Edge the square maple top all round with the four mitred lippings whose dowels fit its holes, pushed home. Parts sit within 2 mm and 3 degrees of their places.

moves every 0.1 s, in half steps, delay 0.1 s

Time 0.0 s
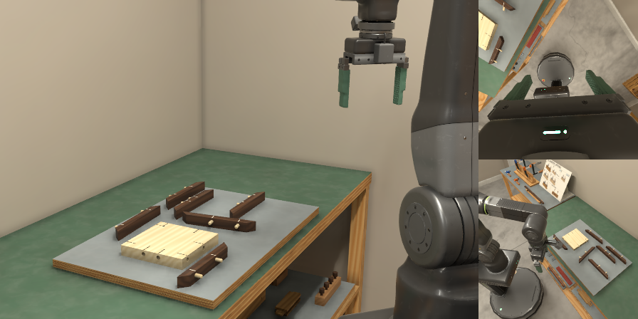C515 R566554559500600500595500531110e575471470

hold
B504497500
B513489500
B525479500
R503502506 B535470500
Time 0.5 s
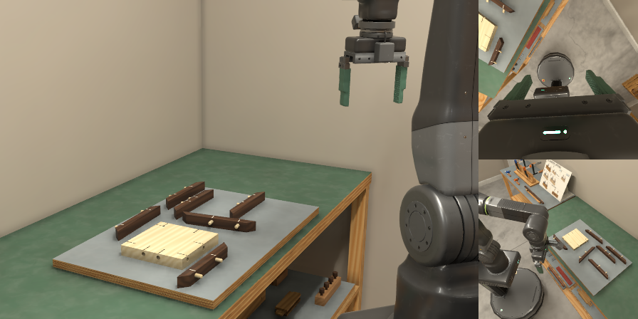C515 R568554562500600500595500531110e576471473

B541466500
B542465500
B539468500
B531474500
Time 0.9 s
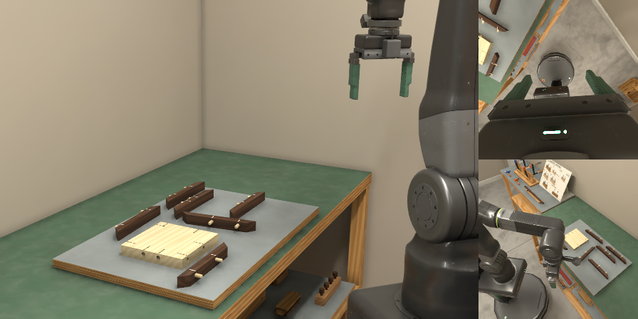C515 R576554584500600500595500531110e584471493

B519484500
hold
hold
hold
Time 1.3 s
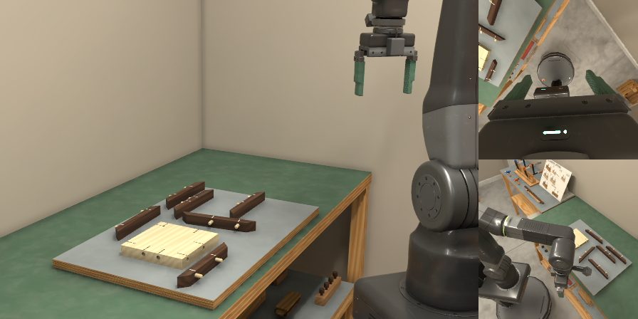C515 R580554592500600500595500531110e589471503

hold
hold
hold
hold
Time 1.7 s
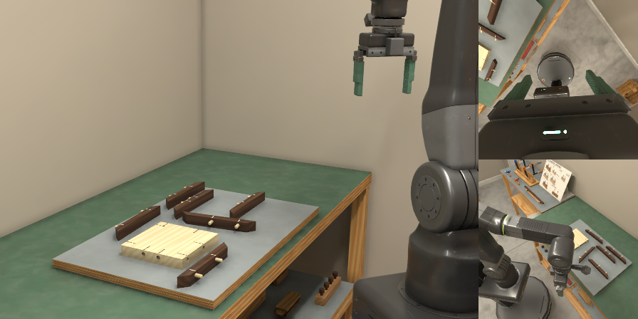C515 R580554592500600500595500531110e589471503

R490500503500494500460
R477504507500486500460
R456514514500472500460
R437526520500460500500
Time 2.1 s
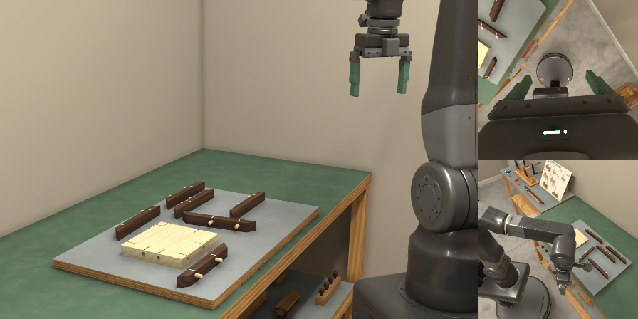C515 R576555593500600500593500538106e588471504

R420540525500450500460
R409550528500444500462
R405556529502440502500
R405558529502440502500
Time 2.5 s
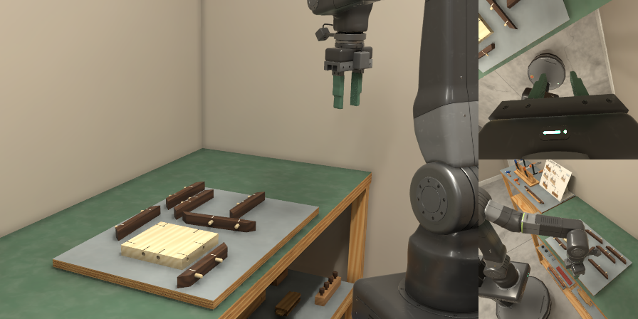C515 R559564599501600500572500570037e582473514

R405558529500440502500
R405558529500440500500
R405558531502440500500
R405558529502440502500
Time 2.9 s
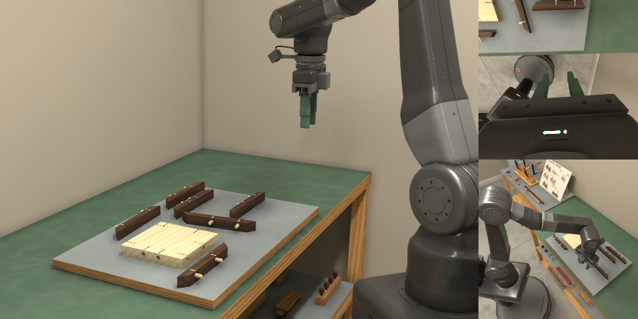C515 R538577605501600500534500594036e571477527

R407558530500440502500
R407556530500440502500
R407556530502440502500
R407558530502440502500
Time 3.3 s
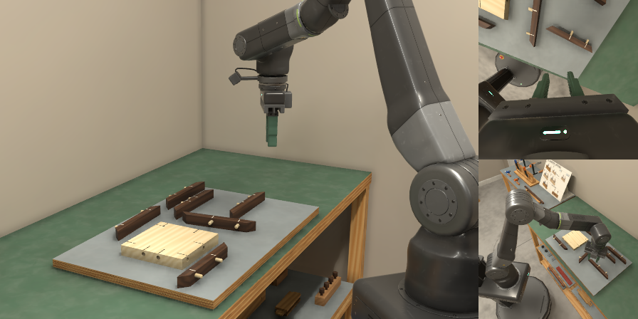C515 R518589612500600500490501600036e557486538

R407558530500440500500
R407558532500440500500
R405556529502440502500
R407556530502440502500
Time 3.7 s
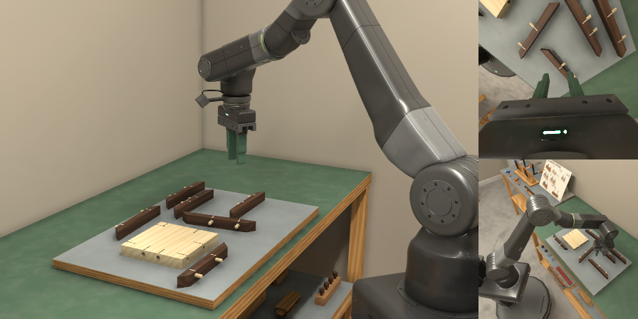C515 R497602619501600499448501585036e542498548

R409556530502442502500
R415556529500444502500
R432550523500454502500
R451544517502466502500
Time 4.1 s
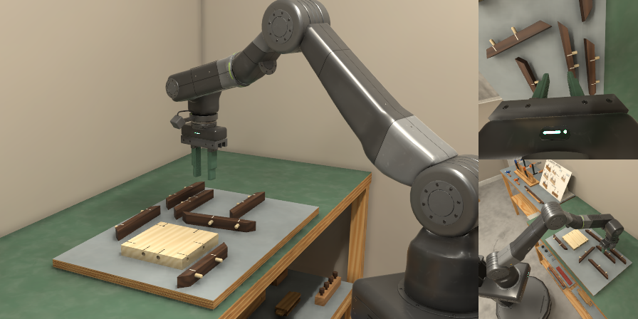C515 R478615625501600499417501556036e528515555

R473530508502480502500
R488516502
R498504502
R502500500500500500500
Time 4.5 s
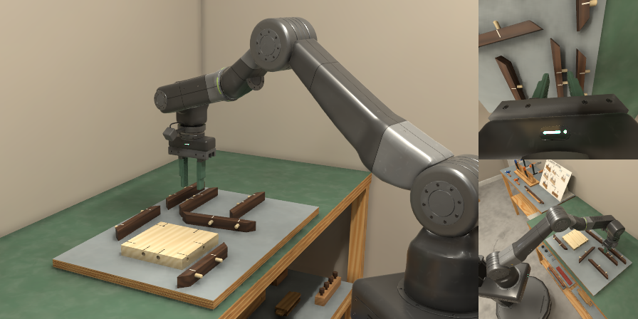C515 R472621627500600500411500546036e523524558

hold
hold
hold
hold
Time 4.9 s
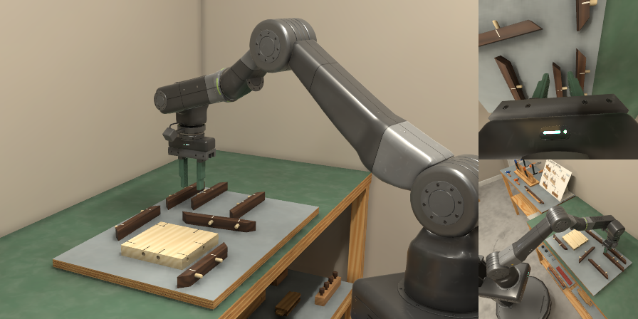C515 R472621627500600500411500545036e522524558

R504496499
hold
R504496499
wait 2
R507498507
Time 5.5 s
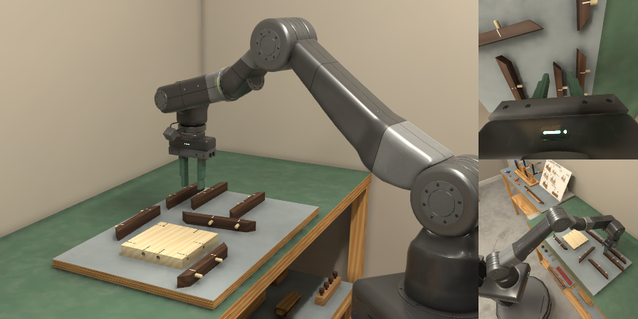C515 R472620627500600500411500546036e523524558

R514498518
R525498538
R531498555
R534500559
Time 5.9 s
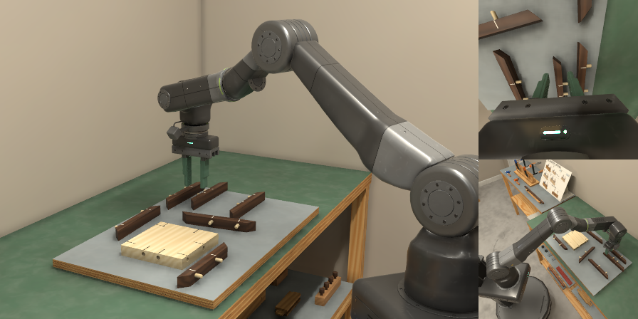C515 R475620631500600500411500546036e524526561

R533502553
R525510538502498500500
R513524522
R505538509
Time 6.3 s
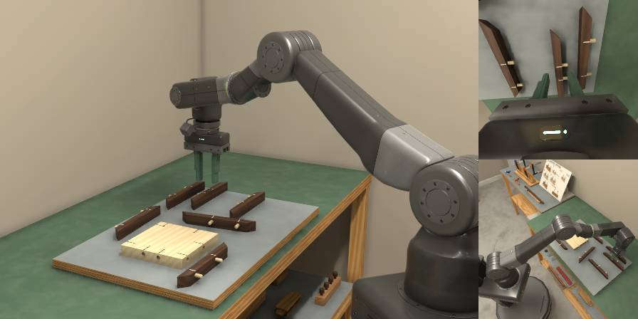C515 R481622642500600500411500545036e526531567

R504546501
R502536498
R502524498
R502510498
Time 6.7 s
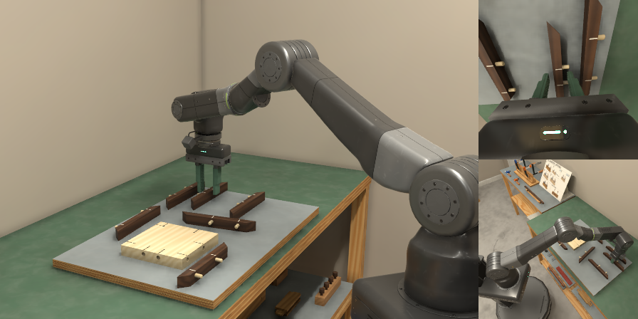C515 R482630644500600500411500545036e525536569

hold
hold
R502498498500500502464
hold
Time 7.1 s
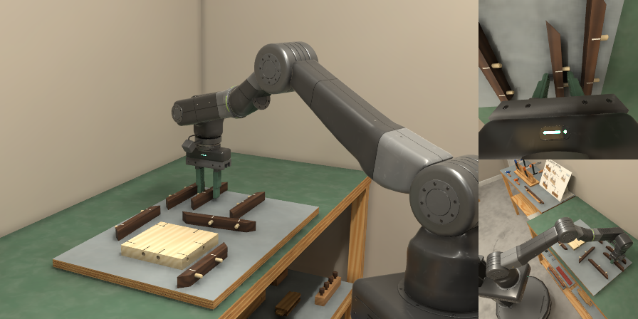C515 R482632644500600500411500545036e525537570

hold
hold
hold
hold
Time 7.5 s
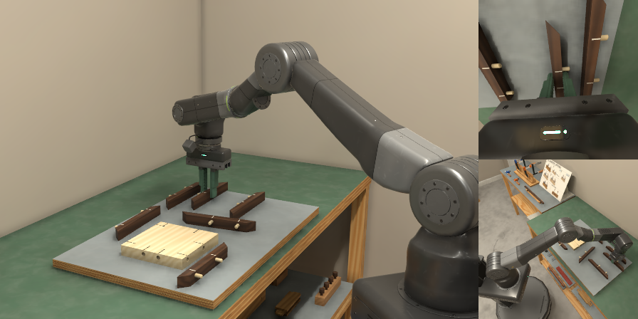C515 R482632644500600500411499545017e525537570

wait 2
R502484500
R502470498
R503454496500502500500
R501452490500504498500
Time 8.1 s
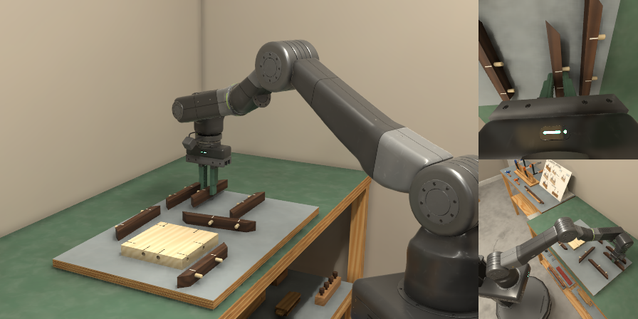C515 R482629644499600500411499545017e526535569

R494462473500510500500
R487480450500520500500
R483492421500534500500
R475496400498542500500
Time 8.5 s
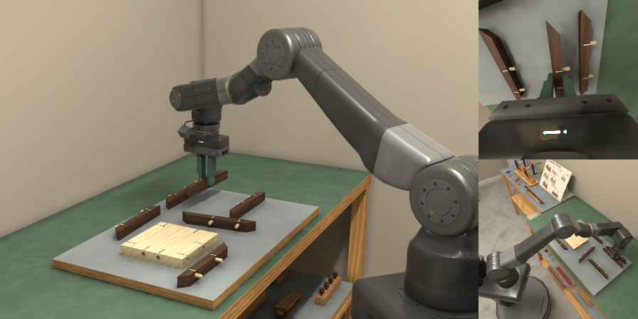C515 R480622638500600500415500552017e526528565

R473496389498546500500
R473498387500548500500
R473498387500548500500
R471498387498548500500
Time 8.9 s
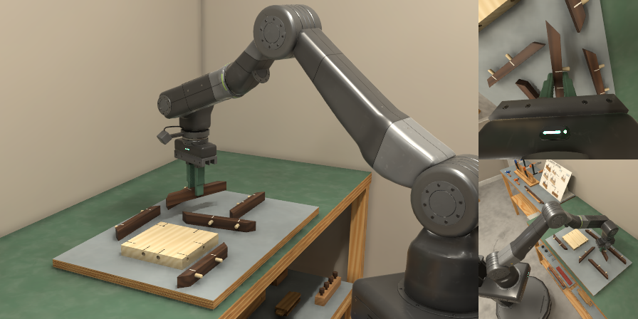C515 R474622616500600500437500577017e524516552

R471498389498548500500
R471498389500548500500
R473498387500548500500
R473498387500548500500
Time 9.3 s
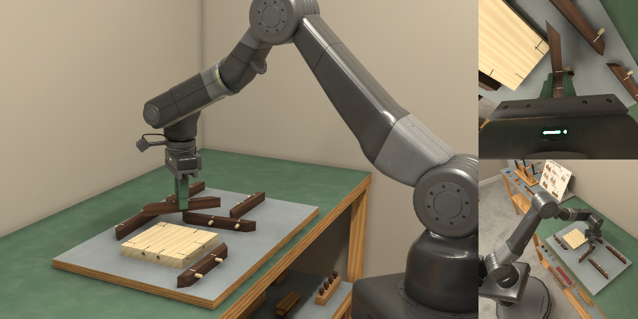C515 R467622592500600500468500595017e521509539

R471496387500548500500
R471498387498550500500
R471498387498550502500
R473498389500548502500
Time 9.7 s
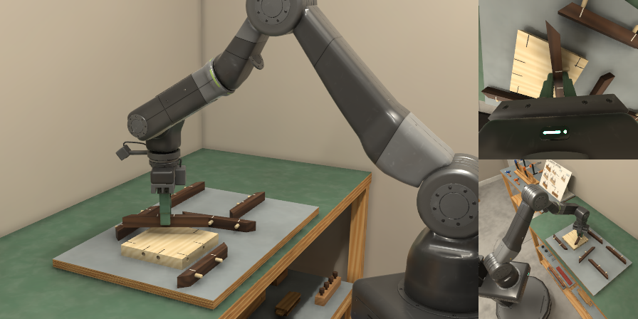C515 R461622568501600500504500600017e519504525

R474496393500546500500
R475498404500542500500
R482506427498532500500
R490514452498520502500
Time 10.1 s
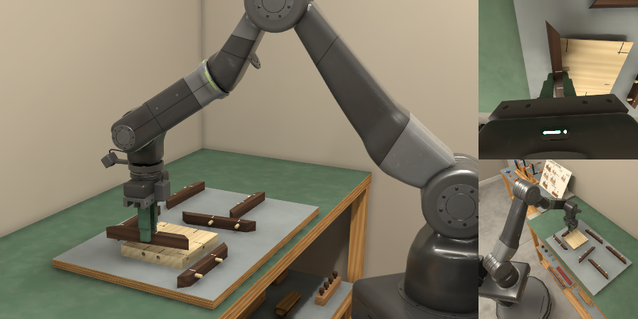C515 R455622545500600501537499593017e517502513

R497528477
R501536492500504500500
R500530500
R502520500
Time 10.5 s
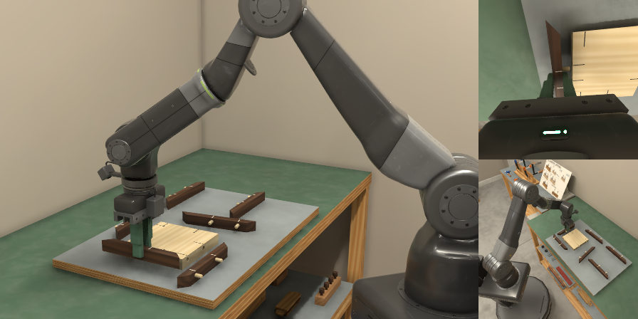C515 R453627539500600500546500589017e514505510

R502508500
hold
hold
R504502503
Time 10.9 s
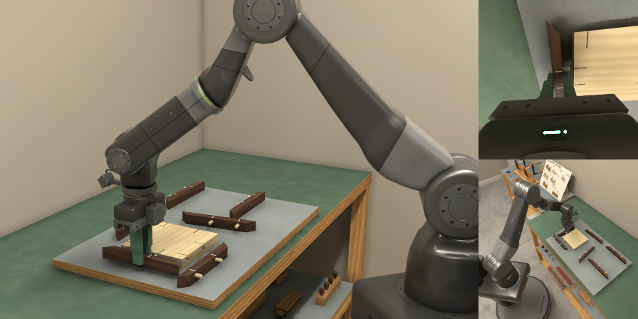C515 R453630539500600500546500589017e512506510

R505506505500498502500
R505506507
R505504507500500500500
R505500507
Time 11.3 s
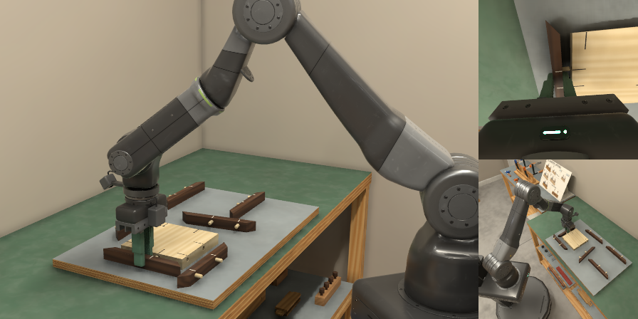C515 R453631540500600500545500589017e512506511

R505500505500500500510
R504498503500500500505
hold
hold
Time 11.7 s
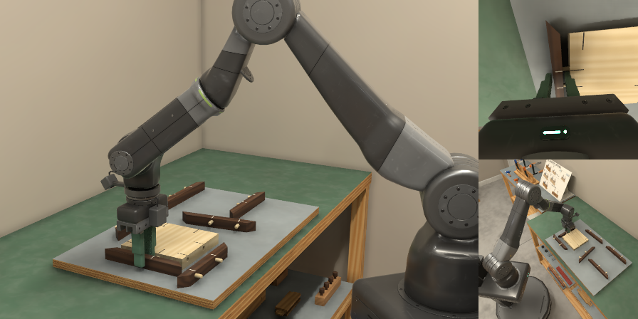C515 R454632540500600500545500589026e512507512

hold
hold
hold
hold
R502496500
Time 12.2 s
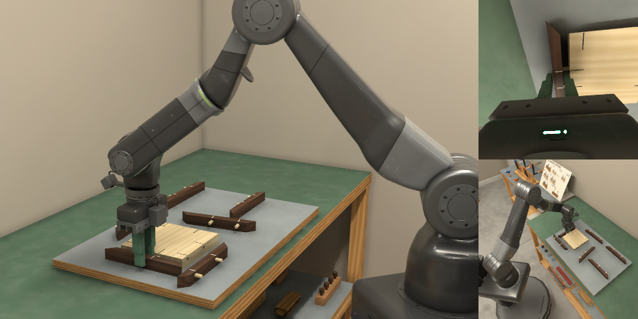C515 R454632541500600500545500589022e512507512

R502486498
R502476498
R503472496
R499472494500500500478
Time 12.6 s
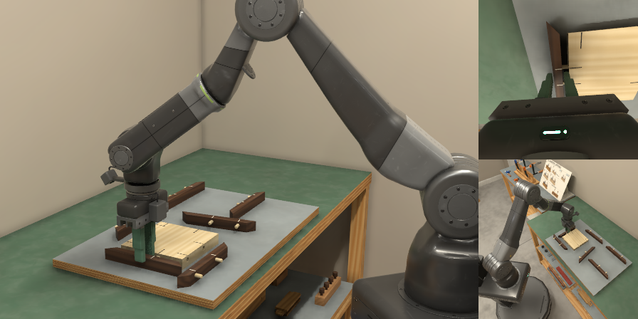C515 R454629541500600500545500589022e513505512

R492480483
R488490472
R486502468
R488514472
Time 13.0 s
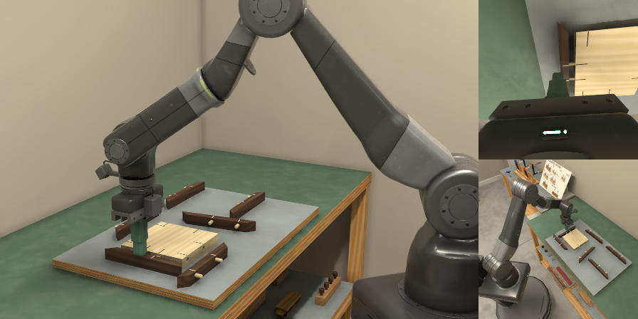C515 R452625536500600500545500589000e514504509

R494524483
R499528494
R505522507
R508514513
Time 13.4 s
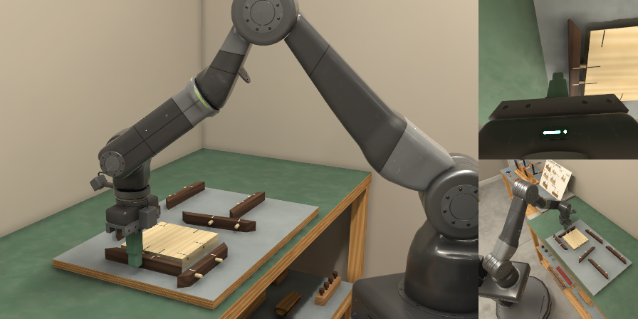C515 R450631534500600500545500589000e511507508

R512504516
R512500516
R508498515
R506498513
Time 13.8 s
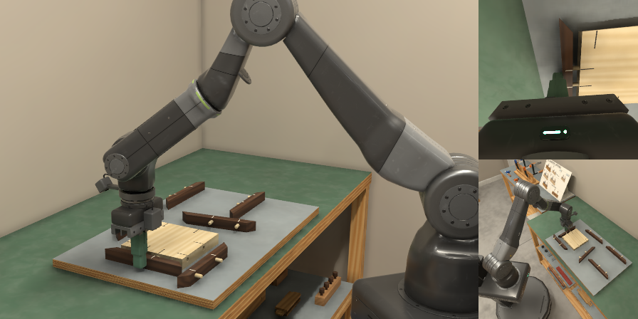C515 R452632537500600500545500589000e511507510

R507498511
R507498509
R507498507
R505498505
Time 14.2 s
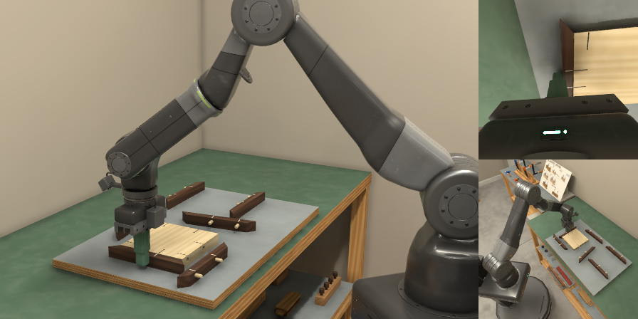C515 R453632539500600500545500589000e512507511

hold
hold
R501498496
R497496490
R497484492
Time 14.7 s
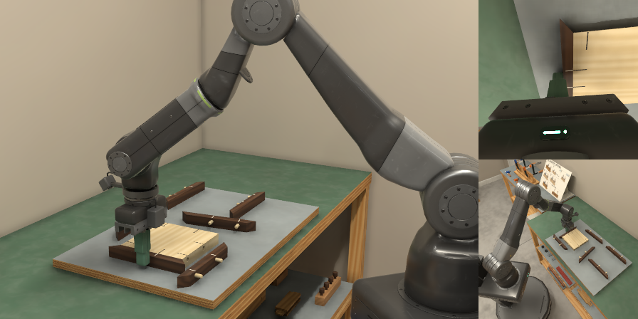C515 R453632539500600500545500589000e512507511

R501470496
R506454499500494500500
R513444496500482500536
R529458494500460500500
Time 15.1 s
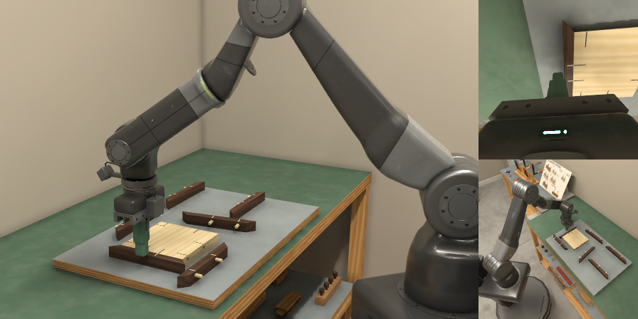C515 R453625538500600500542500591000e514504510

R545478492500436500500
R558492490500414500500
R566496487500402500500
R573498486500396500500
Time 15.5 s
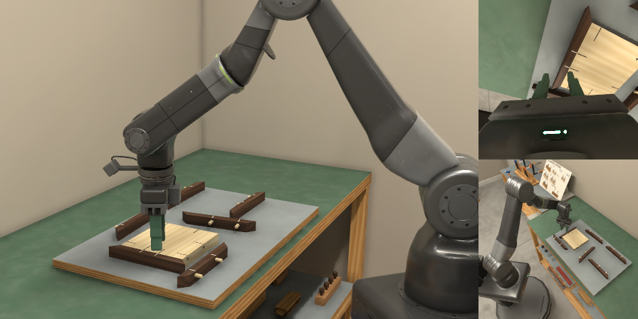C515 R463620537500600500492500600036e522497509

R573498486500394500500
R568500487500400500500
R560500488500412500500
R544500492500436500500
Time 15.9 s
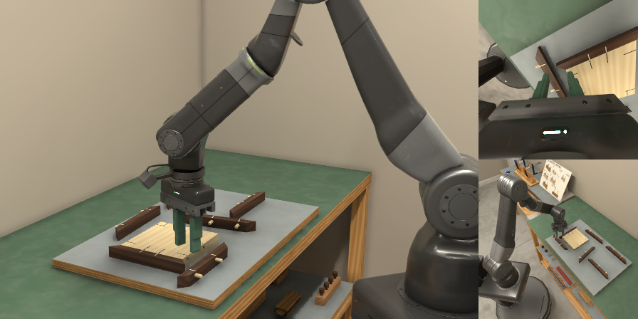C515 R478621534500600500426500567036e529491507

R527498496500460500500
R514498498500480500500
hold
hold
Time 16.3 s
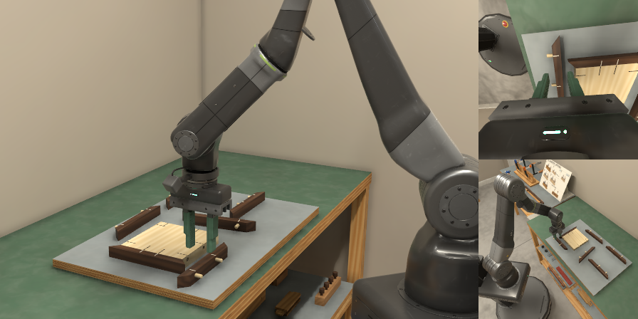C515 R483620533500600500411500545036e533488506

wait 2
R502500500
hold
R500500500
hold
R502500500
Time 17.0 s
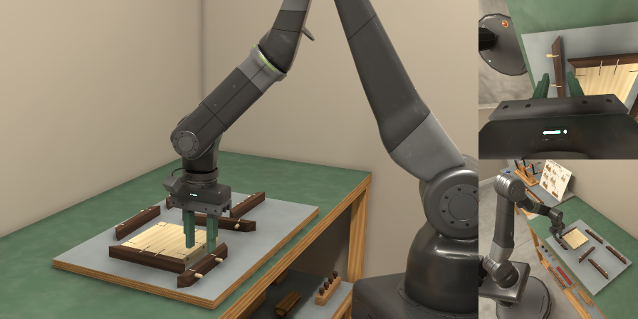C515 R482621533500600500411500546036e533488506

hold
R502500500
R502508500
R502520502
R502536502
R502546500
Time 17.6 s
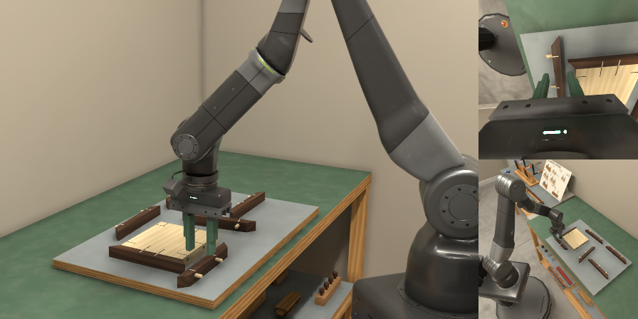C515 R482623533500600500411500546036e531490507

R502542500
R502528500
R504512501
R502502500
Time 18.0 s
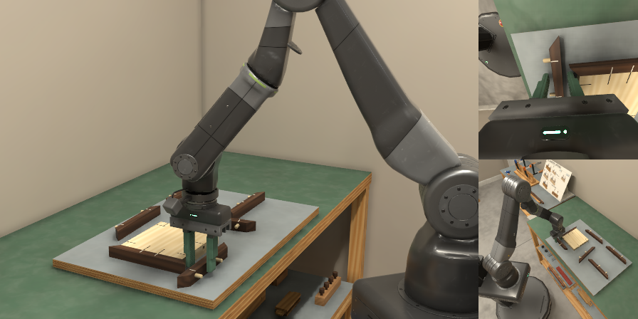C515 R483632533500600500411500546036e525494508

hold
R500498500500498500464
hold
R502500498
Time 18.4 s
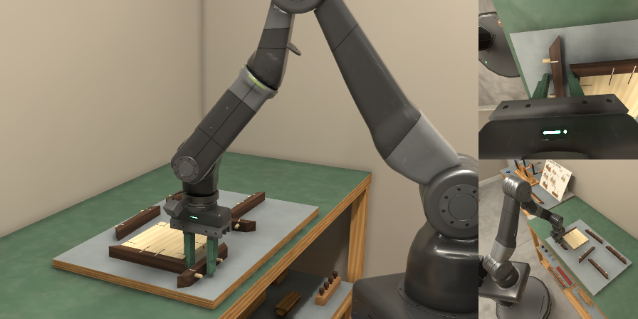C515 R482632533500600500411500545036e525494508

hold
hold
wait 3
R502488500
R502474500
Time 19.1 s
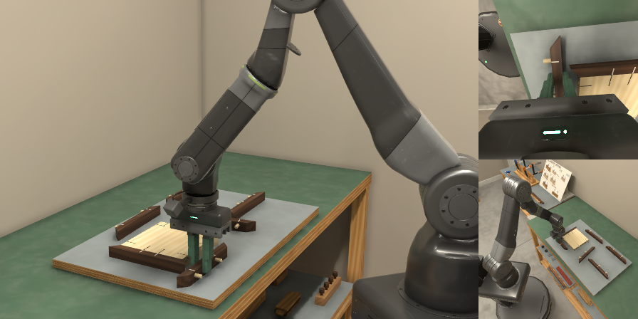C515 R483632533500600500411500545017e525494508

R502458502500502500500
R501450506500506500500
R497462524500520500500
R494480546500538500500
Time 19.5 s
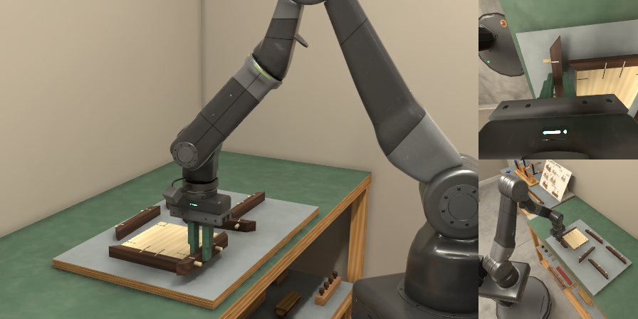C515 R482624534500600500412500547017e530490508

R488494575500560500500
R485498595502578500500
R483500607502586500500
R483498611500590500500
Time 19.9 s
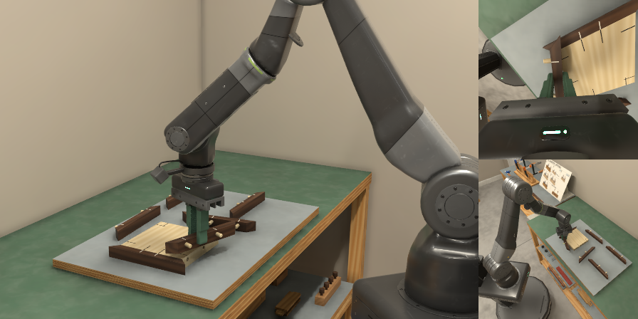C515 R480622548500600500438500579017e529492515

R481498610500590500500
R481498608502590500500
R484498603502586500500
R485500593502576500500
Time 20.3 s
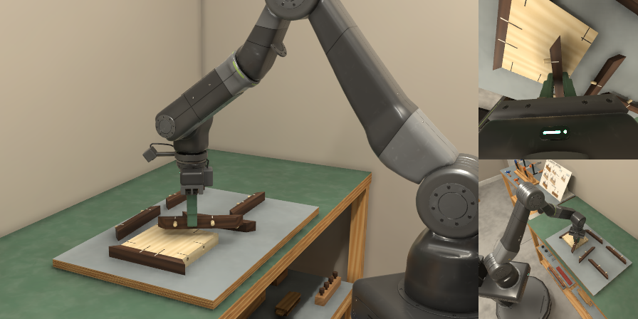C515 R475622572500600500500500600017e526499528

R491506567502556502500
R494514542500536502500
R500526518500518500500
R501534504
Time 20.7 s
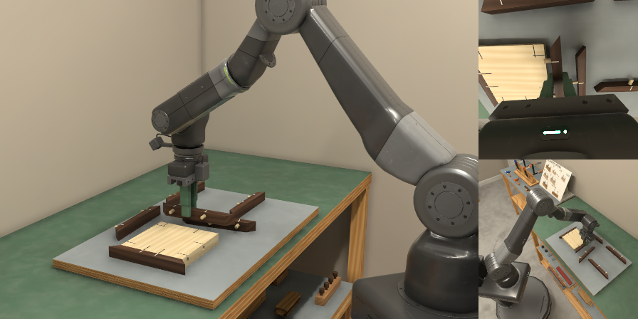C515 R473624587500600500543500590017e523506537

R502530498
R502518498
R502508498
hold
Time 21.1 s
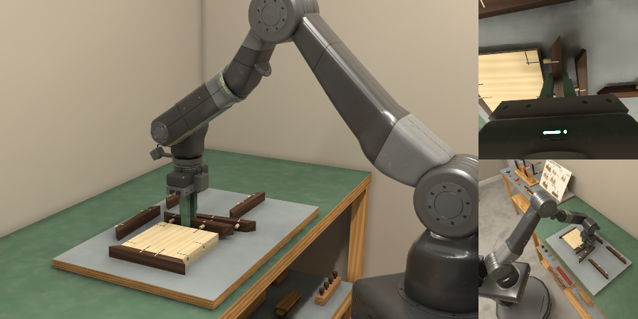C515 R473630588500600500545500589017e521509539

hold
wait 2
R501502496
R499506494
R499506492
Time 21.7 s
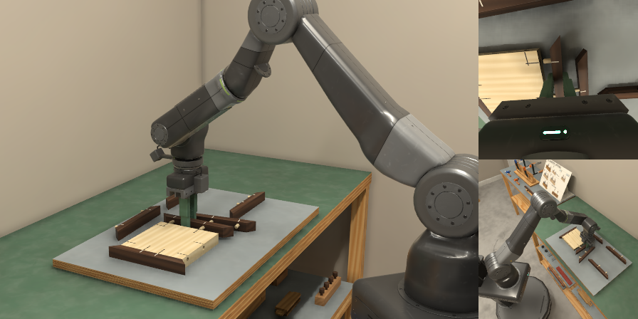C515 R472631588500600500545500589017e520510539

R499502492
R499498492
R501498492500500502510
R501498496500500502505
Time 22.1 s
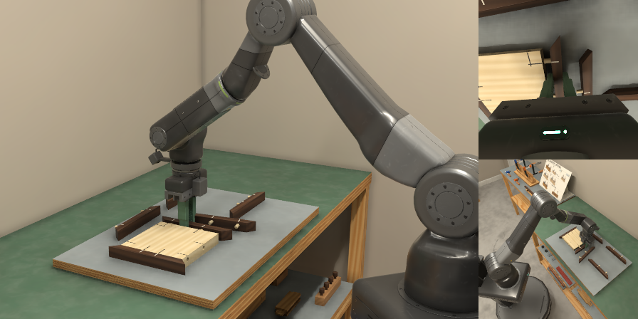C515 R472632586500600500545500589017e520510538

R502498498500500500500
hold
hold
hold
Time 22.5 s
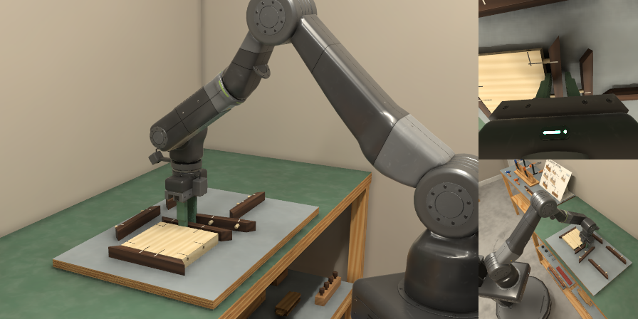C515 R472632586500600500545500589025e520510538

R502496498
R502486500
R502476500500502500500
R504470501
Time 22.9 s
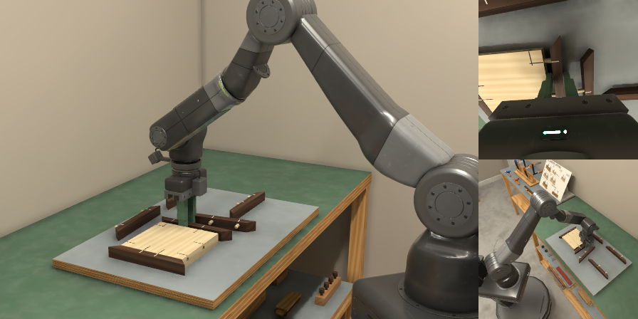C515 R472631586500600500545500589022e520509538

R506470503500500500478
R512476504
R518484504
R521490507
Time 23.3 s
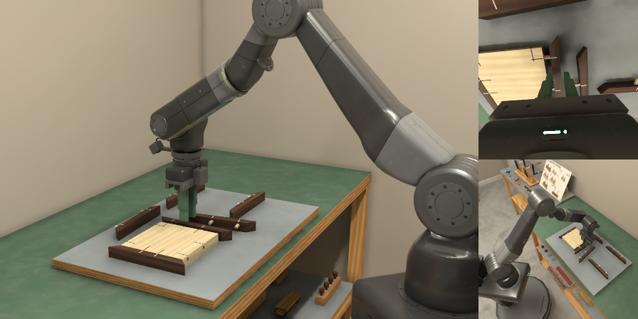C515 R473625587500600500545500589022e523506537

R521494509
R519502507
R520508505
R516514502
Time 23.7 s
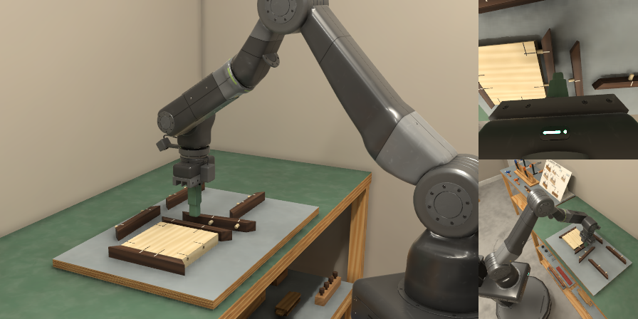C515 R476625588500600500545500589000e525505538

R510518501
R504526501
R502528498
R501520494
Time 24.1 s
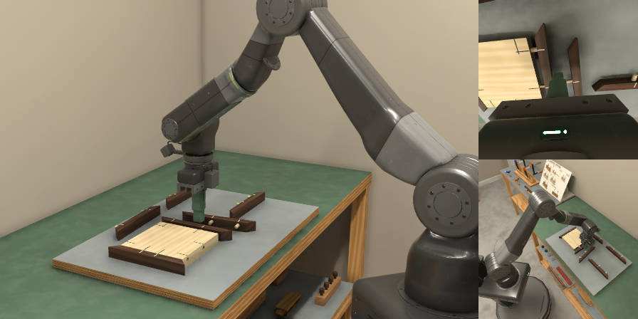C515 R478629589500600500545500589000e524507539

R497508490
R496500485
R496498485
R496498487
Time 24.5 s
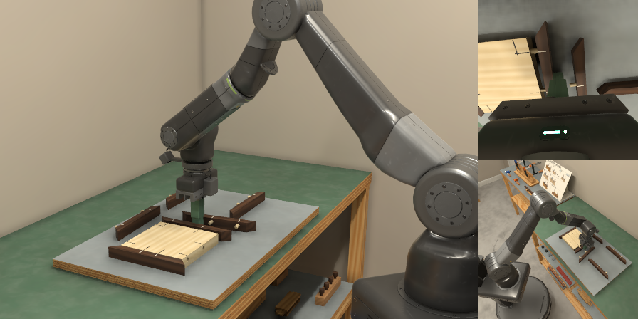C515 R478632587500600500545500589000e522508539

R497498490
R499498492
R499498494
hold
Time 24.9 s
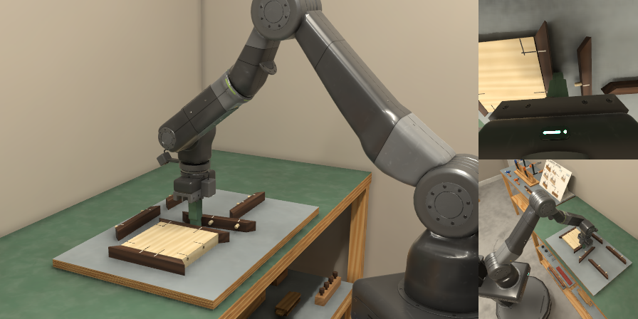C515 R477632585500600500545500589000e522508538

hold
R503498505
R507496509
R507482507
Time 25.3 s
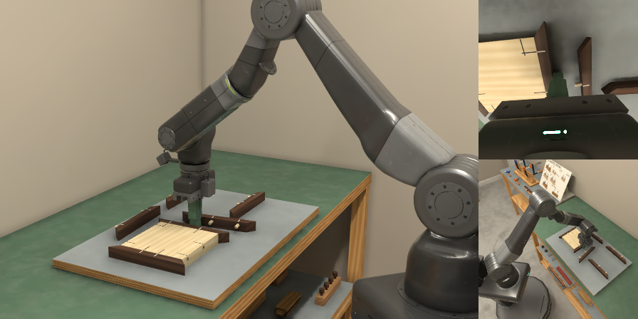C515 R477632586500600500545500589000e522508538

R506466503
R512450504500498500500
R523444511500494500536
R545460524500488500500
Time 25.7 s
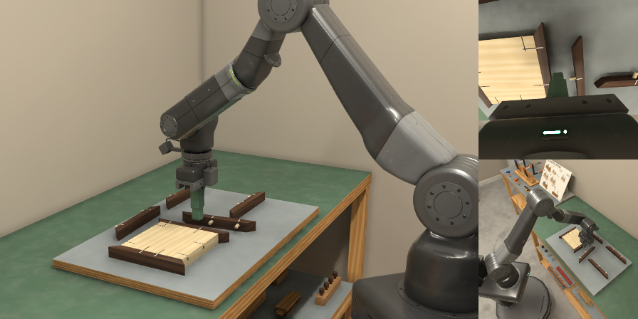C515 R478624587500600500544500590000e525504537

R562482535500484500500
R558496532500484500500
R541496522500488500500
R521498509
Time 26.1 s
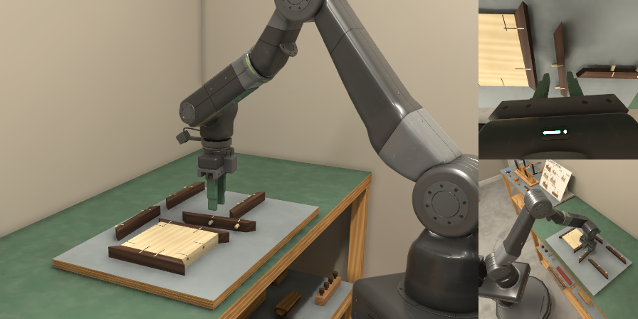C515 R489621594500600500534500594036e532500540

hold
hold
hold
R502508500
R502520500
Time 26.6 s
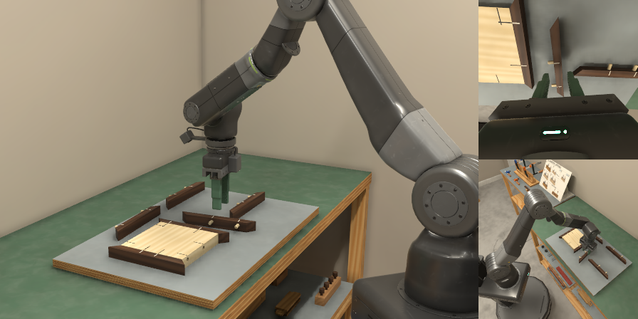C515 R491621594500600500533500594036e533500540

R502536500
R502546498
R502540498
R502526498
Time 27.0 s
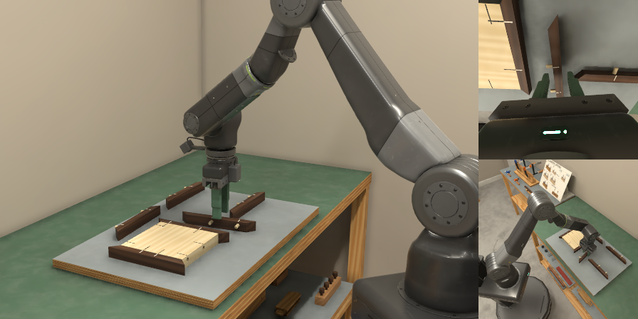C515 R491628595500600500533500594036e530503543

R502512498
hold
hold
R502498500502500500464
hold
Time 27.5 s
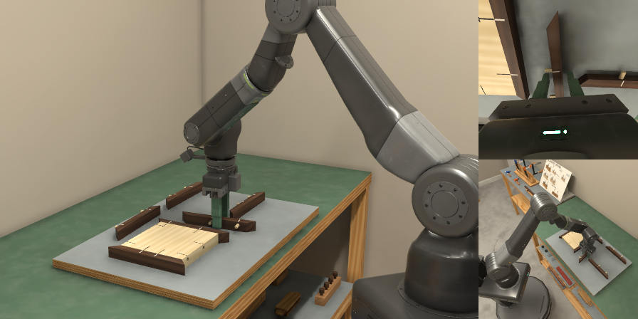C515 R491632594500600500533500594036e529505544

hold
hold
hold
hold
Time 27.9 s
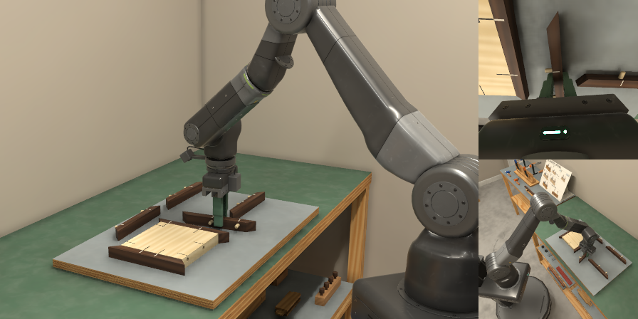C515 R491632595500600501533499594017e529505544

hold
hold
R502486498
R502472498
R503458496498502502500
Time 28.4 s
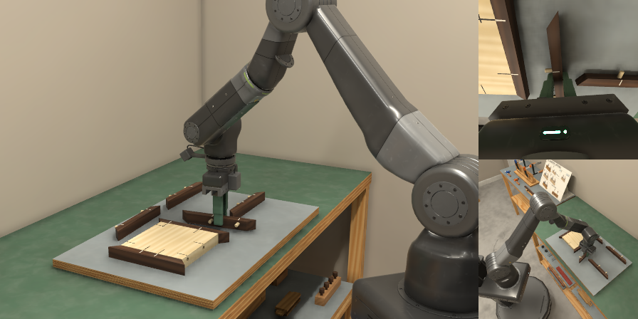C515 R491630595500600501533499594017e529505544

R501452494498506502500
R500462482500520500500
R499478462500538500500
R497490437500564500500
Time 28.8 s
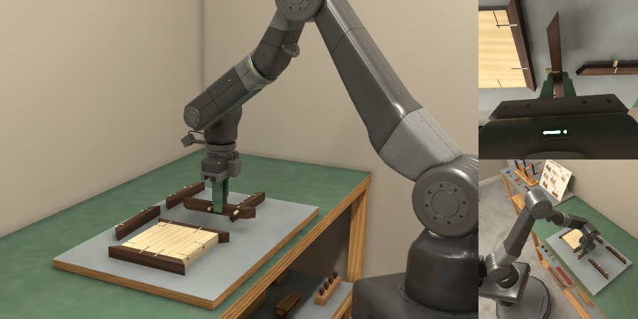C515 R490622592500600500543500590017e532500540

R497496419500584500500
R496498409500596500500
R495498404498600500500
R495498402498602502500
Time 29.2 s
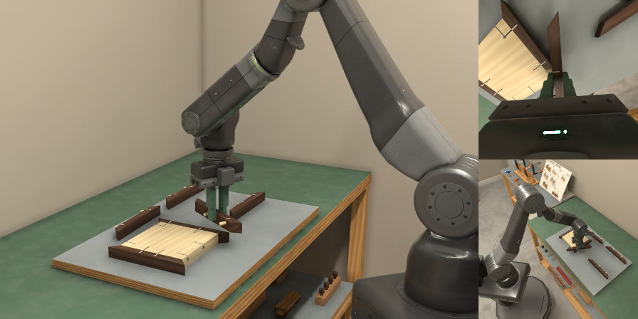C515 R489622575500600501588500548017e533495531

R495498404498602502500
R496498411500594500500
R497500423500584500500
R498508443500562500500
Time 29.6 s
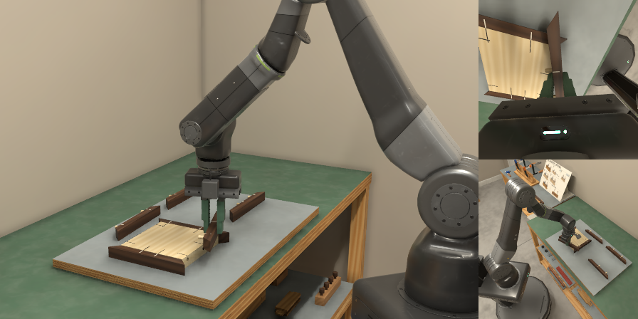C515 R488622555500600501598500479017e533491520

R501516466498538502500
R502528484498518502500
R503536496
R500530500
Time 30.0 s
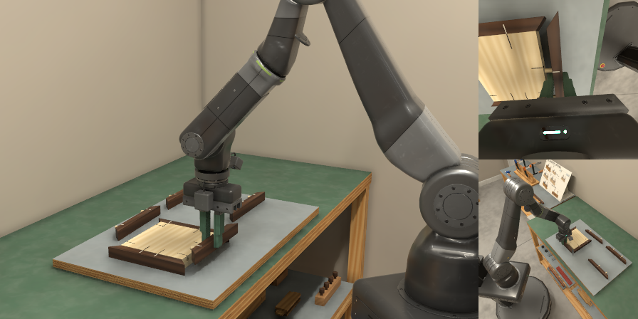C515 R487627548500600500589500455017e531491516

R502518500
R502508500
hold
hold
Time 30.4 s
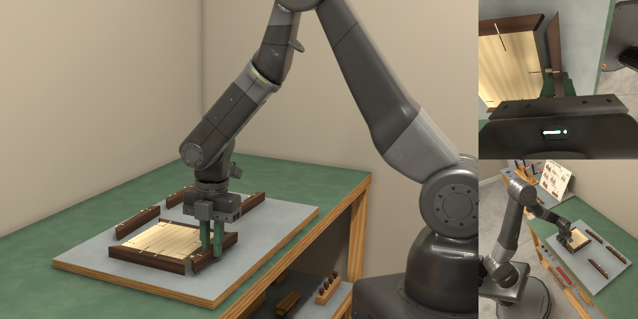C515 R487631549499600500589500455017e528494517

hold
R498502500
R496506501
R496506501502500498500
R495502503
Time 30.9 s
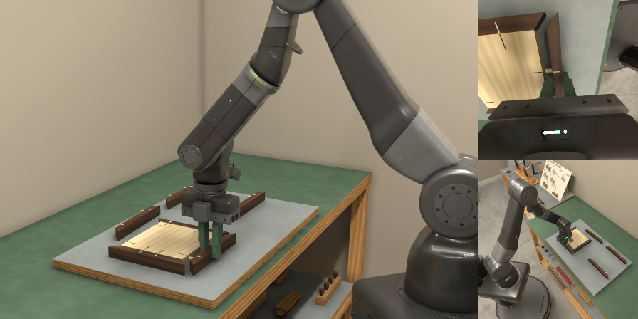C515 R486632549500600500589500455017e527495518

R496500501500500500500
R498500502500500500510
R500498502500500500505
R500498500
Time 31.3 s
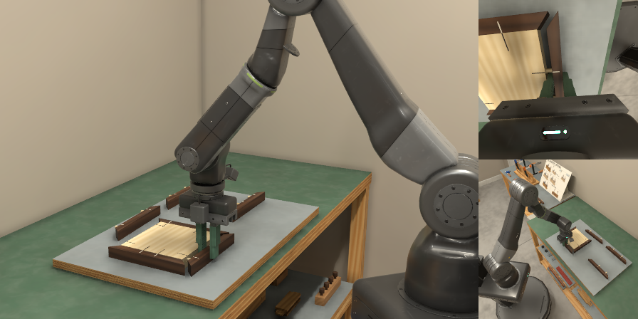C515 R485632549500600500589500455017e525496518

hold
hold
hold
R502496500
R502486500
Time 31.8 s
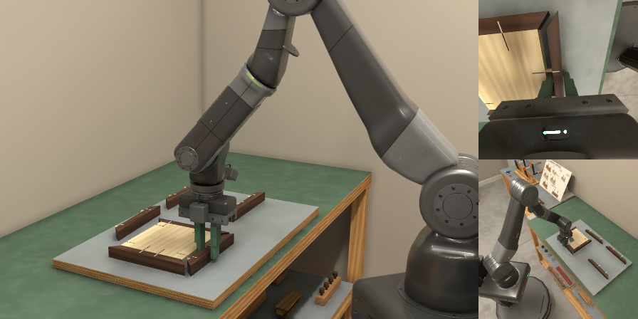C515 R485632549500600500589500455022e525496518

R502474500
R504470499
R510472497500500502478
R523480495
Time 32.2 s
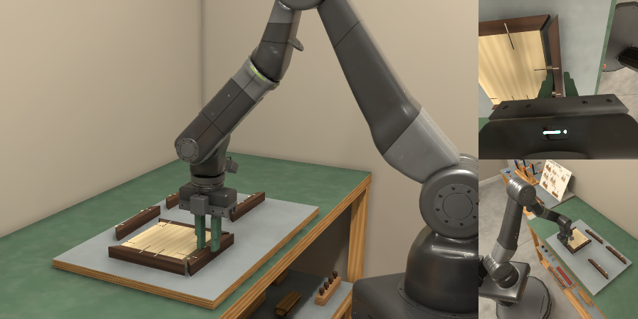C515 R486627549500600500589500455022e528494517

R533490492500500500500
R536504491
R533516492
R521524495
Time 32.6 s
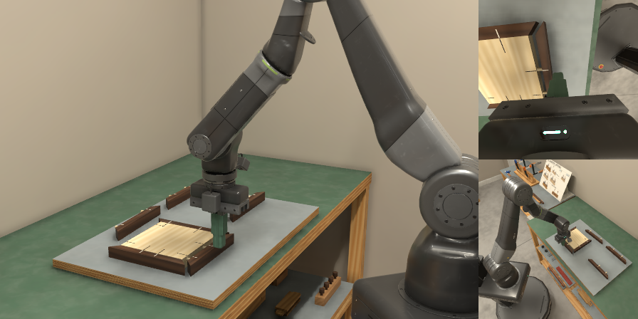C515 R492626548500600500589500455000e532490516

R506528499
R495524503
R489512507
R487504508
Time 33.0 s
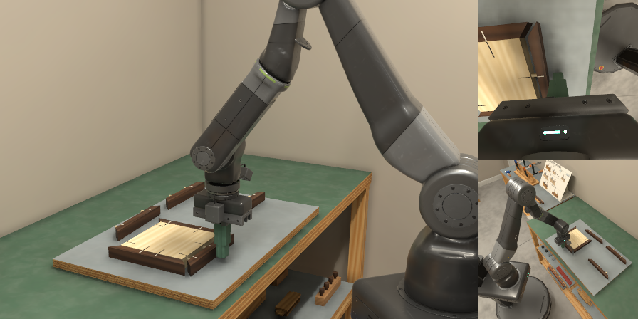C515 R492632548500600500589500455000e529493517

R485500508
R487498506
R489498505
R491498505
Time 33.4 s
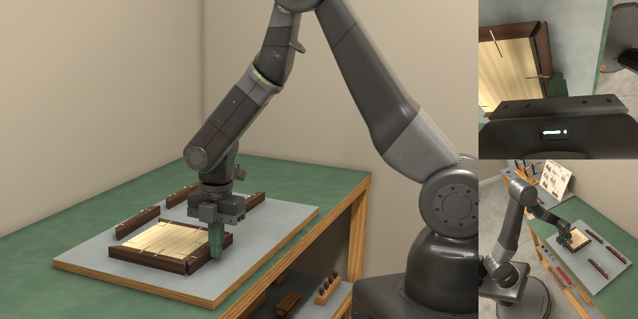C515 R489632550500600500589500455000e527495518

R493500505
R494500503
R496498501
hold
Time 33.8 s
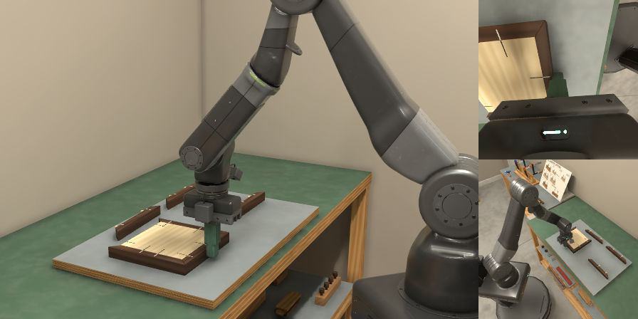C515 R488632551500600500589500455000e526495519

hold
R504498499
R511496495
R511486495
R505472497
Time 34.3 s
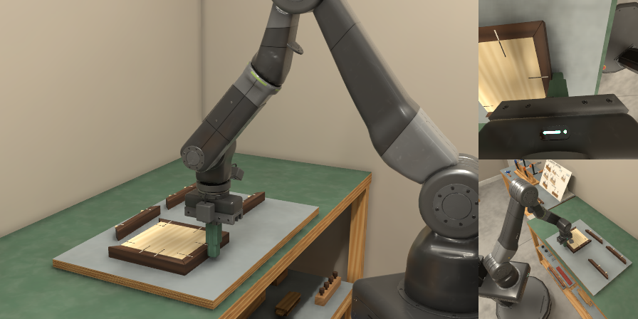C515 R489632550500600500589500455000e527495519

R500456502
R493446509500500500536
R480456526
R464474541500498500500
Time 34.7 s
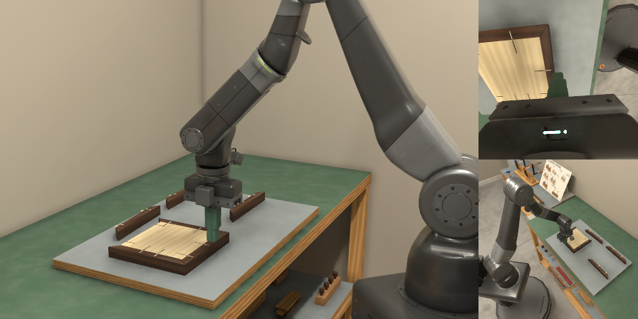C515 R487622552500600500589500455000e532491517

R447490559
R436498570500498500500
R431500577500498500500
R431498579500496500500
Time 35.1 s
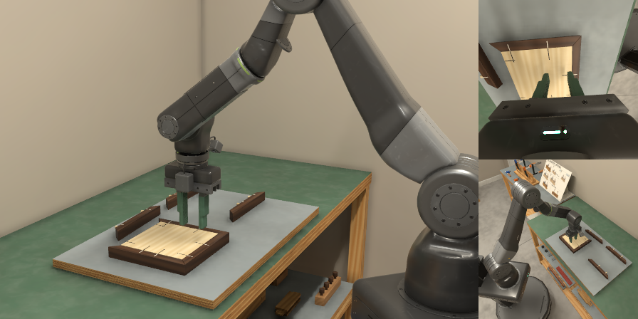C515 R475621565500600500590500456036e528495523

R431498579
R431498577
R431498577502498502500
R431498577502496502500
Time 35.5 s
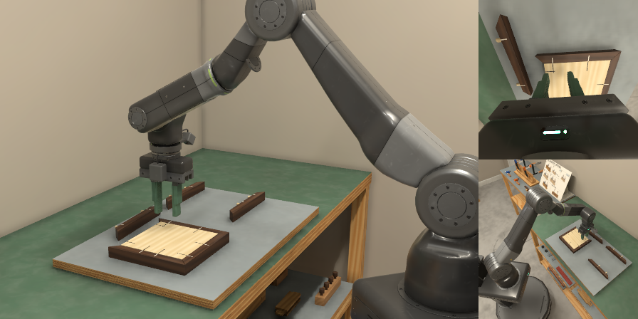C515 R460620582501600500591499458036e519507532

R436498570
R445498561500498500500
R462498543
R478498527
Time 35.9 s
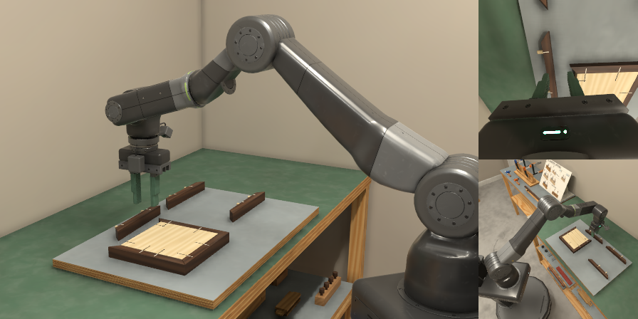C515 R446620596501600500592499460036e511522540

R490498511
hold
R502498498
hold
hold
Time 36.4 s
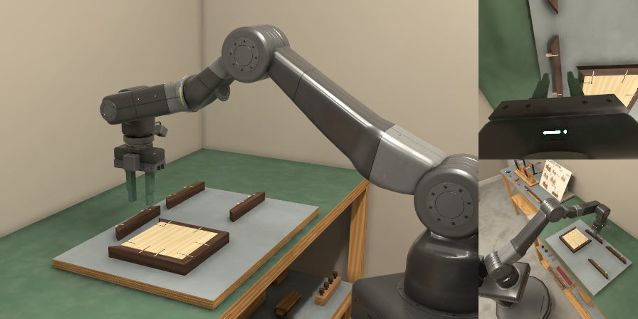C515 R444620599500600500592500460036e509527542

hold
R502508500
R500520500
R500536500
R502546500
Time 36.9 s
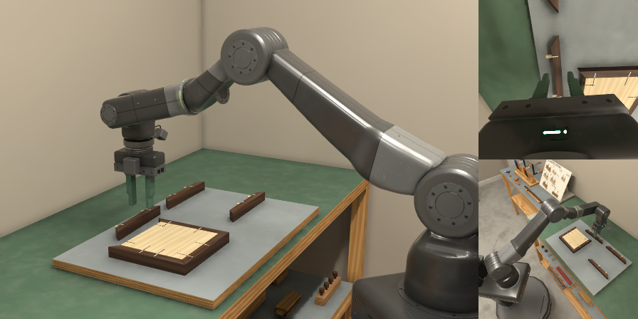C515 R444624599500600500592500460036e508528543

R502542498
R502528498
R502510498502498502500
hold
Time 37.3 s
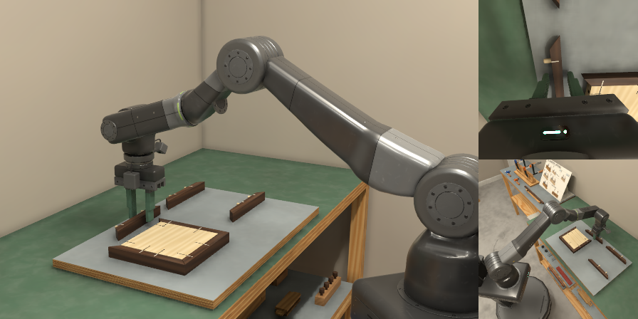C515 R444632599500600500592500460036e507532544

hold
R502500498500500500464
hold
R502498500
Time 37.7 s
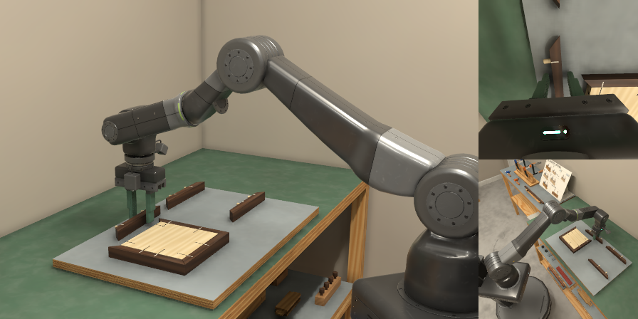C515 R444632599500600500592500461036e507532544

hold
hold
R502498498
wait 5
R503496496
hold
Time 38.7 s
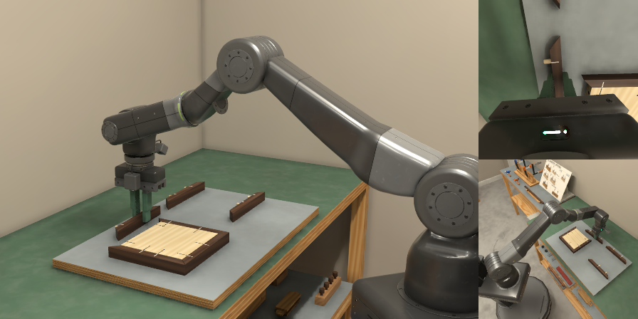C515 R444632599500600500592500461017e507532544

hold
R502498500
R502496500
R502486498
R502472498
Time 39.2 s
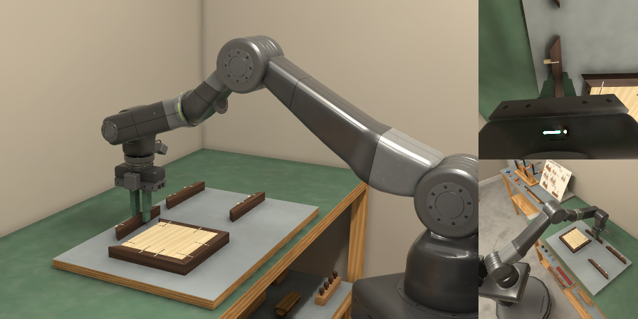C515 R444632599500600500592500461017e507532544

R502456498500498500500
R503450496500494500500
R501462490500476500500
R500480484500454500500
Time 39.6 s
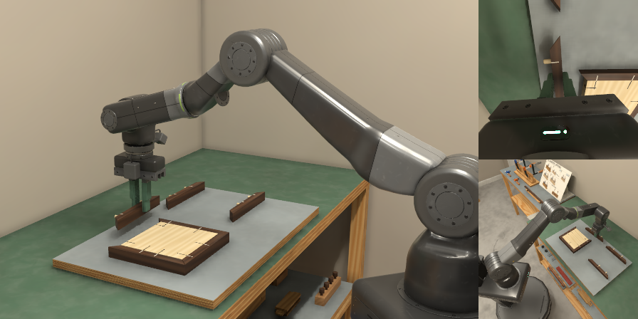C515 R444624599500600500593500462017e508528543

R497492475500426500500
R496496467500406500500
R497498463500398500500
R497498463500394500500
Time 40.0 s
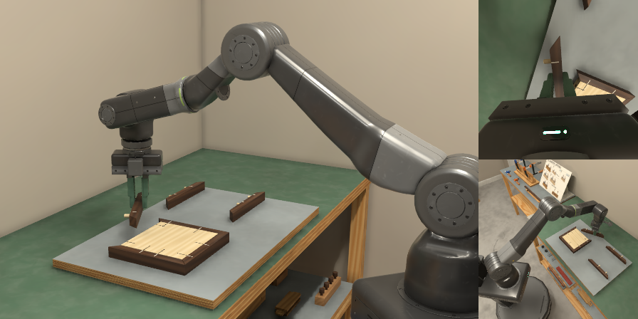C515 R443622594500600500599500512017e509525540

R497498465500394500500
R497498463500394500500
R497496463500392500500
R497496463500392500500
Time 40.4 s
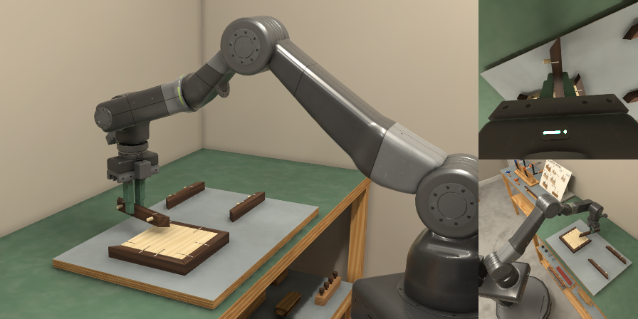C515 R442622586500600500562500579017e508522536

R495496463500392500500
R497498463500392500500
R497498465500394500500
R497498465500394500500
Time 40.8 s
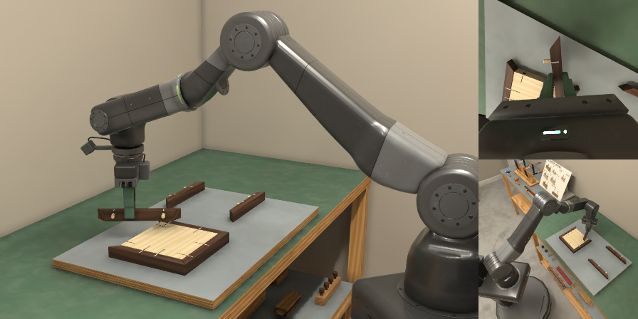C515 R441622579500600500486500599017e508520531

R497498465500398500500
R498498469500408500500
R499504476500430500500
R500514484500454500500
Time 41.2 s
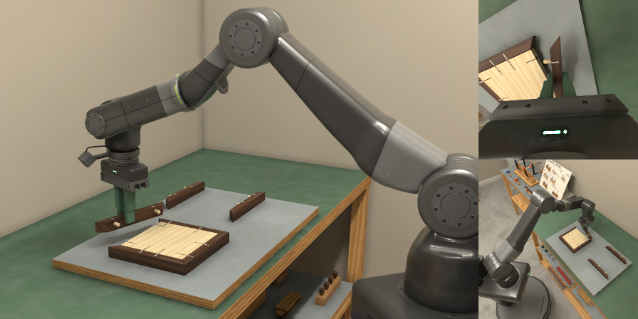C515 R439622572500600500423500564017e508518528

R501526492500476502500
R503534496
R502530498
R502520498
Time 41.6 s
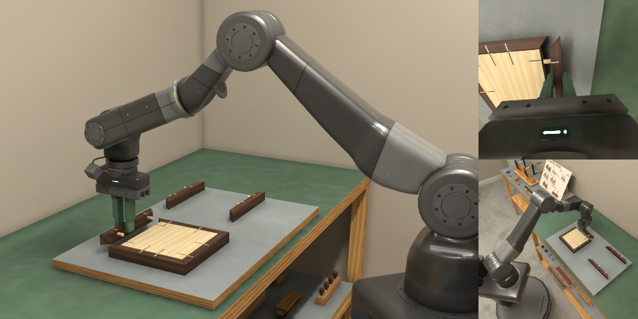C515 R439627570500600499411500545017e506520527

R502508498
hold
hold
R506502499
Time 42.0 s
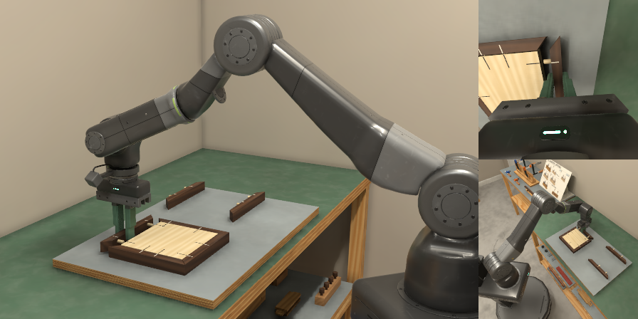C515 R439630569499600499411500545017e505521527

R508506499
R510504497
R509500495
R507498495502498500500
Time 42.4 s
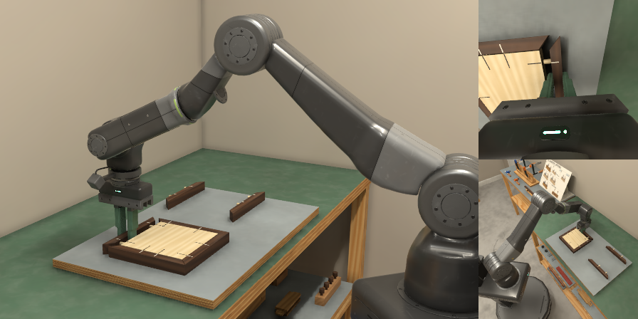C515 R440632569500600499411500545017e505521528

R506500497502498498510
R506500499500500500505
R504498499
hold
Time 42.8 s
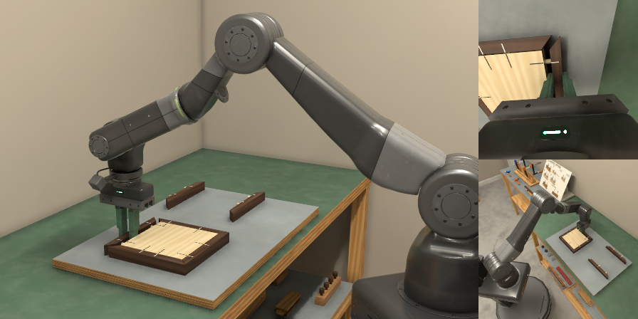C515 R441632569499600500411500545020e506521527

R505496497500500498500
R505486497
R502476500
R500470502
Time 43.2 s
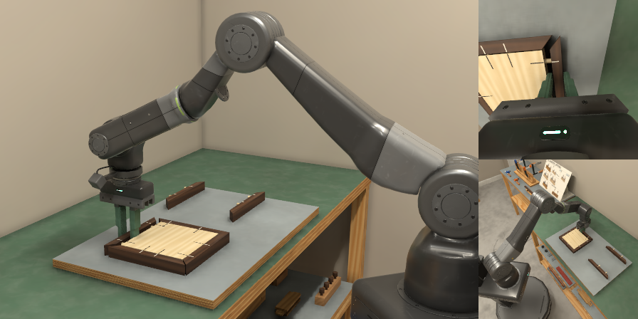C515 R441630569500600500411500545022e506520527

R497470508500502500478
R489480519
R484490530
R481504534
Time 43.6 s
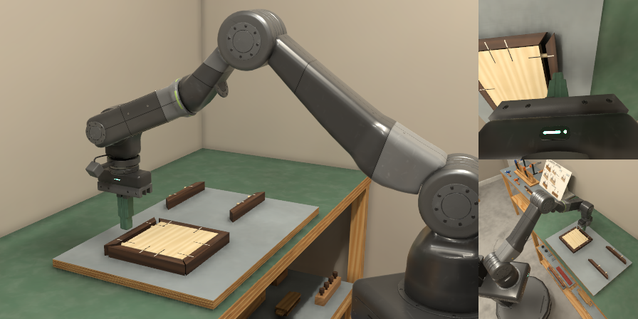C515 R439625572500600500411500546000e507519528

R484514528
R490524515
R499528504
R508520497
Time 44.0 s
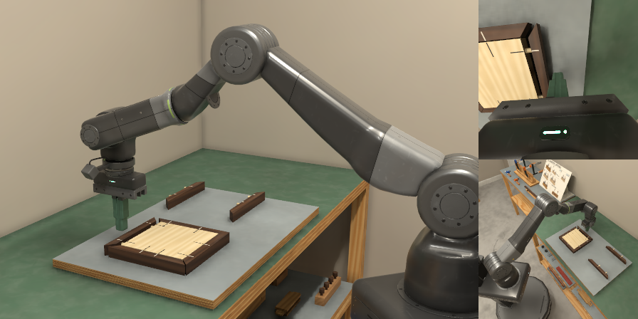C515 R436629577500600500411500546000e504526531

R517512492
R519502491
R519500491
R515498492
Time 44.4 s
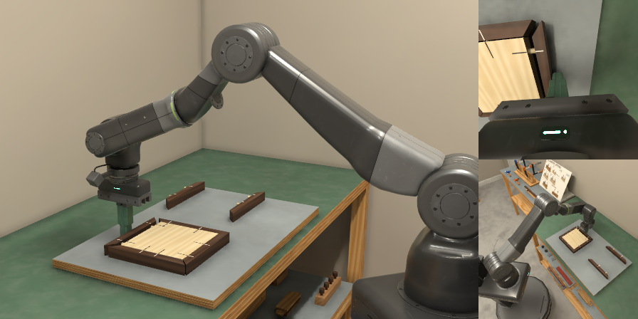C515 R439632576500600500411500546000e504525531

R513498492
R513498494
R513498494
R511498495
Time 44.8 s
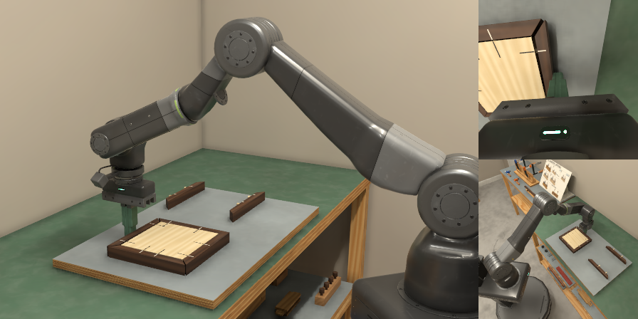C515 R442632574500600500411500546000e506523530

R507498495
R505496497
hold
hold
R498496500
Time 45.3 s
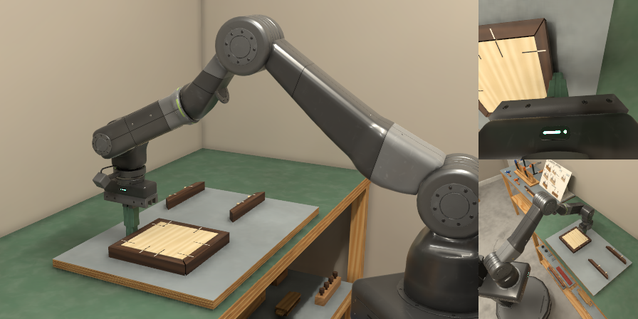C515 R442632574500600500411500546000e506522530

R494494503
R494484503
R498470502
R498444502
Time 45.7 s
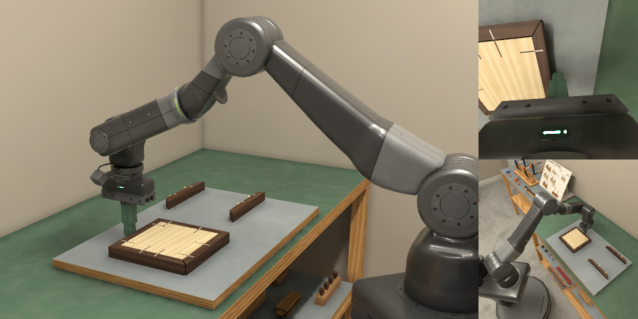C515 R441630574500600500411500546000e506522530

R496418501500500500540
R496402501500500500540
R496394501500500500540
R498398502500500500540
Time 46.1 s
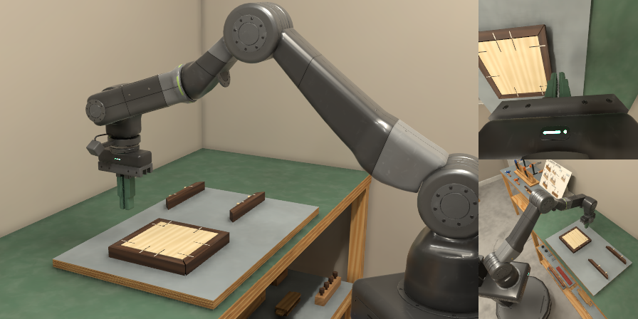C515 R440613575500600500411500546015e510516529

R498408502500500500540
R498434502500500500540
R500460500500500500540
R502480498500500500526
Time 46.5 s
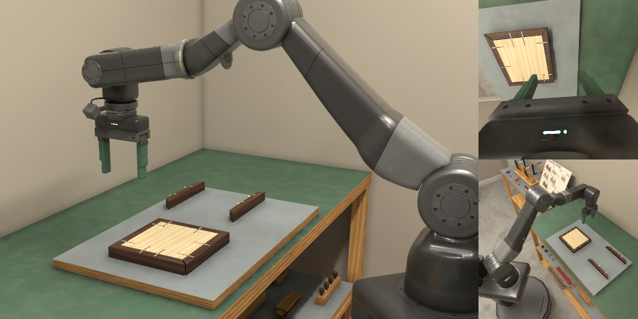C515 R439596576500600500411500546094e513511527

R502490498
hold
hold
R506506489500510500460
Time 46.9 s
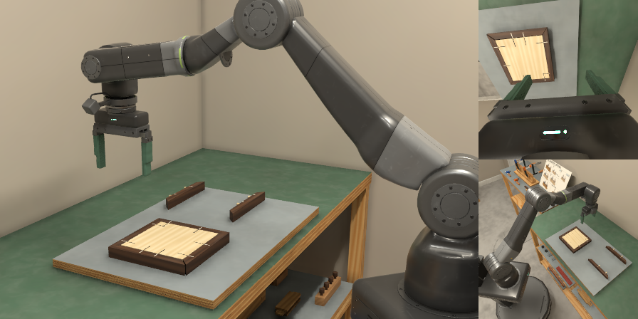C515 R439594576500600500411500546110e514510527

R511514477500524500460
R518528458500548500460
R522540440500570502500
R529552423500588500460
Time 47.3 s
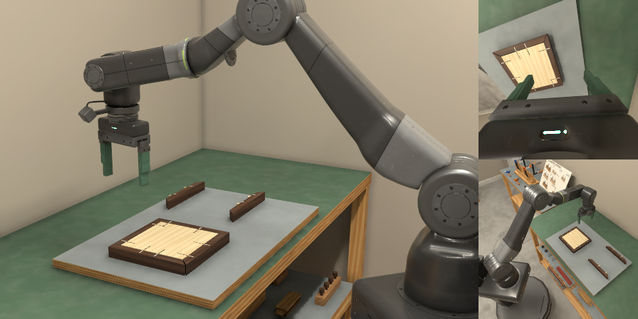C515 R441599569500600500426500567091e515508525

R534558414500598500460
R535562410500604500460
R534560412500604500460
R531556420500594500500
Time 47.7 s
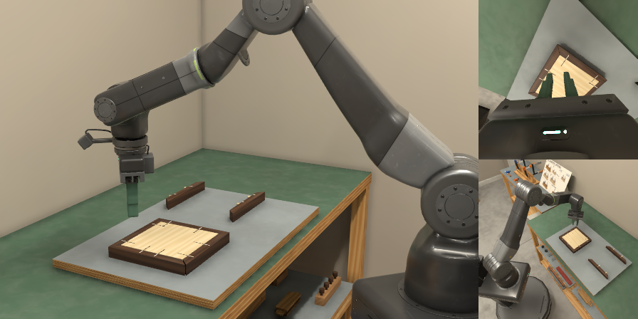C515 R447612551500600500489500599011e517503516

R528550431500582500500
R521544452500560500500
R512542471500536502500
R506544487498516502500
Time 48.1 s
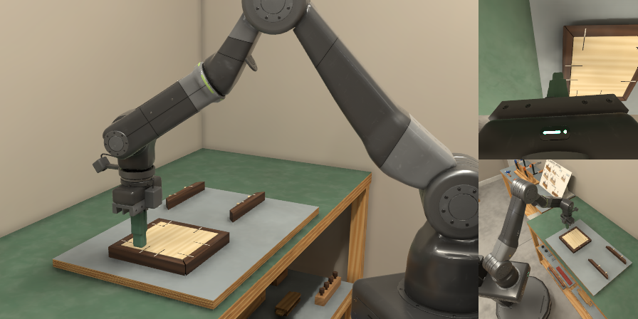C515 R452623539500600501541499591000e516503510

R503542494
R502534500
R502520500500500500500
R505508505
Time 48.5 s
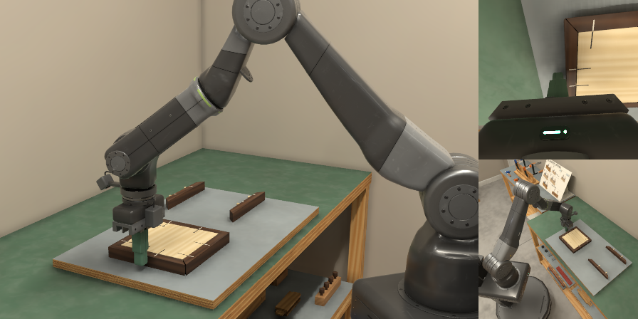C515 R452631538500600500545500589000e512506510

R507502509
R505500509
R503498505
R504498503
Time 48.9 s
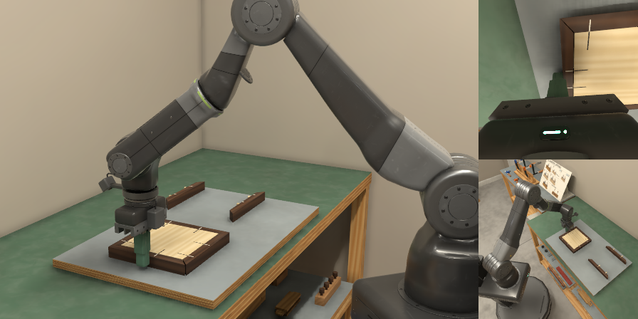C515 R453632539500600500545500589000e512507511

R506498503
R503498505
R503498505
hold
hold
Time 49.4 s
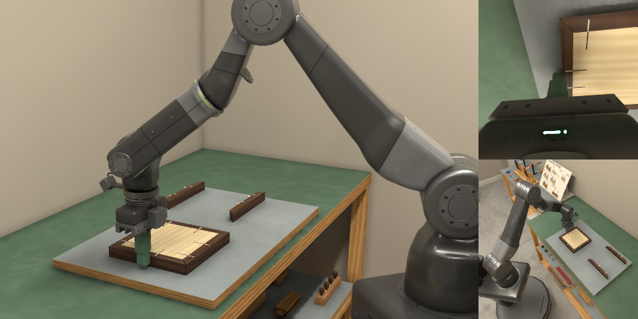C515 R453632540500600500545500589000e512507511

R501498496
R499496492
R497486492
R499470494
R501442494
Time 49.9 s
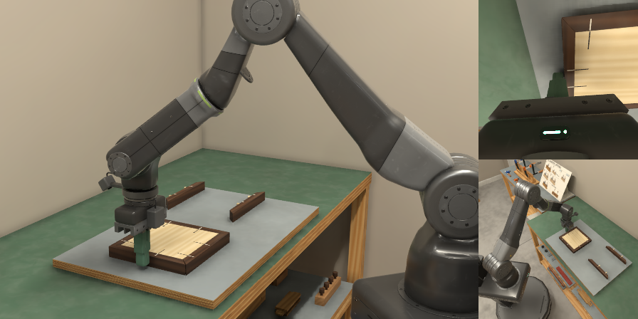C515 R453631539500600500545500589000e512507511

R501418494500500500540
R499402494500500500540
R499396494500500500540
R499398494500500500540
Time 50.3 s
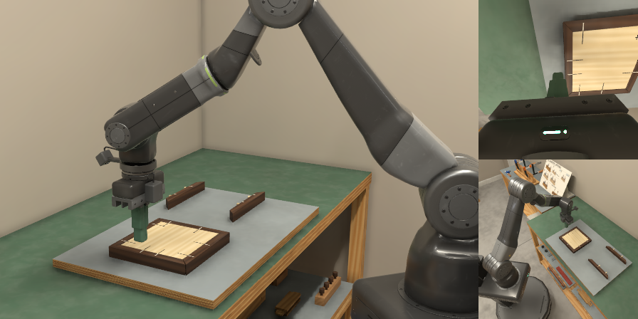C515 R453616537500600500545500589000e519499508

R499410494500500500540
R501434496500500500540
R500458498500500500540
R502480498500500498540
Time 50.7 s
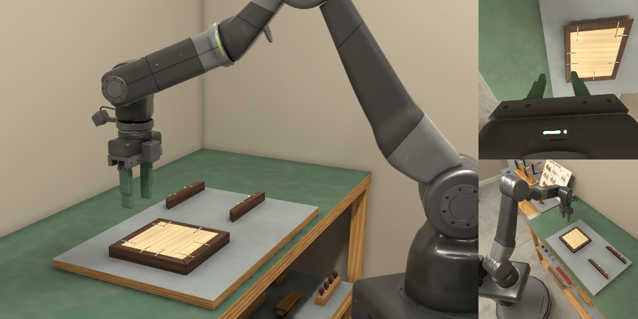C515 R452597536499600500545500589059e527492506

R502494498500500500530
R502500500500500500500
hold
hold
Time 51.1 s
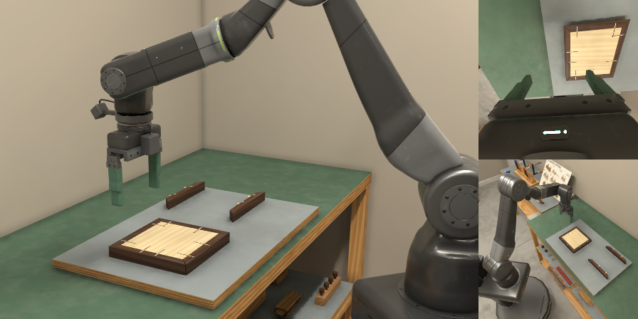C515 R452595536500600500545500589110e528492506

hold
hold
hold
hold
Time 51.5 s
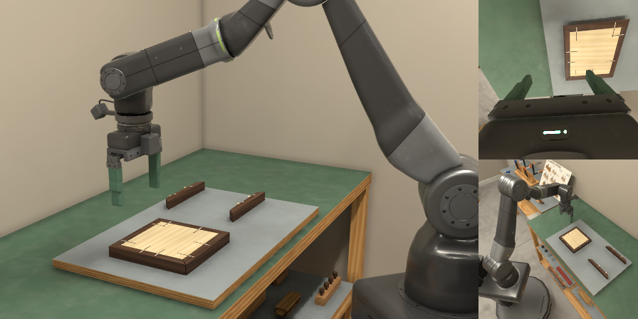C515 R452595536500600500545500589110e528492506

hold
hold
hold
hold
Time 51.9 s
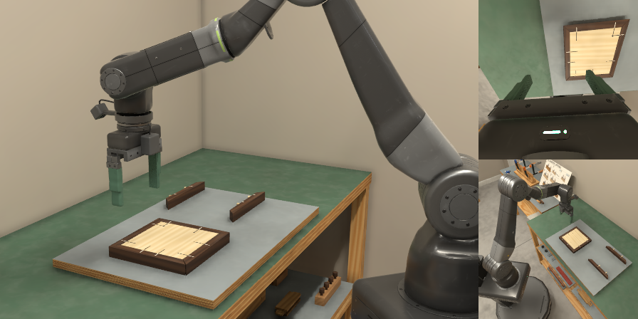C515 R452595536500600500545500589110e528492506

done
